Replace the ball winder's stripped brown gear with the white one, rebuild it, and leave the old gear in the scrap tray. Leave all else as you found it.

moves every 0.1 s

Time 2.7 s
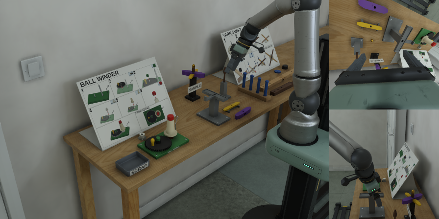C530 R575677655459590488460470413110e626579588

R500500500500500500460
R493499492500498499460
R482497481501494497460
R472497471502491495473
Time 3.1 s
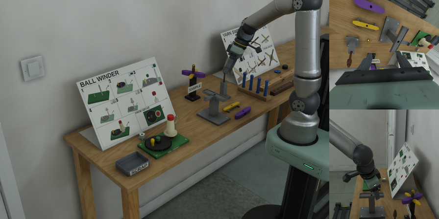C530 R569676649463592486464472411070e626579587

R467497466503489494500
R465498464503489494500
R465499464503489495500
R465500464503488495500
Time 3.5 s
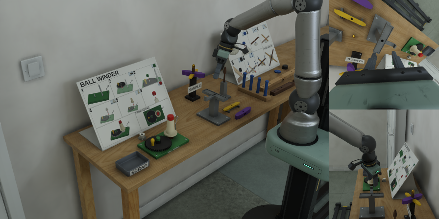C530 R554676634474595485478479405044e625579583

R464500464503488495500
R464500464503489495500
R465500465504489495500
R465502464504488495500
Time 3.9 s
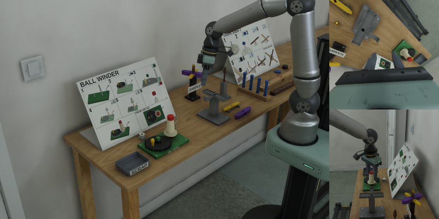C530 R538676618484598487494486401044e618580582

R464503464504488496500
R464505465504488496500
R465507465504488496500
R465510465504488496500e470510499
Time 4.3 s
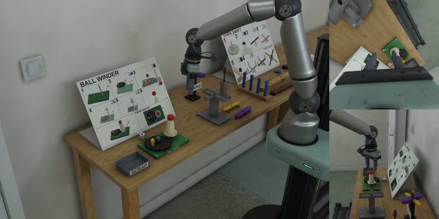C530 R522678602493599492512493401044e607583581

R466511466505488497500
R468512470505488497500
R470513471504489497500
R476511477503492498500
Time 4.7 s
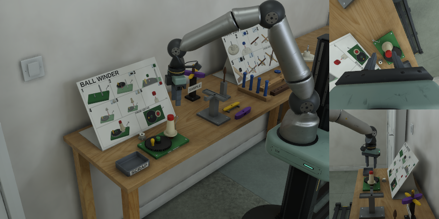C530 R508684589499600498529498404044e593588579

R482508482503493499500
R488505488
hold
R500500500500499500500
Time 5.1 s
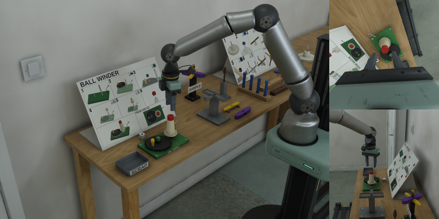C530 R504686585500600500534500406044e587591577

hold
hold
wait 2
Re502503502
Re503506502
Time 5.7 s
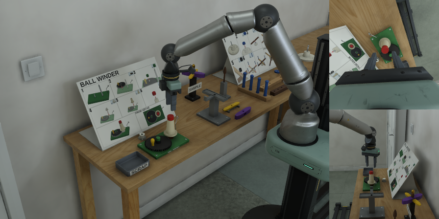C530 R504686585500600500534500406044e587592578

R500499500e504508500
Re504508500
Re504510500
Re504512499
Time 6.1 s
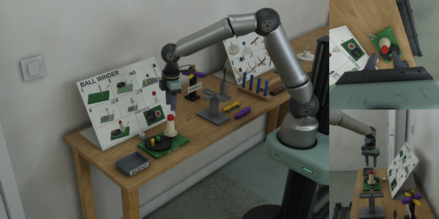C530 R504686585500600500534500406044e589595578

Re505513499
R500499500e505514500
Re505516500
Re505517500
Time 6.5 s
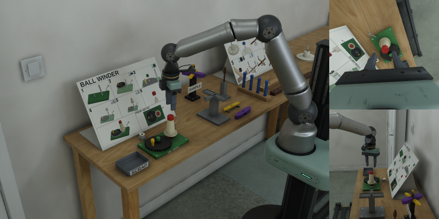C530 R504685585500600500534500406044e591602577

Re504518499
Re504518499
Re504518500
Re503518500
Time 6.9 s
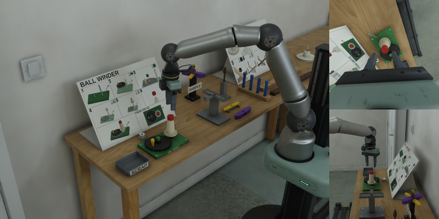C530 R504685585500600500534500406044e593610577

Re503518500
Re502519500
Re502519500
Re502519500
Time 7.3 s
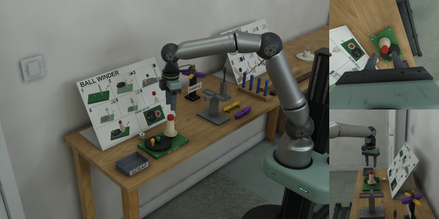C530 R504685585500600500534500406044e594618577

Re501519500
Re501519500
Re500519500
Re500520500
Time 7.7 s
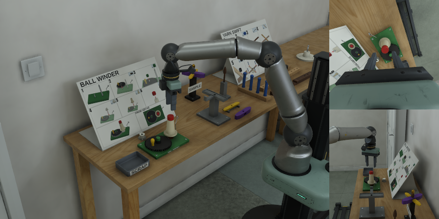C530 R504685585500600500534500406044e595626577

Re499521500
R500501500e499521500
Re499517500
Re499512500
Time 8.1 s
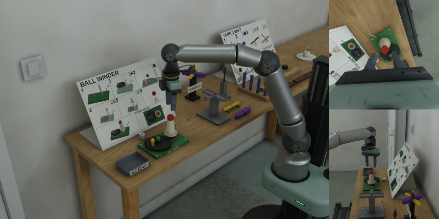C530 R504685585500600500534500406044e594635577

Re499509500
Re499508500
hold
hold
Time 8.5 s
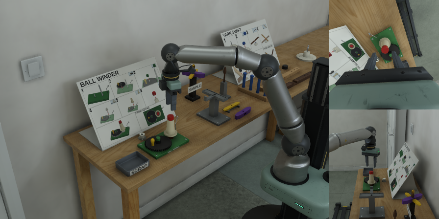C530 R504685585500600500534500406044e594638577

hold
hold
R499512499500496500500
R499522497500492500500
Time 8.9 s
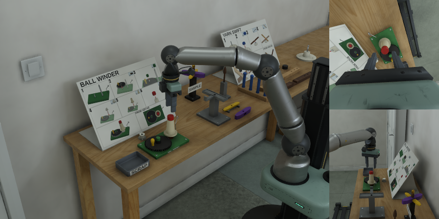C530 R504689584500600500538500408044e594638577

R499524497500491500500
R500521498500492500500
R500518500500493500500
R500514500500495501500
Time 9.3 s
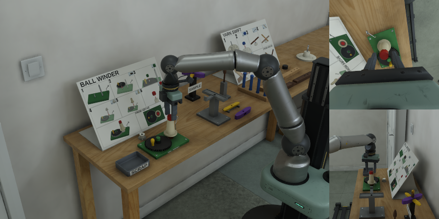C530 R504698584500600500549500413044e594638577

R500507500
R500502500500499500500
hold
R500500500500500500460
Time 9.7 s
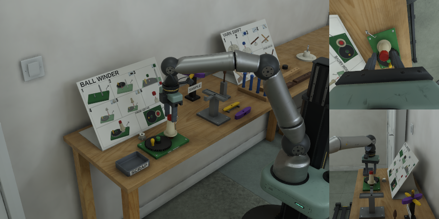C530 R504699584500600500550500413044e594638577

R500500500500500500460
R500500500500500500460
R500500500500500500490
R500500500500500500490
R500500500500500500490
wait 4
R500500500500477500500
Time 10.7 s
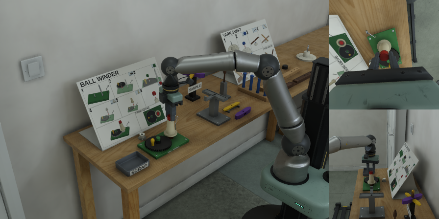C530 R504699584500600500550500413027e594638577

R500500500500454500500
R500500500500445500500
R500500500500445500500e500503508
R500500500500446500500
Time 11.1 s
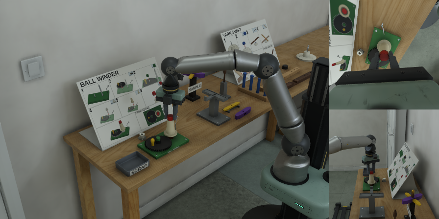C530 R504699584500600500596500472027e594638580

R500500500500445500500
R500500500500445500500
R500500500500446500500
R500500500500446500500
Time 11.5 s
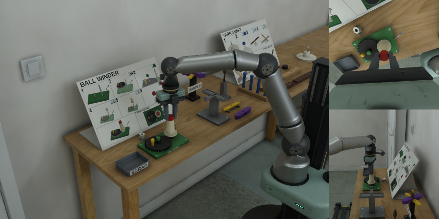C530 R504699584500600500585500553027e594639582

R500500500500445500500
R500500500500445500500e500501509
R500500500500446500500
R500500500500446500500
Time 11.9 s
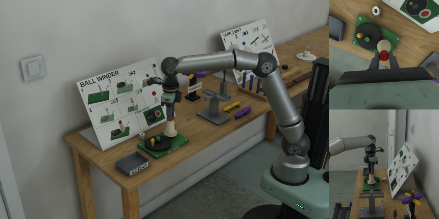C530 R504699584500600500518500598027e594639585

R500500500500446500500
R500500500500445500500
R500500500500445500500e500501510
R500500500500446500500
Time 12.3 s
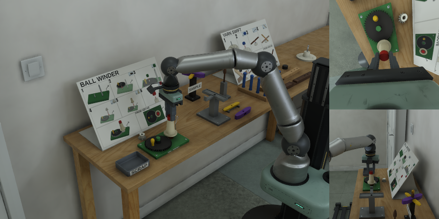C530 R504699584500600500439500579027e594640589

R500500500500446500500
R500500500500445500500
R500500500500445500500
R500500500500446500500e499504511
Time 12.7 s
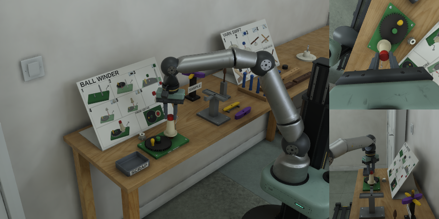C530 R504699583500600500400500508027e594640592

R500500500500446500500
R500500500500445500500
R500500500500445500500
R500500500500446500500
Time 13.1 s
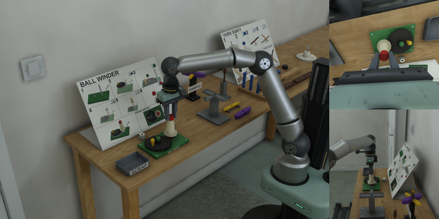C530 R504699583500600500428500431027e594642597

R500500500500450500500e497505514
R500500500500469500500
R500500500500489500500
hold
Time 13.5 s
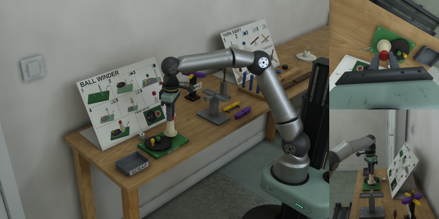C530 R504699584500600500468500405027e593643601

hold
R500500500500501500510
hold
R500500500500504500500
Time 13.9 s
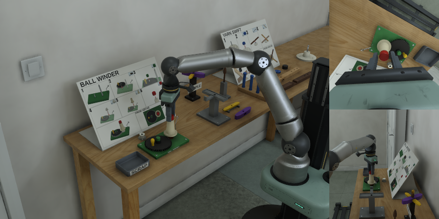C530 R504699584500600500468500405037e593643600

R500500500500523500500
R500500500500544500500
R500500500500553500500
R500500500500554500500
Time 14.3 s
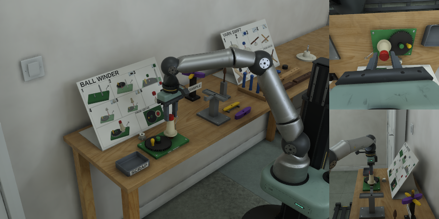C530 R504699584500600500423500437037e594642596

R500500500500554500500
R500500500500554500500
R500499500500554500500e500499493
R500500500500554500500
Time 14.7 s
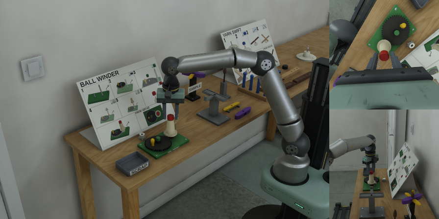C530 R504698583500600500401500514037e594641592

R500500501500555500500
R500500499500554500500
R500500500500554500500
R500500500500554500500
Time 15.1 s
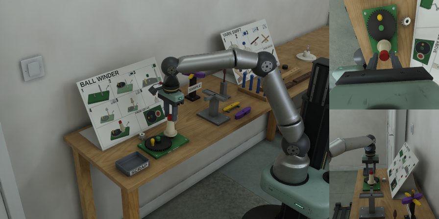C530 R504699584500600500445500583037e595640588

R500500500500554500500
R500500500500555500500
R500500500500555500500e499499497
R500500500500554500500
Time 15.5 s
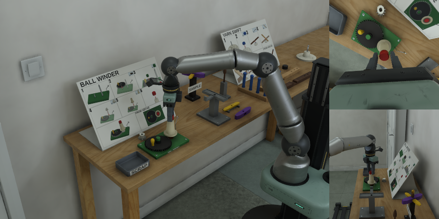C530 R504698583500600501525500597037e595639585

R500500501500554500500
R500500499500554500500
R500500500500554500500
R500500500500554501500
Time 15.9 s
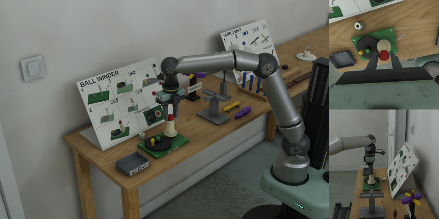C530 R504699584500600501588499547037e594639582

R500500500500554501500
R500500500500551500500
R500500500500532500500
R500500500
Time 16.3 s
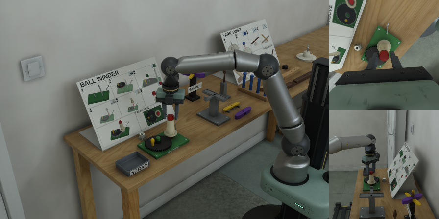C530 R504699583500600500598500480037e594639579

hold
R500500500500500500464
hold
hold
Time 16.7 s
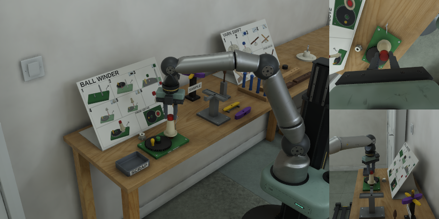C530 R504699584500600501598500479027e594639579

hold
R500500500500496500500
R500500500500476500500e500501506
R500500500500456500500
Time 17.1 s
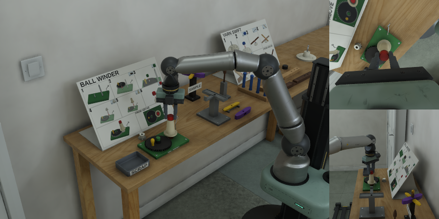C530 R504699584500600501600500495027e594639580

R500500500499448500500
R500500500500446500500
R500500500500445500500
R500500500500445500500
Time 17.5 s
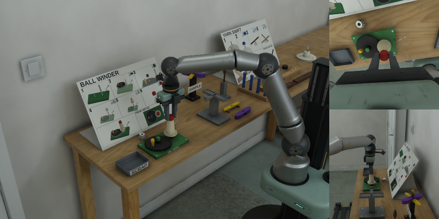C530 R504699584500600500572500569027e595639582

R500500500500446500500e500501509
R500500500500446499500
R500500500500445500500
R500500500500445500500
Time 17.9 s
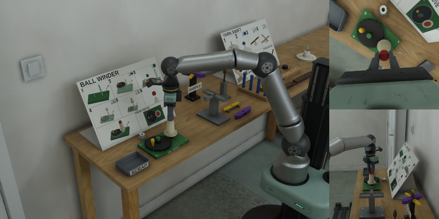C530 R504698584500600500497500600027e595639586

R500500500500446499500
R500500500500446500500
R500500500500445500500e500502510
R500500500500445500500
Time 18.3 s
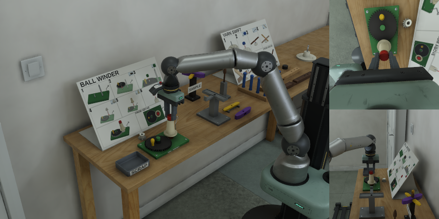C530 R504698584500600500424500565027e594640589

R500500500500446500500
R500500500500446500500
R500499500500445500500
R500499500500445500500e498503512
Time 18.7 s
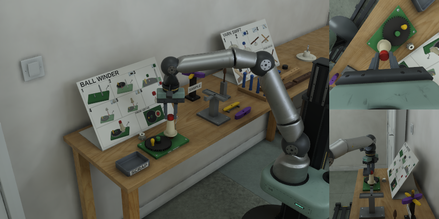C530 R504698584500600500401500487027e594641593

R500499500500446500500
R500499500500446500500
R500499500500446500500
R500499500500449500500e498505513
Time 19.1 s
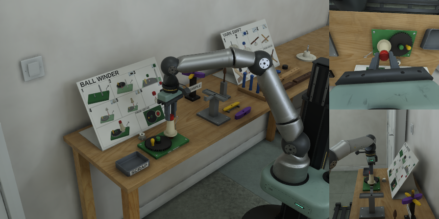C530 R504698584500600500443500418027e593642598

R500499500500469500500
R500499500500490500500
hold
hold
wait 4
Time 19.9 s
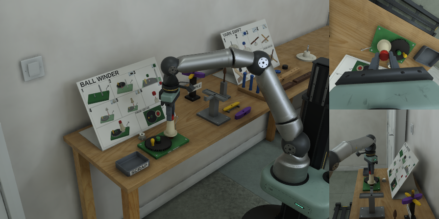C530 R504698584500600500468500405027e593643600

R500499500500500500510
R500499500500500500509
hold
R500500500
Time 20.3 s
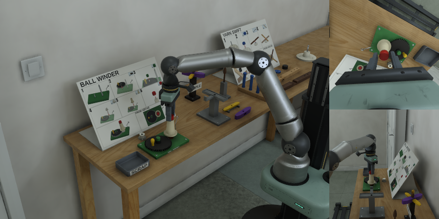C530 R504698584500600500468500405037e593643600

R500500500500512500500
R500500500500534500500
R500500500500549500500
R500500500500554500500
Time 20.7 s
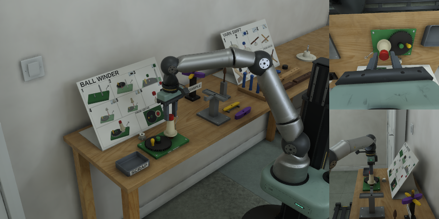C530 R504698584500600500423500436036e593642597

R501500500500555500500
R500500500500554500500
R500500500501554500500e501498492
R500500500500555500500
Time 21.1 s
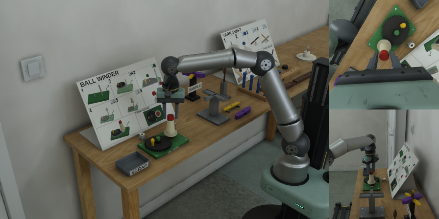C530 R504698584500600500401500514036e594641592

R500500500500555500500
R500499499500554500500
R500500500500554500500
R500500501500554500500
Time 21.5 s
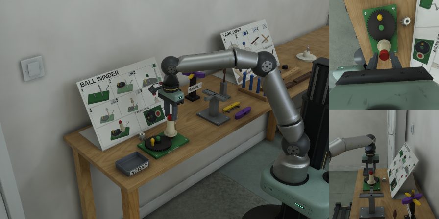C530 R504698584500600500445500583036e595640588

R500500500500554500500
R500500500500554500500e500499496
R500500500500555500500
R500500500500555500500
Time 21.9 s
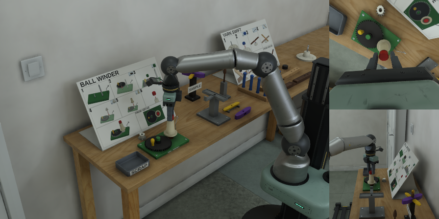C530 R504698584500600500525500597036e594639585

R500499499500554500500
R500500501500554500500
R500501500500554500500
R500500499500554500500
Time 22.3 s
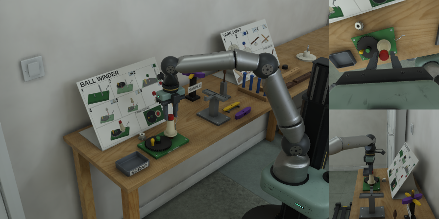C530 R504698583500600500588500547036e594639582

R500500500500554500500e500500497
R500500501500554500500
R500500501500542500500
R500500499500520501500
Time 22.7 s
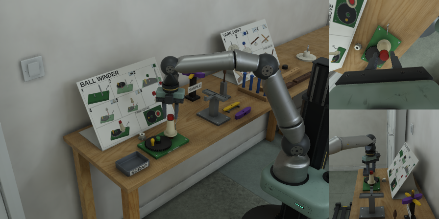C530 R504698583500600500598500480036e594639580

hold
R500500500500500500500
R500500500500500500464
R500500500
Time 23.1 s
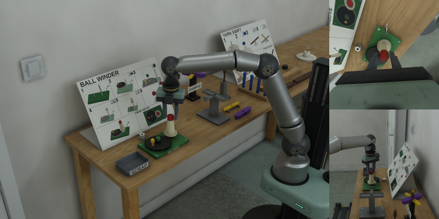C530 R504698584500600500598500478027e595638580

hold
hold
R500500500500487500500
R500500500500465500500
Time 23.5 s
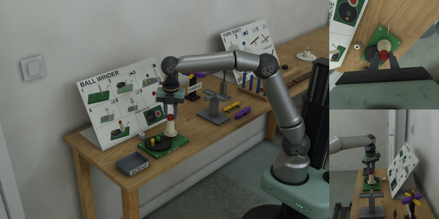C530 R504698584500600500600500494027e595639580

R500500500500450500500
R500500500500446500500
R500500500500446500500
R500500500500446500500e500501509
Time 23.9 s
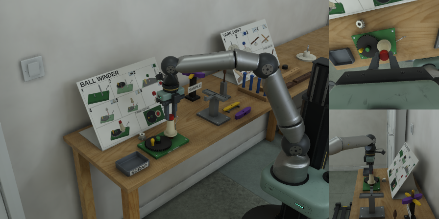C530 R504698584500600500572500569027e595639582

R500499500500445500500
R500499500500445500500
R500499500500446500500
R500499500500446500500
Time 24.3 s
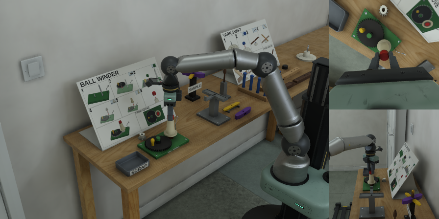C530 R504698584500600500497500600027e594639585

R500499500500446500500
R500499500500446500500e500502510
R500499500500445500500
R500499500500445500500
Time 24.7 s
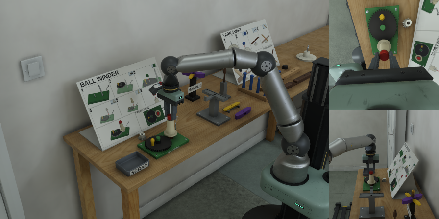C530 R504698584500600500424500565027e594640589

R500499500500446500500
R500499500500446500500
R500499500500445500500
R500499500500446500500e499503512
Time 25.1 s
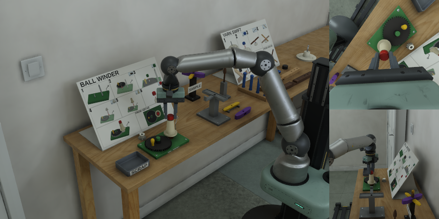C530 R504698584500600500401500487027e594641592

R500499500500446500500
R500499500500445500500
R500499500500446500500
R500499500500446500500
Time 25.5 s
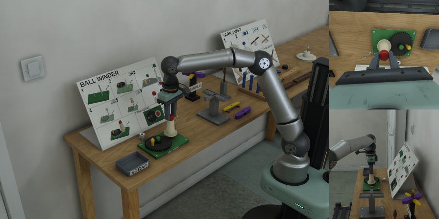C530 R504698584500600500443500418027e593642597

R500499500500458500500
R500499500500480500500
hold
hold
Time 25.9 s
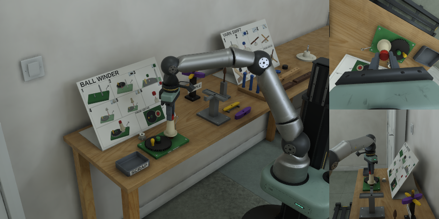C530 R504698584500600500468500405027e593643599

R500499500500500500510
R500499500500500500509
hold
hold
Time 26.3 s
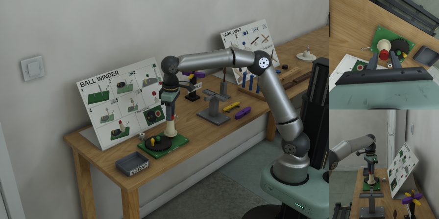C530 R504698584500600500468500405036e593643599

R500501500500504500500
R500501500500524500500e500500498
R500500500500544500500
R500500500500552500500
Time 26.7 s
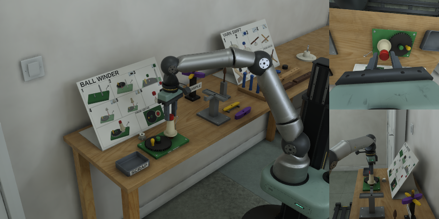C530 R504698584500600500430500429036e593643598

R500499500500554500500
R500500500500555500500
R500500500500555500500
R501500500500554500500
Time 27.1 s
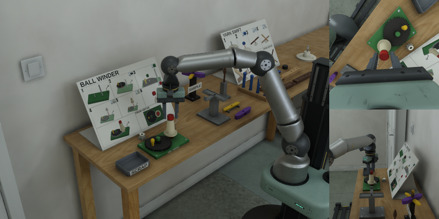C530 R504698584500600500400500505036e594641592

R500500500500554500500e501498494
R500500500500554500500
R500500500500554500500
R500499499500554500500
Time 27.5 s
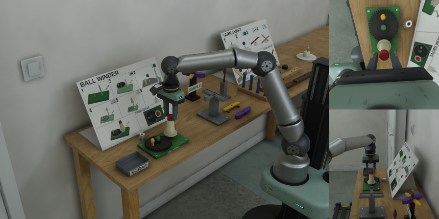C530 R504698583500600500436500577036e595640589

R500500500500554500500
R500500501500554500500
R500500500500554500500
R500500500500554500500
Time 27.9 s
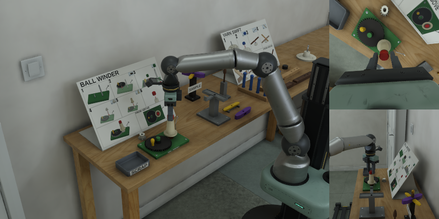C530 R504698584500600500514500599036e595639585

R500500500500554500500e500500496
R500500500500555500500
R500500500500555500500
R500500499500554500500
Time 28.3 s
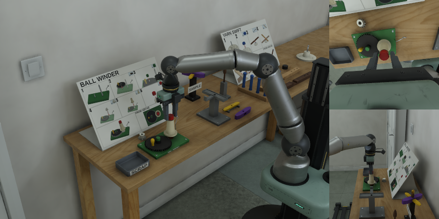C530 R504698583500600500583500556036e595639582

R500500500500554500500
R500500500500555500500
R500500500500550500500
R500500500500531500500
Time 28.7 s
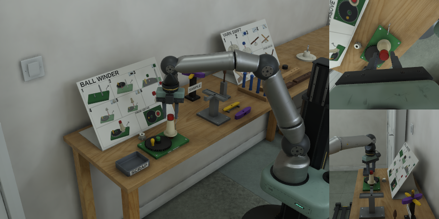C530 R504698584500600500599500483036e594639579

hold
hold
R500500500500500501464
hold
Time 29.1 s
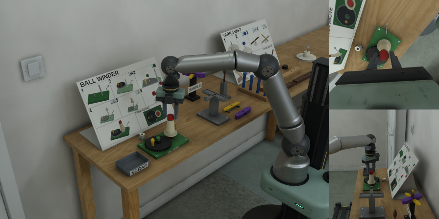C530 R504698583500600500598501479027e594639579

R500500500500500500500
hold
R500500500500496500500e500500504
R500500500500477500500e500500507
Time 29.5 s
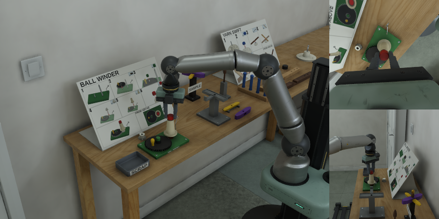C530 R504698583500600500599500486027e594639579

R500500500500456500500
R500500500500447500500
R500500500500446500500
R500500500500445500500
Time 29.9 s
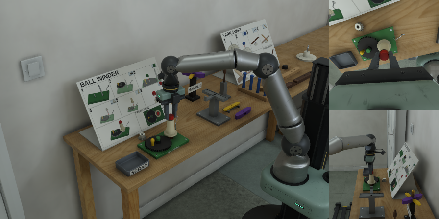C530 R504698583500600500579500561027e595639582

R500500500500445500500
R500500500500446500500
R500500500500446500500
R500500500500445500500e499502510
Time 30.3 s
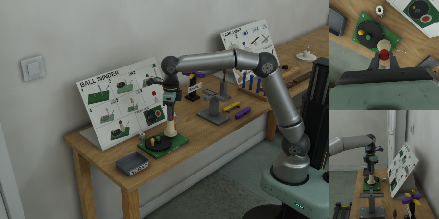C530 R504698584500600500507500600027e595639584

R500500500500445500500
R500500500500446500500
R500500500500446500500
R500499500500446500500
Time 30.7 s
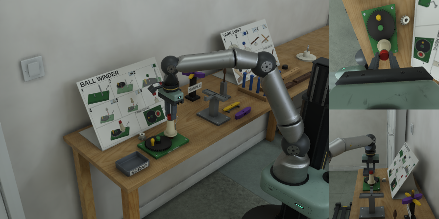C530 R504698584500600500431500573027e594640588

R500499500500445500500
R500499500500445500500e499502511
R500498500500446500500
R500498500500446500500
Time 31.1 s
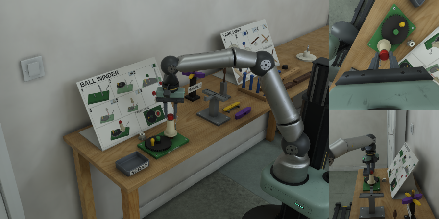C530 R504698584500600500400500497027e594641592

R500497500500445500500
R500497500500446500500
R500497500500446500500e499504512
R500496500500445500500
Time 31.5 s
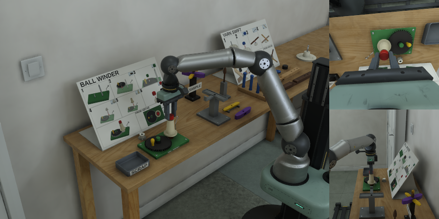C530 R504697584500600500435500424027e593642596

R500496500500449500500
R501498500500469500500
hold
R500500500500499500500
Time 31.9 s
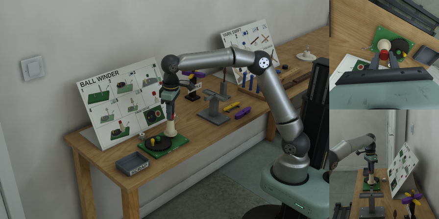C530 R504696584500600500468500405027e593643599

hold
R500498500500502500500
R501488500500515500500
R502478500500529500500
R509480499500532500500
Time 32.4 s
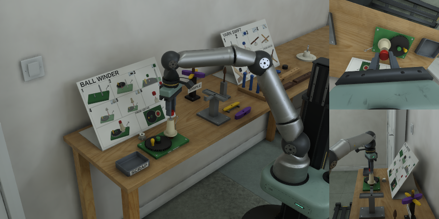C530 R504691584500600500447500415027e594642597

R517489499500531500500
R527498499500536500500
R534504499500542500500
R536508499500544500500
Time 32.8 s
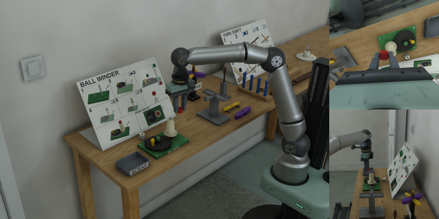C530 R516689583500600500410500456027e606635590

R534512499500544499500
R530519499500544499500
R525525499500544500500
R517530500500545500500
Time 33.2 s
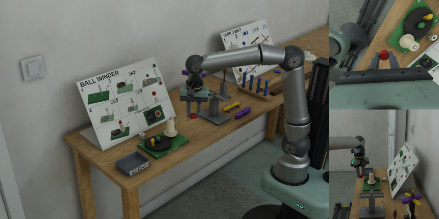C530 R529698583500600500403500523027e619631580

R510534500500545500500
R505536500500544500500
R502536500500544500500
R500536500500540500500e491502509
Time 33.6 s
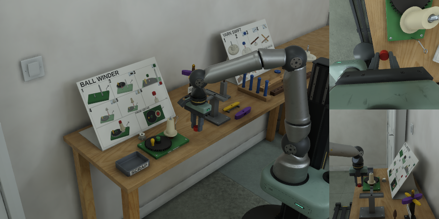C530 R532713583500600500439500579027e619631580

R500533499500533500500
R500526500500519500500
R500517499500506500517
R500509501
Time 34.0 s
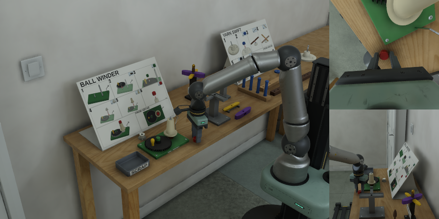C530 R532725582500600500467500594044e615632583

hold
hold
hold
hold
R500487500
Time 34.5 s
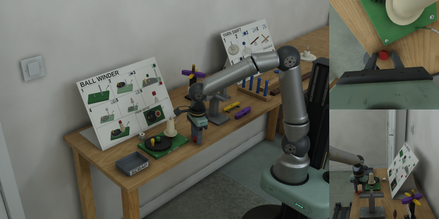C530 R532726583500600500467500594044e615632583

R499474499500501501512
R497472499498505505500
R494476499497509508500
R493476499497511510500
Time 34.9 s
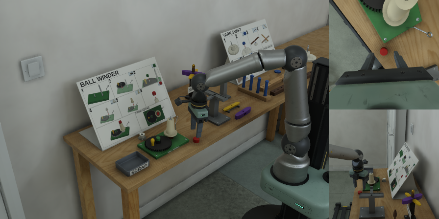C530 R530715582494600498474500596056e621630579

R492477498498512512500
R491477499498513512500
R490477499498513512500
R489477499499512512500
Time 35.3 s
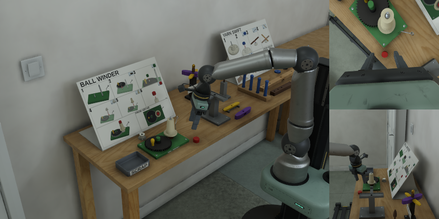C530 R526704582475597498493500600056e629629572

R487479499500512512500
R483482499500512512500
R480485498501512512500
R477490498502513512500
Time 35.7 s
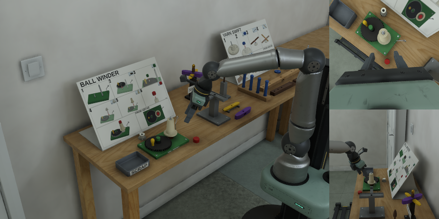C530 R519696581458591505512500599056e633629569

R476496499502513512500
R477503501503513512500
R478508503504512511500
R481513505503510510500
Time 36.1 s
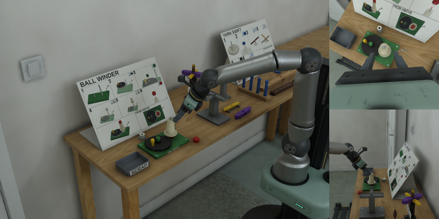C530 R509697582445582518531499595056e629629571

R484517507502508508500
R487517505502505505500
R489515504
R494509502500500501500
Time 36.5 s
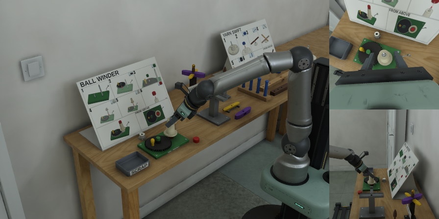C530 R503704584441577525538500592056e623630576

hold
hold
R500500500500500500460
R500500500500500500460
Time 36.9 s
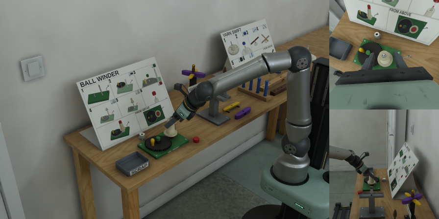C530 R502705584440576525538500592041e623630576

R500500500500500500460
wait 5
R500501500
hold
hold
R500488500
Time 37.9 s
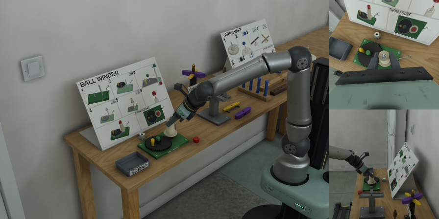C530 R502704584440576524538500592030e623630576

R500475500
R500466500
R500464500
R500463500
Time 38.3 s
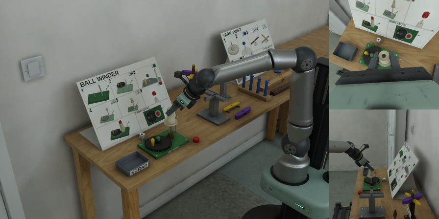C530 R502689584440576525538500592030e626629573

R500464500
R502467501
R506471504500501500500
R515481509500502500500e514500485
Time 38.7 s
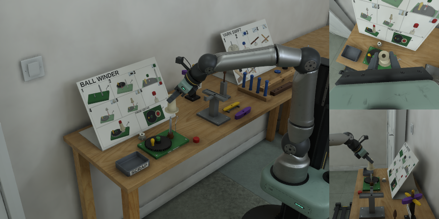C530 R504675585440576525539500592030e629629571

R526492513e523501475
R536501519500502500500e530503470
R543506522500502499500e533504471
R541514521500502499500
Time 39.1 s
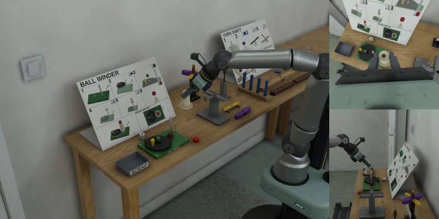C530 R521676594441576526541500591030e642630559

R535524518500502500500
R523536513500503500500
R513545507
R505550503500502499500
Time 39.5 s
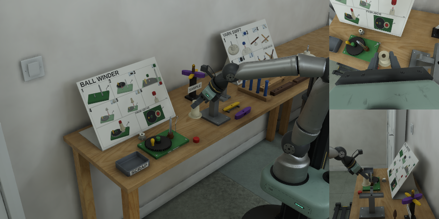C530 R530694599442577528544500590030e649632555

R502549501500502500500
R500543500500502500500
R500535500
R500525500
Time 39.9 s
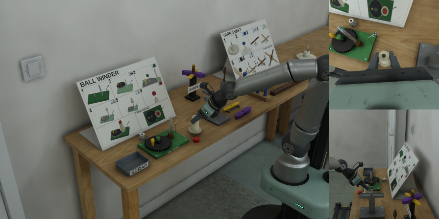C530 R530711599443577530546500589030e643631557

R500517500500500500526
R500509499
hold
R501500500
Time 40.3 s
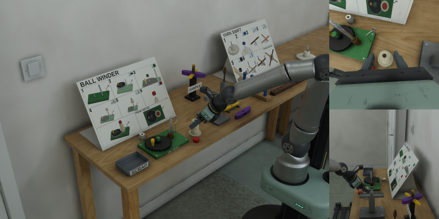C530 R530715599443576530546500589056e641631557

hold
hold
hold
R503484498e509503491
R505468497
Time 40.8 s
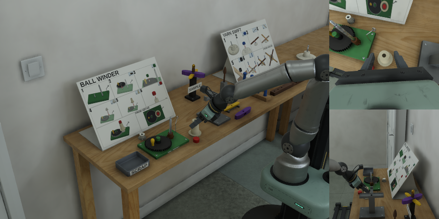C530 R530712599443577530546500589056e643631556

R504466494501499500500
R499474492500499500482
R490485485500498501500
R479496478501498501500
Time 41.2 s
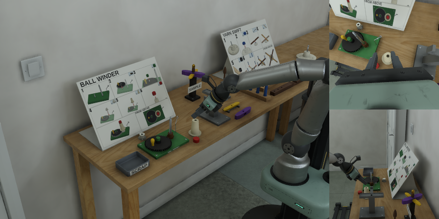C530 R530700594442576529544500590038e648632553

R470505471501497501500
R465510468501497501500
R465517477501497501500
R468523488500497502500
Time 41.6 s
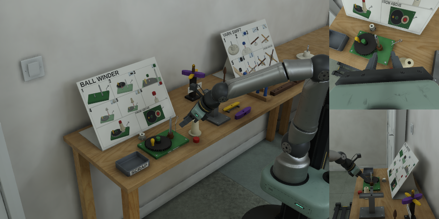C530 R515705582440575528541499591038e635630558

R476521498e470497540
R483516503500498501500e476499554
R485515505e477502554
R485517505
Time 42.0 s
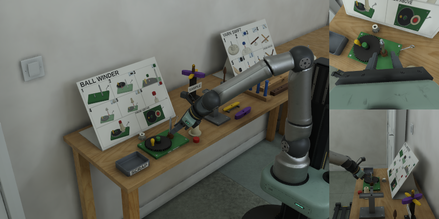C530 R506713583438574526538500592038e623630579

R487517505
R491512505
R496505502
hold
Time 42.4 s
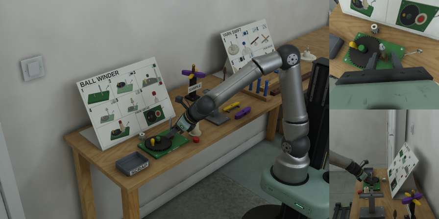C530 R502718584438574526538500592038e616632588

hold
R500500500500500500462
hold
hold
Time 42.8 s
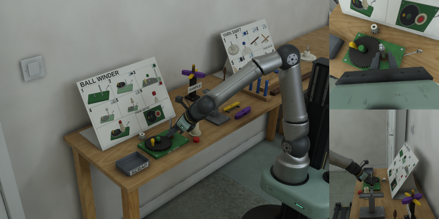C530 R502718584438574526538500592022e616632588

hold
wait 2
R500486500
R500472500
R500465500
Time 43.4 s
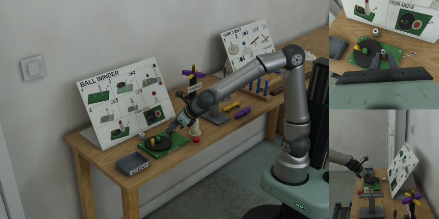C530 R502710584438574526538500592022e620631585

R500463501
R500462500
R500462500
R499463500
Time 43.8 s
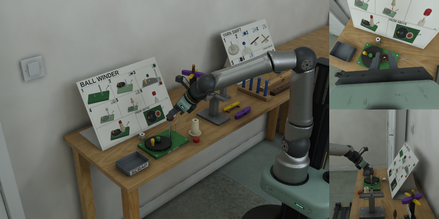C530 R502693584438574526538500592022e626630573

R498465498500499500500e507500478
R494475492500497500500e500500499
R488485485500497500500e490500531
R482494480500497500500e477504556
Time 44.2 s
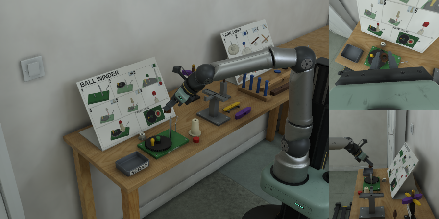C530 R499684580437574524535499594022e626630574

R477500474500497501500e467509553
R473504470500496501500e461512534
R469507463500495500500e454515520
R465508459500494500500e450518510
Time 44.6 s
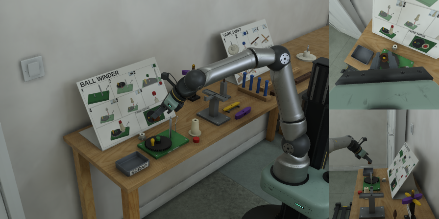C530 R486686565436574520529500596022e608635592

R464508457500494501500e449520502
R465509457500494501500e451522495
R466513459500494501500e454523490
R469520463500495501500
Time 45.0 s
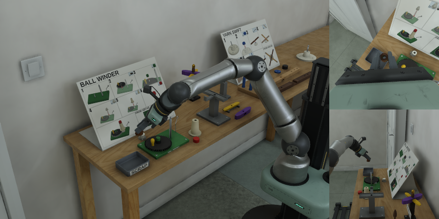C530 R471691547434574514520499598022e586645590

R477529472499495500500
R486536482500495500500
R493534491500495501500
R498527496e494506505
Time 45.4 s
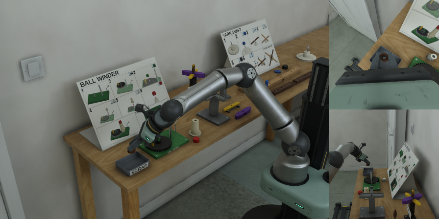C530 R465705539433574510514499599022e577651587

R500514500e497503505
hold
hold
hold
R500511500
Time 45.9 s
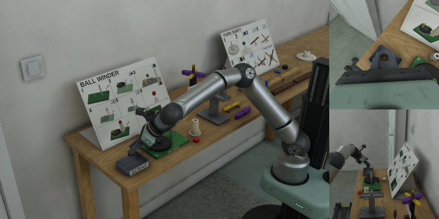C530 R465708539433574509514500599022e576652588

R500523500500499500500
R500527500
R500522500
R500518500
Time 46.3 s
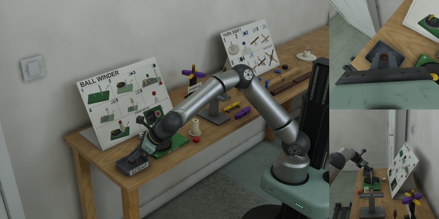C530 R465718540433574509513500599022e574653588

R501512500500500500516
R501506500
R500502500
hold
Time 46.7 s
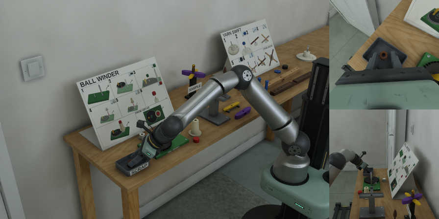C530 R465721539433574509513500599038e573654588

hold
hold
R500485504500501500500e504498505
R501470510500502500503e509494506
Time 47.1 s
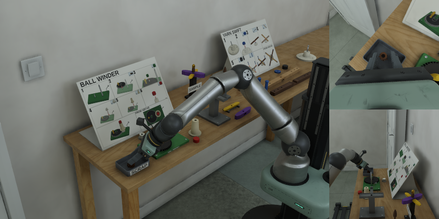C530 R465717541433573509514500599039e574653588

R503466517500508500500e511491501
R504470521500514500500
R505480529500516500500
R507490537500517500500
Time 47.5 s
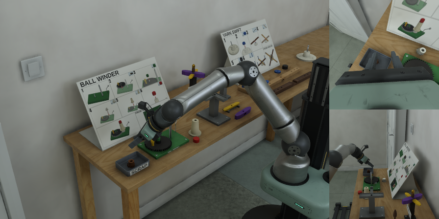C530 R467706552436574523533500594041e579649588

R508497542500518499500
R508499541500518499500e506497504
R508502542500517500500e504498505
R508504542500517500500e504499505
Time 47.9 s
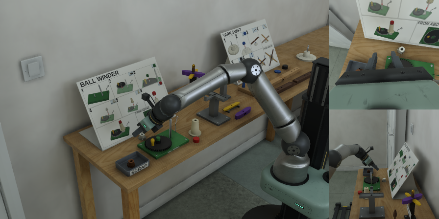C530 R471706571445574538557500582041e582647590

R508508539500517500500e501501504
R508512536501517500500e498502503
R507513529501514500500
R505512521500510500500
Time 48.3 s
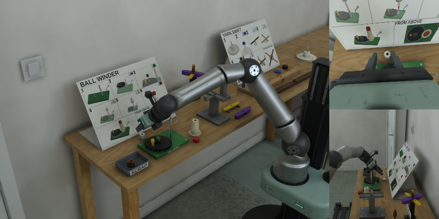C530 R474711585455574550574500567041e581648591

R502508511500506500500
hold
R500500499
hold
R500502500
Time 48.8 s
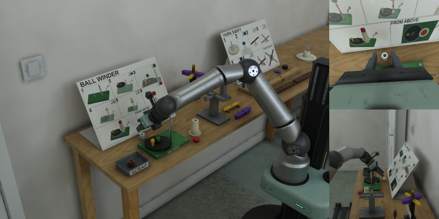C530 R474712587457574552577500564041e581648591

R498512503
R495522507
R495522507
R496516504
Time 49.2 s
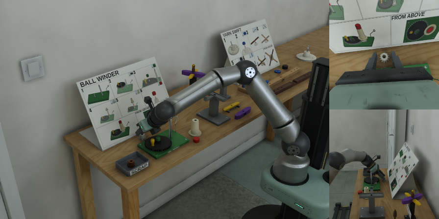C530 R473719589457574552577500564041e578651592

R498509502
hold
hold
R500500500500500500460
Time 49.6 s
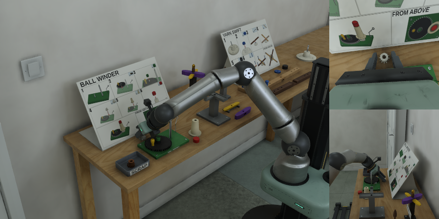C530 R472722589457574552577500564041e577651592

hold
hold
hold
hold
hold
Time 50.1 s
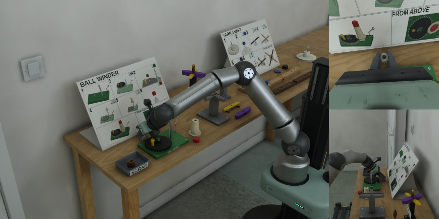C530 R472722590457574552577500564022e577651592

R501482499500498500500e506496503
R501464499500496500500e513491503
R502454500500493500500e519487502
R503451498500490499500e522485502
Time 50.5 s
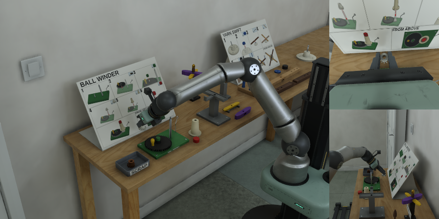C530 R473706589453574548571500570022e582648593

R508450498500489500500e526484502
R513455497500489500500e530483501
R524463496500489500500
R534474495500489500500
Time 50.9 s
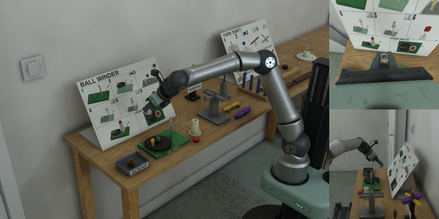C530 R481688587445574539558500582022e596640593

R541484494500489500500
R543492494499490499500
R539498494499491499500
R530503495500493500500
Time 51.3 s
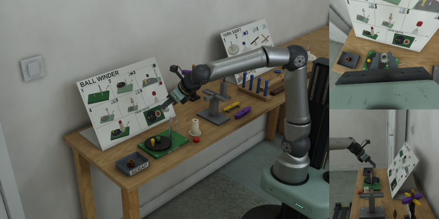C530 R499685585440574530545500589022e621630581

R518509497500496500500
R509513499500498499500
R503510501
R501503500500499500500
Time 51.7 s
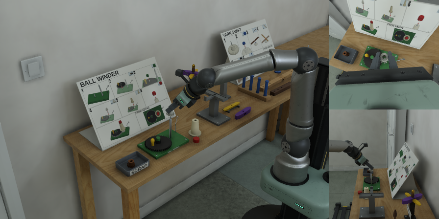C530 R502689584439574528542500591022e627629572

hold
hold
R500503500
R500506499
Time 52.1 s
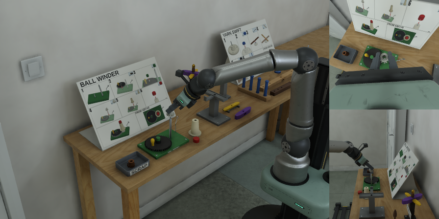C530 R502690584439574528542500591022e627629572

R500509499
R500511500
R500512500
R500511499
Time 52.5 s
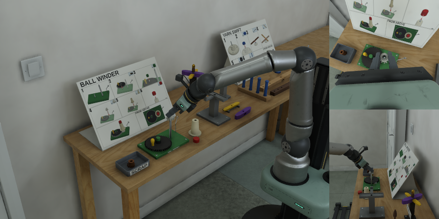C530 R502695584439574528542500591022e626630574

R500506499
hold
hold
R500512500
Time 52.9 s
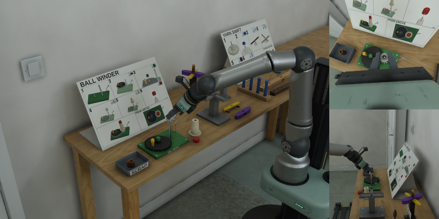C530 R502696584439574528542500591022e626630574

R500524500
R500530500e489502519
R500530500
R500528500
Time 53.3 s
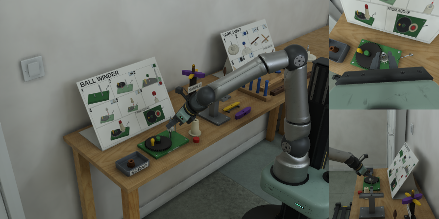C530 R502709584439574528542500591022e621630582

R500524499
R500518500
R500513500
R500509500
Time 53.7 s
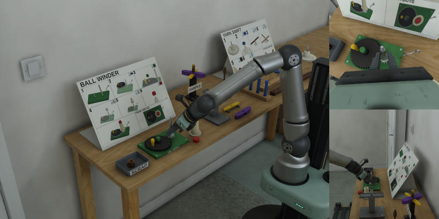C530 R502716584439574528542500591022e617631585

R500508500
hold
R500501500
R500501500
hold
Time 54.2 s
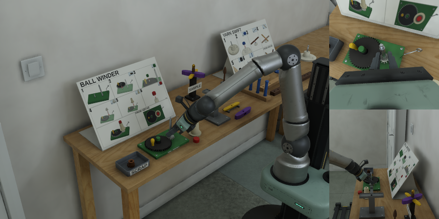C530 R502718584439574528542500591022e616632586

R500501500500500500516
hold
hold
hold
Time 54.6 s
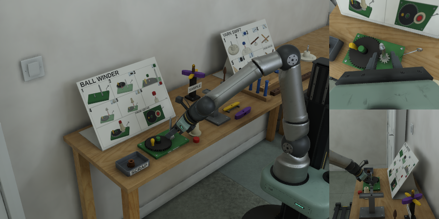C530 R502718584439574528542500591038e616632586

R502498500
R509488497
R517476492500500500518
R522471490500501499500
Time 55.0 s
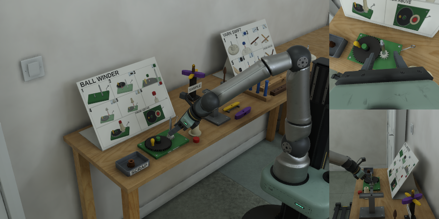C530 R508711582439574528542500591056e623630578

R524471491
R524474497499501499500
R524479505
R526487518499501499500
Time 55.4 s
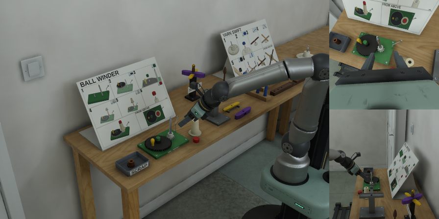C530 R518701583440575529543500590056e638630558

R528494528499502498500
R526499531499502498500
R524502528
R520506520500501499500
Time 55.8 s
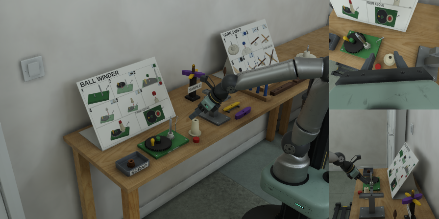C530 R530700595442576529545500589056e647631556

R515509513500502499500
R508507507500501499500
R503503502
hold
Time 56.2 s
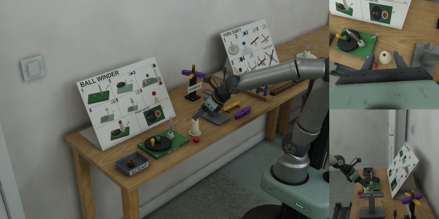C530 R533703597443577529546500589056e649632556

hold
R498510501
R495519502
R494521503
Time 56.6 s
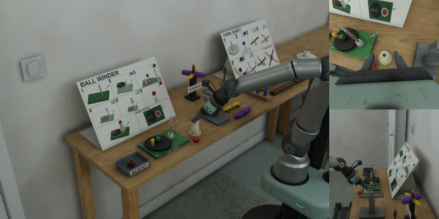C530 R531708598443577529546500589056e647631557

R495520503
R496516502
R498512501
R499506500
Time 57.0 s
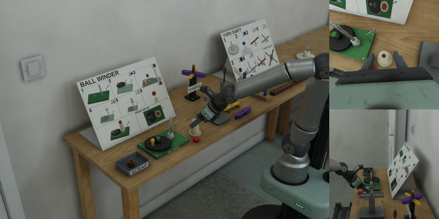C530 R530715599443577529546500589056e642630559

hold
hold
R500500500500500500460
R500500500500500500460
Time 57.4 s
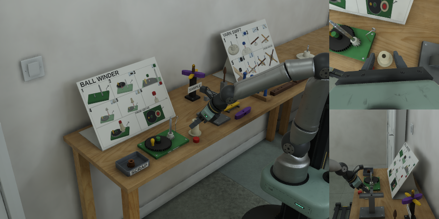C530 R530715599443577529546500589038e642630559

R500500500500500500460
R500500500500500500469
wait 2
R499483500
R499465499
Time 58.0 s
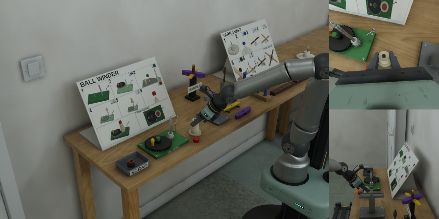C530 R529712599443577530546500589030e643630559

R498454498500499500500
R496450498500498500500e511503495
R492451496500497500500
R487454494
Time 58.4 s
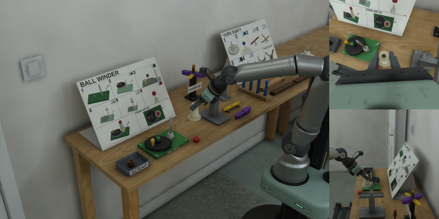C530 R528691598442577528543500590030e648631557

R477464489500498500500
R468474483500498500500
R463485481500498500500
R461493480500498501500
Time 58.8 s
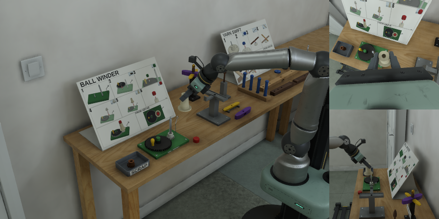C530 R515678591442577526541500591030e639630564

R465498482500498501500
R473501486
R484507491500499500500
R492514495500499500500
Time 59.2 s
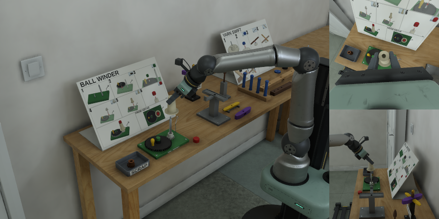C530 R503679585441577525539500592030e628629572

R497510498
R499503499
hold
hold
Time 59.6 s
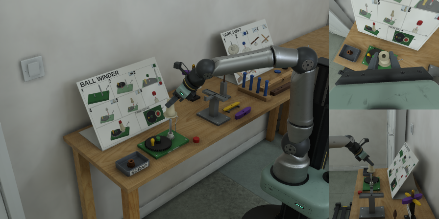C530 R502682584441577525539500592030e627630573

R500503500
R500506500
R500509501
R501511500
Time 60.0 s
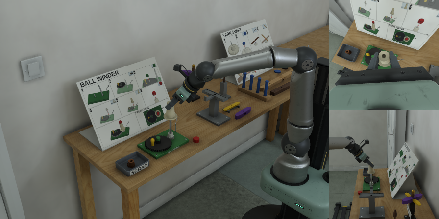C530 R502685584441577525539500592030e627630573

R500512500
R500511500
R500506500
hold
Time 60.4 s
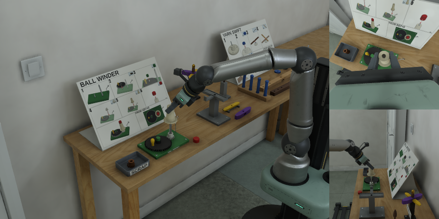C530 R502689584441577525539500592030e626630573

hold
hold
R500514500
R500528500
R500531500
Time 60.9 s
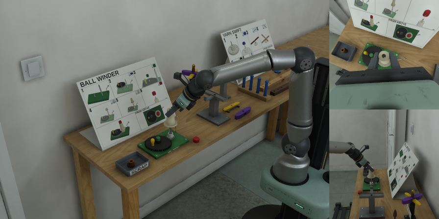C530 R502695584441577525539500592030e625630574

R500528500
R500522500
R500514500
R500507500
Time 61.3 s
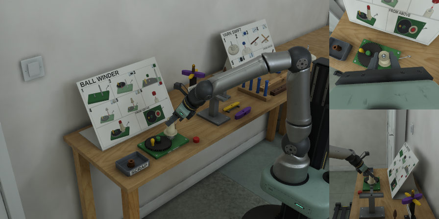C530 R502704584441577525539500592030e622630576

hold
hold
R500501500500500500526
hold
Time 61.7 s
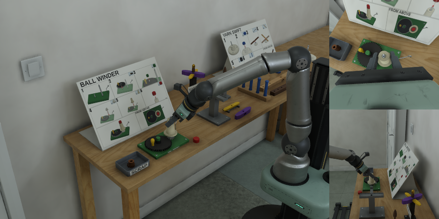C530 R502705584441577525539500592051e622630576

hold
hold
R504494498
R512485495
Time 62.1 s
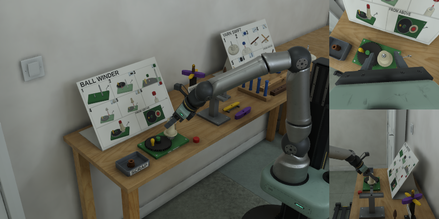C530 R503704584441577525539500592056e623630575

R517481493499497497500
R518483494497493493500
R519489495496490490500
R522494496497488488500
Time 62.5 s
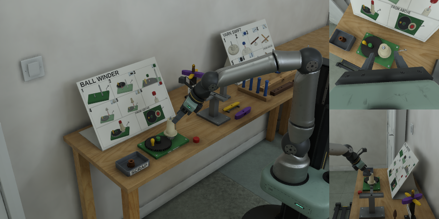C530 R511697581446582517530500595056e631629570

R523499498497487487488
R523502500497487486500
R523507502498487486500
R523511503498487486500
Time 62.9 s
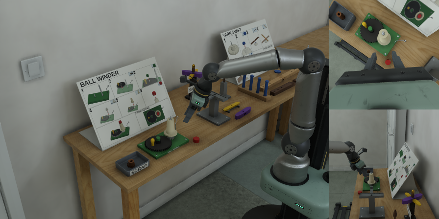C530 R521698581462592504510500599044e633629570

R521514502499488486500
R517517502500488487500
R513520502501487487500
R510522502501488486500
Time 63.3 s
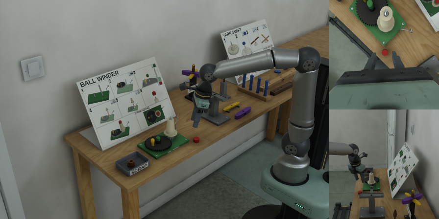C530 R529705582481598498491500600044e628629573

R507522501502488486500
R505521500503488487500
R503516500502491491500
R501507501501496496500
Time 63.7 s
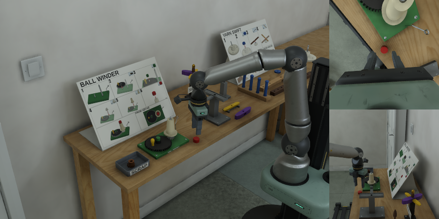C530 R531714582499600500474500597044e619631579

hold
hold
R501515500e497501506
R501528499
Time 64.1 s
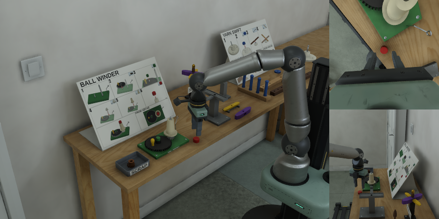C530 R532717582500600500473500596044e618631580

R500528500
R500521499
R500512500
hold
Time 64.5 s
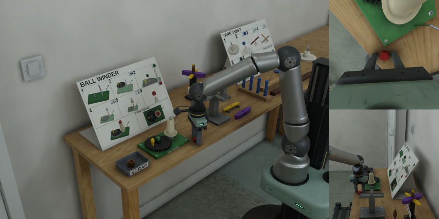C530 R532726582500600500474500596044e615632583

hold
R500499500500500500460
R500500500500500500460
R500500500500500500464
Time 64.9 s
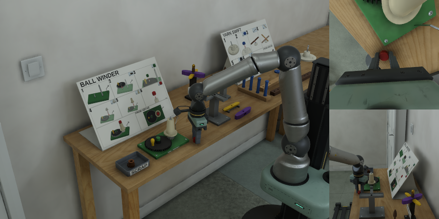C530 R532726582500600500474500596027e615632582

hold
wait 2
R499486500500495500500
R499472500500488500500
R499467500500475500500
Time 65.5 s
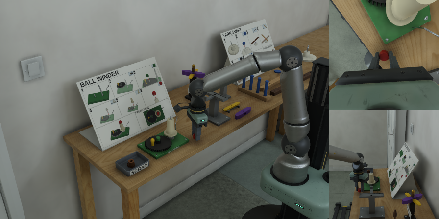C530 R531720582500600500465500594027e617631581

R498469501500462500500
R498469501500456500500
R497470500500455500500
R496470500500455500500
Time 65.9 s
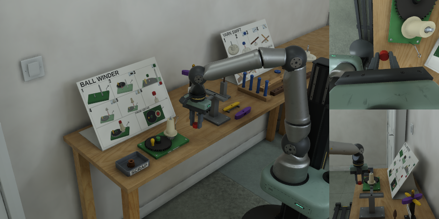C530 R530706582500600500417500555027e620631579

R494470500500455500500
R489472500500455500500
R483476501500455500500e485504515
R477482502500455500500
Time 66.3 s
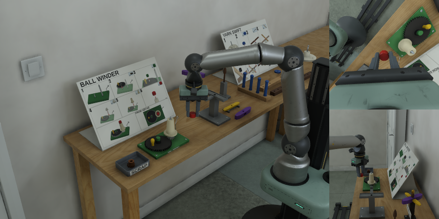C530 R526694582500600500401500489027e616632583

R473487502500455500500
R470492500500455500500
R469495502500456500500
R470499501500457500500
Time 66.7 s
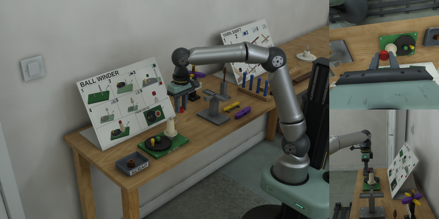C530 R513689583501600500430500428027e602637592

R473502501500460501500
R481508501500469501500e481512514
R490513501500480501500
R496510500500490500500
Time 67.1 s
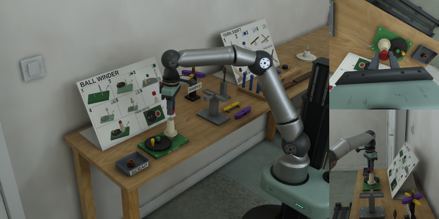C530 R504692584500600500471500404027e593642597

hold
R500500500
hold
R500501500
R500503500
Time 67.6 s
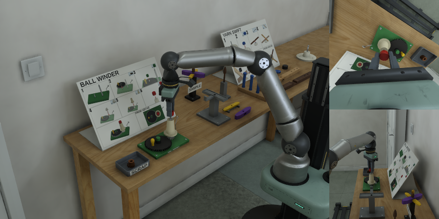C530 R504693584500600500474500403027e593643598

R500506500
R500507501
R500507500
R500507500
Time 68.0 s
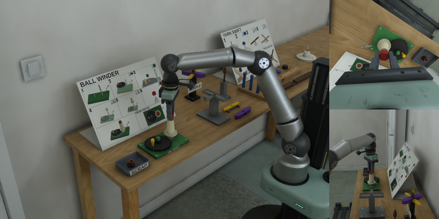C530 R504696584500600500474500404027e593643598

R500507500500504500500
R500505500500523500500
R500502500501542500500
R500502500500552500500
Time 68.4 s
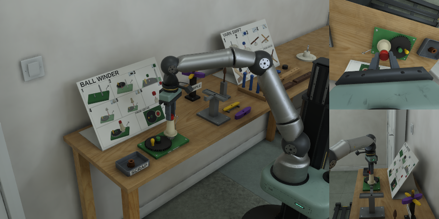C530 R504698584500600500444500417027e593642596

R500502500500554500500
R500502500500554500500
R500502500500554500500
R500502500500554500500e500499494
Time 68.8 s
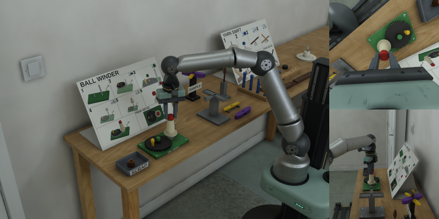C530 R504698584500600500401500485027e594640591

R500502500500554500500
R500502500500554499500
R500502500500554500500
R500502500500554500500
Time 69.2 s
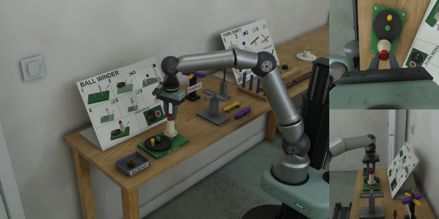C530 R504698584499600500422500562027e595640588

R500502500500554499500
R500502500500554500500
R500502500500554500500
R500502500500554499500
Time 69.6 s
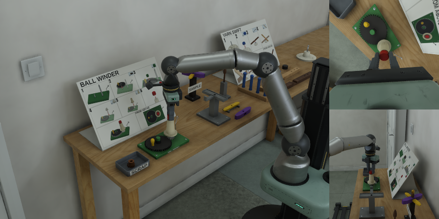C530 R504698584500600500492500600027e595639584

R500502500500555500500e500500497
R500502500500554500500
R500502500499554500500
R500502500500554500500
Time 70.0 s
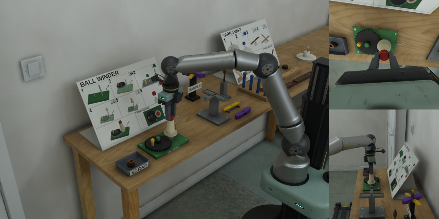C530 R504698584500600500568500574027e595639582

R500502500500554500500
R500502500499554500500
R500502500499554500500
R500502500500554500500
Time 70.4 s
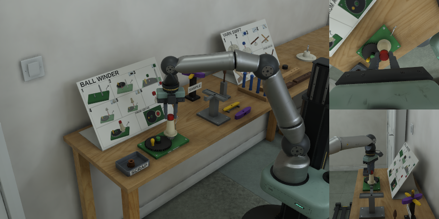C530 R504698584500600500600500501027e594639579

R500502500500554500500
R500502500500554500500e500499497
R500502500500554500500
R500502500500554500500
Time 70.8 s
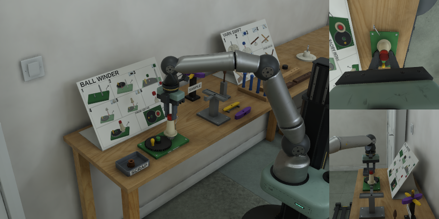C530 R504698584500600500569500427027e594638577

R500502500500550500500
R500502500500531500500
R500502500500511500500
hold
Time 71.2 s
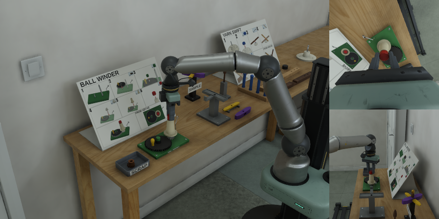C530 R504698584500600500527500404027e594638575

hold
R500502500500500500510
R500502500500500500509
hold
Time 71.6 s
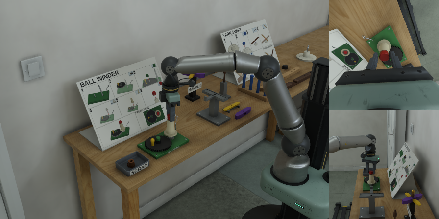C530 R504699584500600500527500404036e594639575

hold
R500500500500496500500
R500500500500477500500
R500500500500457500500
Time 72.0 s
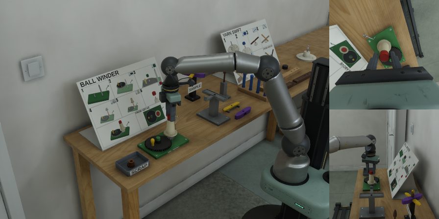C530 R504699584500600500542500409036e594639575

R500499500500448500500
R500499500500445500500
R500500500500445500500e501500509
R500500500500446500500
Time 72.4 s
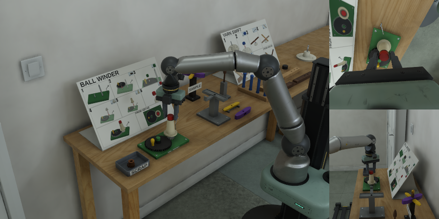C530 R504698583500600500595500468036e594638578

R500500501500446500500
R500500500500445500500
R500500500500445500500
R500500500500446500500
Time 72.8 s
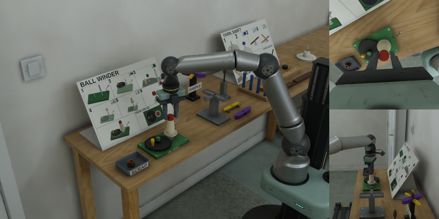C530 R504698584500600500587500549036e595639581

R500500500500446500500
R500500500500446500500
R500500500500445500500e499502510
R500500500500446500500
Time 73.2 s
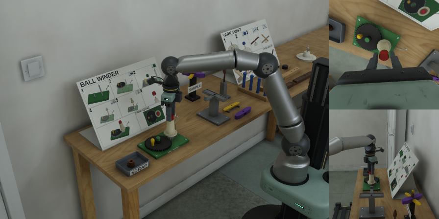C530 R504698583500600500522500598036e595639584

R500500501500446500500
R500500499500445500500
R500500500500446500500
R500500500500446500500
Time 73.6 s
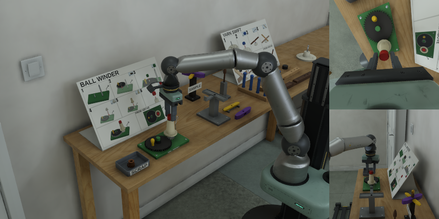C530 R504698584500600500442500582036e595639587

R500500500500446500500
R500500500500446500500e499502510
R500500500500446500500
R500500501500449500500
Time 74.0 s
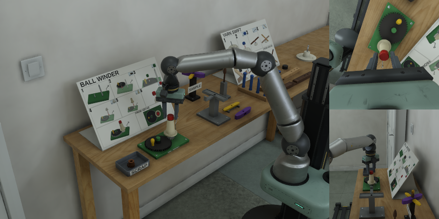C530 R504698584500600500401500513036e594640590

R500500499500468500500
hold
hold
R500500500500500500464
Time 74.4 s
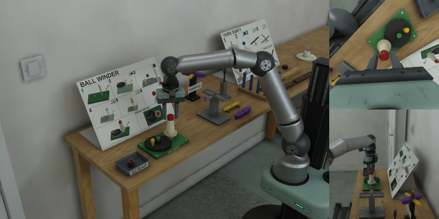C530 R504698584500600500401500484036e594641591

hold
hold
hold
R500500500500504500500
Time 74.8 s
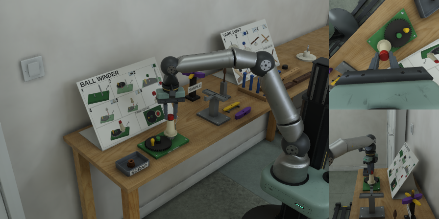C530 R504698584500600500401500484027e594641591

R500500500500523500500
R500500500500544500500
R500500500500553500500
R500500500500554500500e501498494
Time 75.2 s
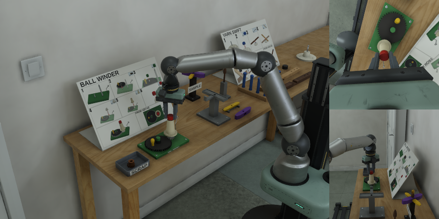C530 R504698584500600500408500539027e594640588

R500500500500555500500
R500500500500555500500
R500500500501554500500
R500500500500554500500
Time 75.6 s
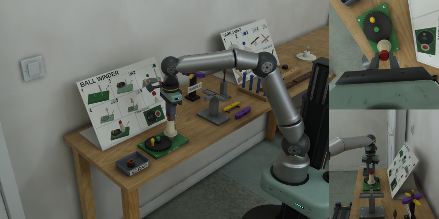C530 R504698584500600500467500594027e595639585

R500500500500555500500
R500500500500554500500
R500500500500554500500e500500497
R500500500500555499500
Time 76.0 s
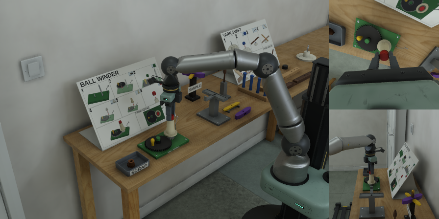C530 R504698584500600500548500588027e595639583

R500500500500555500500
R500500500500554500500
R500500500500554500500
R500500500500554500500
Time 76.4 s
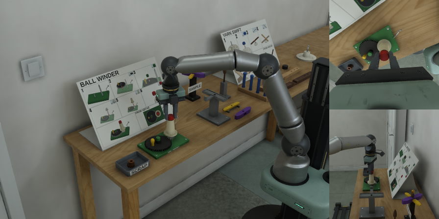C530 R504698584500600500597500523027e595639580

R500500500500554500500
R500500500500555500500
R500500500500555500500
R500500500500555500500e500500498
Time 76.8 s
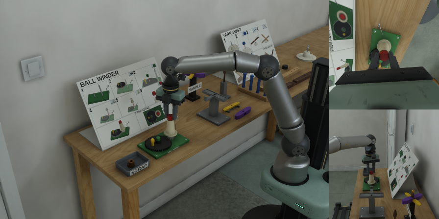C530 R504698584500600500582500443027e594639576

R500500500500554500500
R500500500500550500500
R500500500500531500500
R500500500500511500500
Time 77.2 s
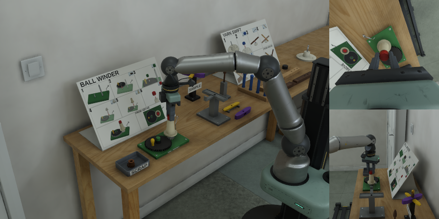C530 R504698584500600500528500404027e594639575

hold
hold
R500500500500500500510
R500500500500500500509
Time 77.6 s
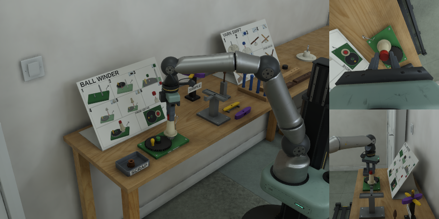C530 R504698584500600500527500404037e594639575

hold
hold
R500500500500496500500
R500500500500477500500
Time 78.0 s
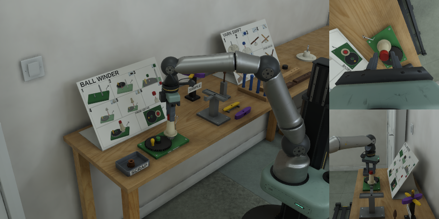C530 R504698584500600500529500404036e594639575

R500500500500456500500
R500500501500447500500
R500500500500446500500
R500500500500446500500
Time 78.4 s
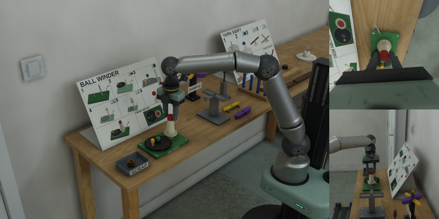C530 R504698584500600500586500449036e594639577

R500500500500446500500
R500500500500446500500e500501509
R500500500500446500500
R500500501500445500500
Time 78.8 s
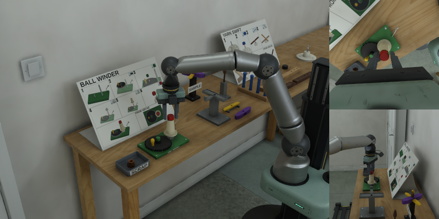C530 R504698584500600500596500530036e595639580

R500500500500445500500
R500501500500446500500
R500500500500446500500
R500500500500446500500
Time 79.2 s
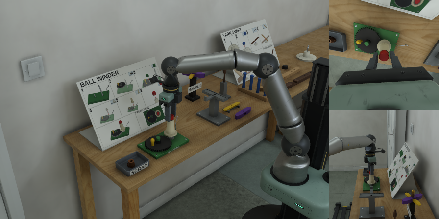C530 R504698584500600500542500591036e595639583

R500500500500446500500e499501509
R500500500501446500500
R500500500501445500500
R500500499500445500500
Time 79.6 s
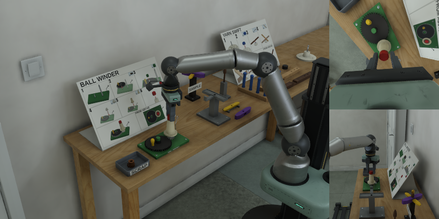C530 R504698583500600500461500592036e595639586

R500500501500446500500
R500500500500446500500
R500500500500446500500e499502511
R500500500500446500500
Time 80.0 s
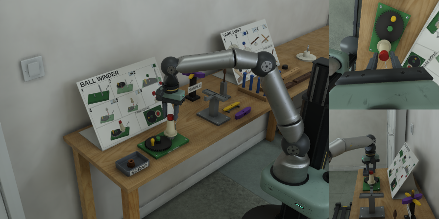C530 R504698584500600500405500533036e594640589

R501500500500449500500
R500500499500468500500
hold
R500500500500499500500
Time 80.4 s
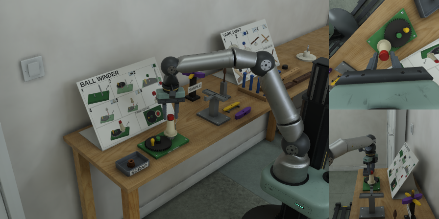C530 R504698584500600500401500484036e594640592

R500500500500500500464
R500500500
hold
hold
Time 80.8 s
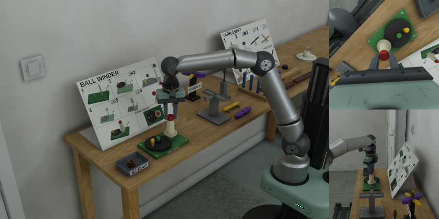C530 R504698584500600500401500484027e594640592

R500500500500504500500
R500500500500523500500
R500500500500544500500
R500500500500553500500
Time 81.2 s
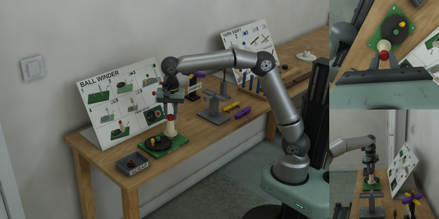C530 R504698584500600500402500519027e594640590

R500500500500554500500
R500500500500554500500
R500500500500555500500e500499495
R500500500500555500500
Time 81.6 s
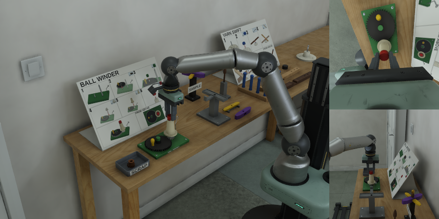C530 R504698584500600500448500586027e595639586

R500500500500554500500
R500500500500554500500
R500500500500554500500
R500500500500555500500
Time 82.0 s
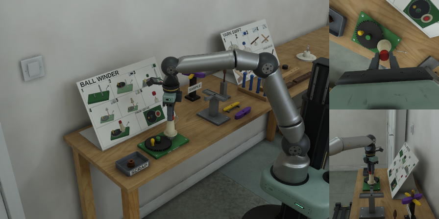C530 R504699584500600500529500596027e595639583

R500501500500555500500
R500501500500555500500
R500501501500554500500e499500498
R500501501500554500500
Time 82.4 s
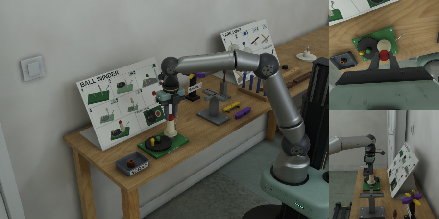C530 R504699583500600500590500543027e595639580

R500501501500554500500
R500501501500555500500
R500501501500555500500
R500501501500554500500
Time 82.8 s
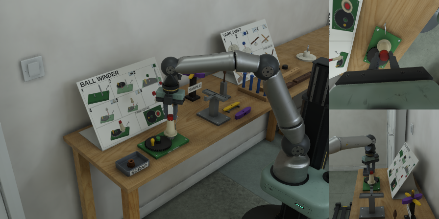C530 R504699583500600500592500462027e594639578

R500501501500554500500
R500501501500555500500
R501501500500551500500
R501501500500531500500
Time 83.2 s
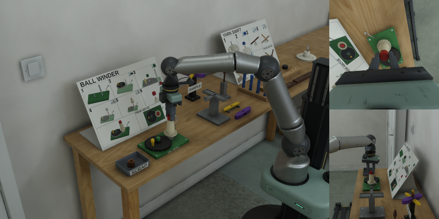C530 R504699584500600500536500407027e594639575

hold
R501501500500502500500
hold
hold
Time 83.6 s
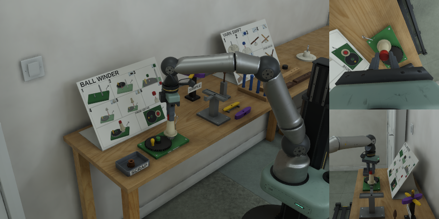C530 R504699584500600500526500403027e594639574

R501501500500499500510
hold
R500500500
hold
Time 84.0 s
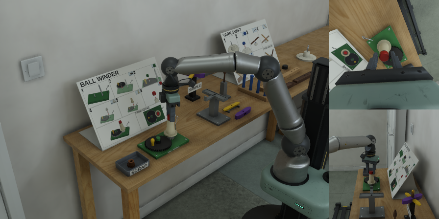C530 R504699584500600500526500404037e594639574

R500500500500496500500
R500500500500477500500e500500507
R500500500500456500500
R500500501500448500500
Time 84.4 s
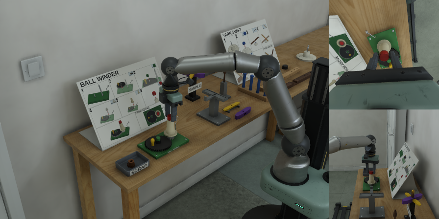C530 R504699584500600500558500419037e594639576

R500500499500447500500
R500500500500446500500
R500500500500446500500
R500500500500446500500
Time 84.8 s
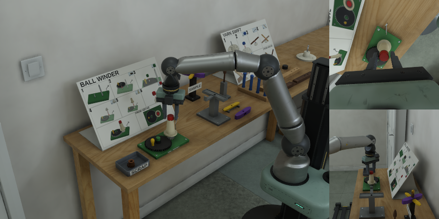C530 R504699584500600500599500487037e595639578

R500500500500446499500
R500500500500446499500
R500500500500446500500e500501509
R500500500500447500500
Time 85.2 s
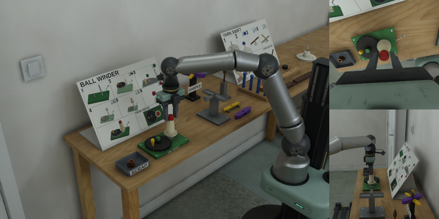C530 R504699583500600500576500565037e595639581

R500500501500447500500
R500500500500446500500
R500500500500446500500
R500501500500447500500
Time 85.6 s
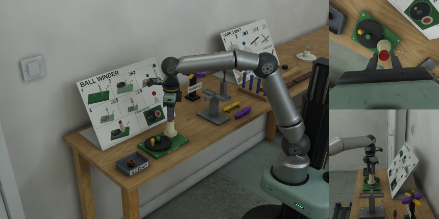C530 R504699584500600500504500600037e595639584

R500500500500447500500
R500500500500446500500e499501510
R500500500500446500500
R500500500500446500500
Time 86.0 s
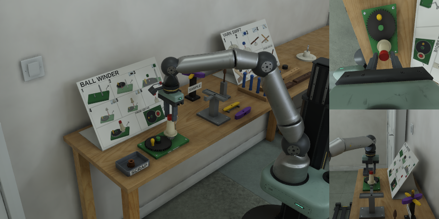C530 R504699584500600500430500571037e595639588

R500500499500446500500
R500500500500447500500
R500500500500450500500
R500500500500469500500
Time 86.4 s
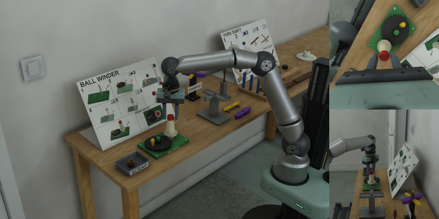C530 R504699584500600500400500498037e594640590

hold
hold
R500500500500500500463
hold
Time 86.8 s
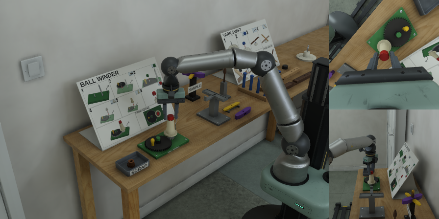C530 R504699584500600500401500489027e594640591

hold
hold
R500500500500504500500
R500500500500523500500
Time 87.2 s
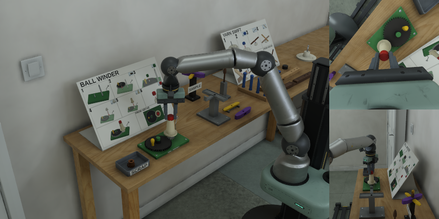C530 R504699584500600500400500496026e594640591

R500500500500543500500e501499496
R500500500500552500500
R500500500500554500500
R500500500500554500500
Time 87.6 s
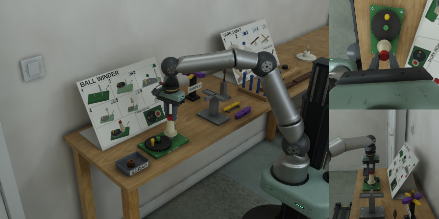C530 R504699584500600500427500568026e595640588

R500500500500554500500
R500500500500554500500
R500500500500554500500
R500500500500554500500
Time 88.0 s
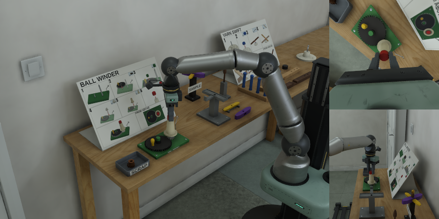C530 R504699584500600500501500600026e595639584

R500500500500554500500e499500497
R500500500500553499500
R500500500500553500500
R500500500500554500500
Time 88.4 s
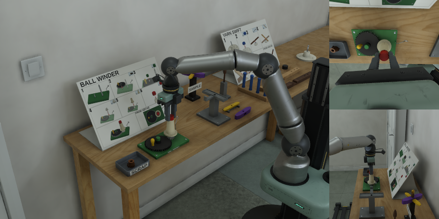C530 R504699583500600500574500567026e595639582

R500500501500554500500
R500500501500554500500
R500500501500554500500
R500500501500554500500
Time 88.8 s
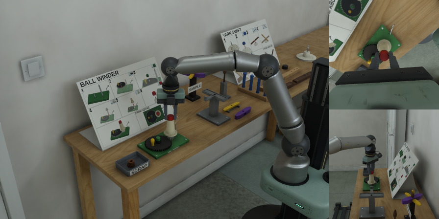C530 R504699583500600500600500491026e594639579

R500500501500554500500
R500500501500554500500e500500497
R500500501500554500500
R501499501500554500500
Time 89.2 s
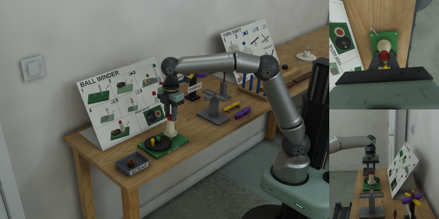C530 R504699584500600500561500421027e594639577

R500499500500551500500
R500499500500533500500
R499500500
hold
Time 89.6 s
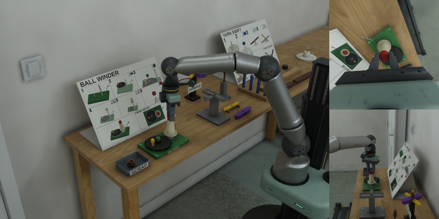C530 R504699584500600500528500404027e594639575

hold
R500500500500501500510
R500500500500501500509
hold
hold
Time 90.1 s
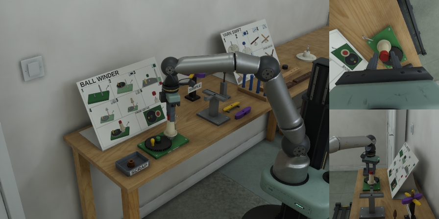C530 R504699584500600500527500404036e594639575

R500500500500487500500
R500500500500465500500
R500500500500451500500
R500500500500447500500
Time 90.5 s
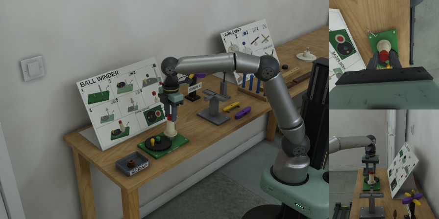C530 R504699584500600500566500425036e594639576

R500500500500447500500e501500509
R500501500500447500500
R500501500500458500500
R500500499500480500500
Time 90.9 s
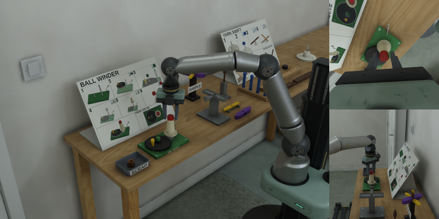C530 R504699584500600500600500490036e594639579

hold
hold
R500500500500500500464
hold
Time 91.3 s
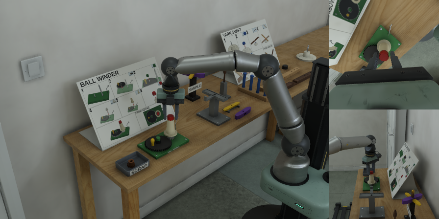C530 R504699584500600500600500494027e595639579

hold
hold
R500500500500513500500
R500500500500535500500
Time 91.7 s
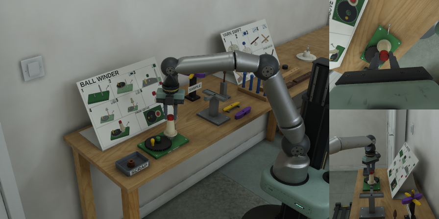C530 R504699584500600500598500480028e594639579

R500500500500550500500
R500500500500554500500
R500500500500555500500
R500500500500556500500
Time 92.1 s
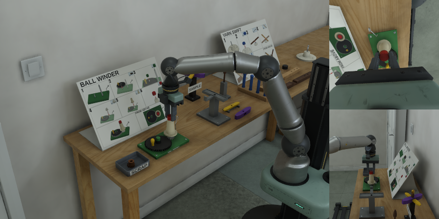C530 R504699584500600500553500415028e594639576

R500499500500543500500
R500499500500521500500
hold
hold
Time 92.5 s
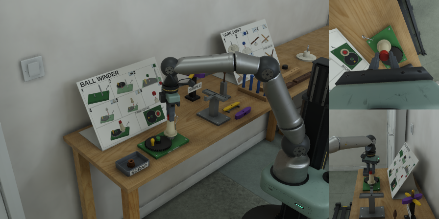C530 R504699584500600500528500404027e594639574

R501500500500501500523
hold
hold
hold
R500497500
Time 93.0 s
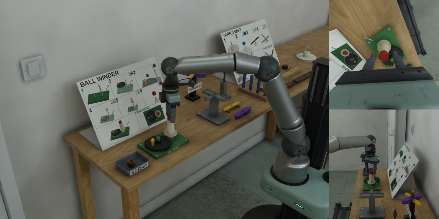C530 R504699584500600500527500404050e594639574

R500486500e500499504
R500474500
R505468501
R511469499
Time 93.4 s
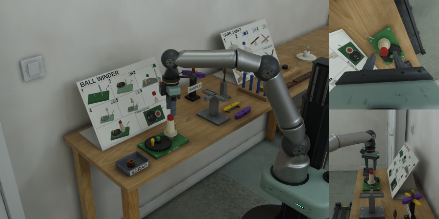C530 R505689584500600500527500404050e595638575

R518474498
R523482498
R523487498
R518490499
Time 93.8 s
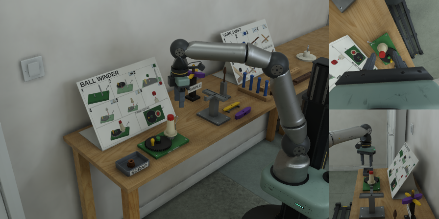C530 R514680583500600500527500404050e603635575

R510495500
hold
hold
hold
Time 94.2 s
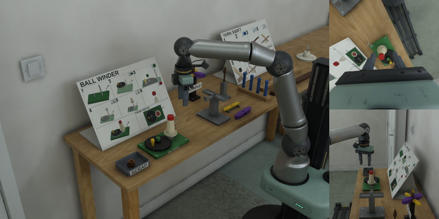C530 R517679583500600500527500404050e606634575

hold
hold
hold
hold
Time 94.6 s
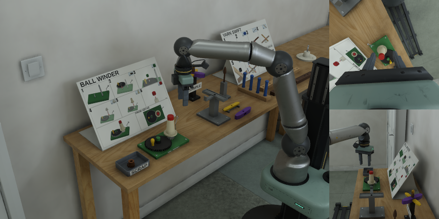C530 R517679583500600500527500404050e605634575

hold
hold
hold
hold
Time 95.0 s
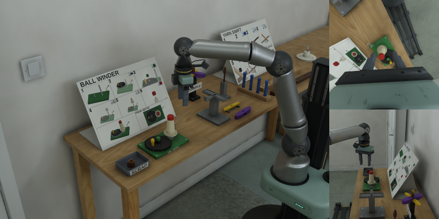C530 R517679583500600500527500404050e605634575

done
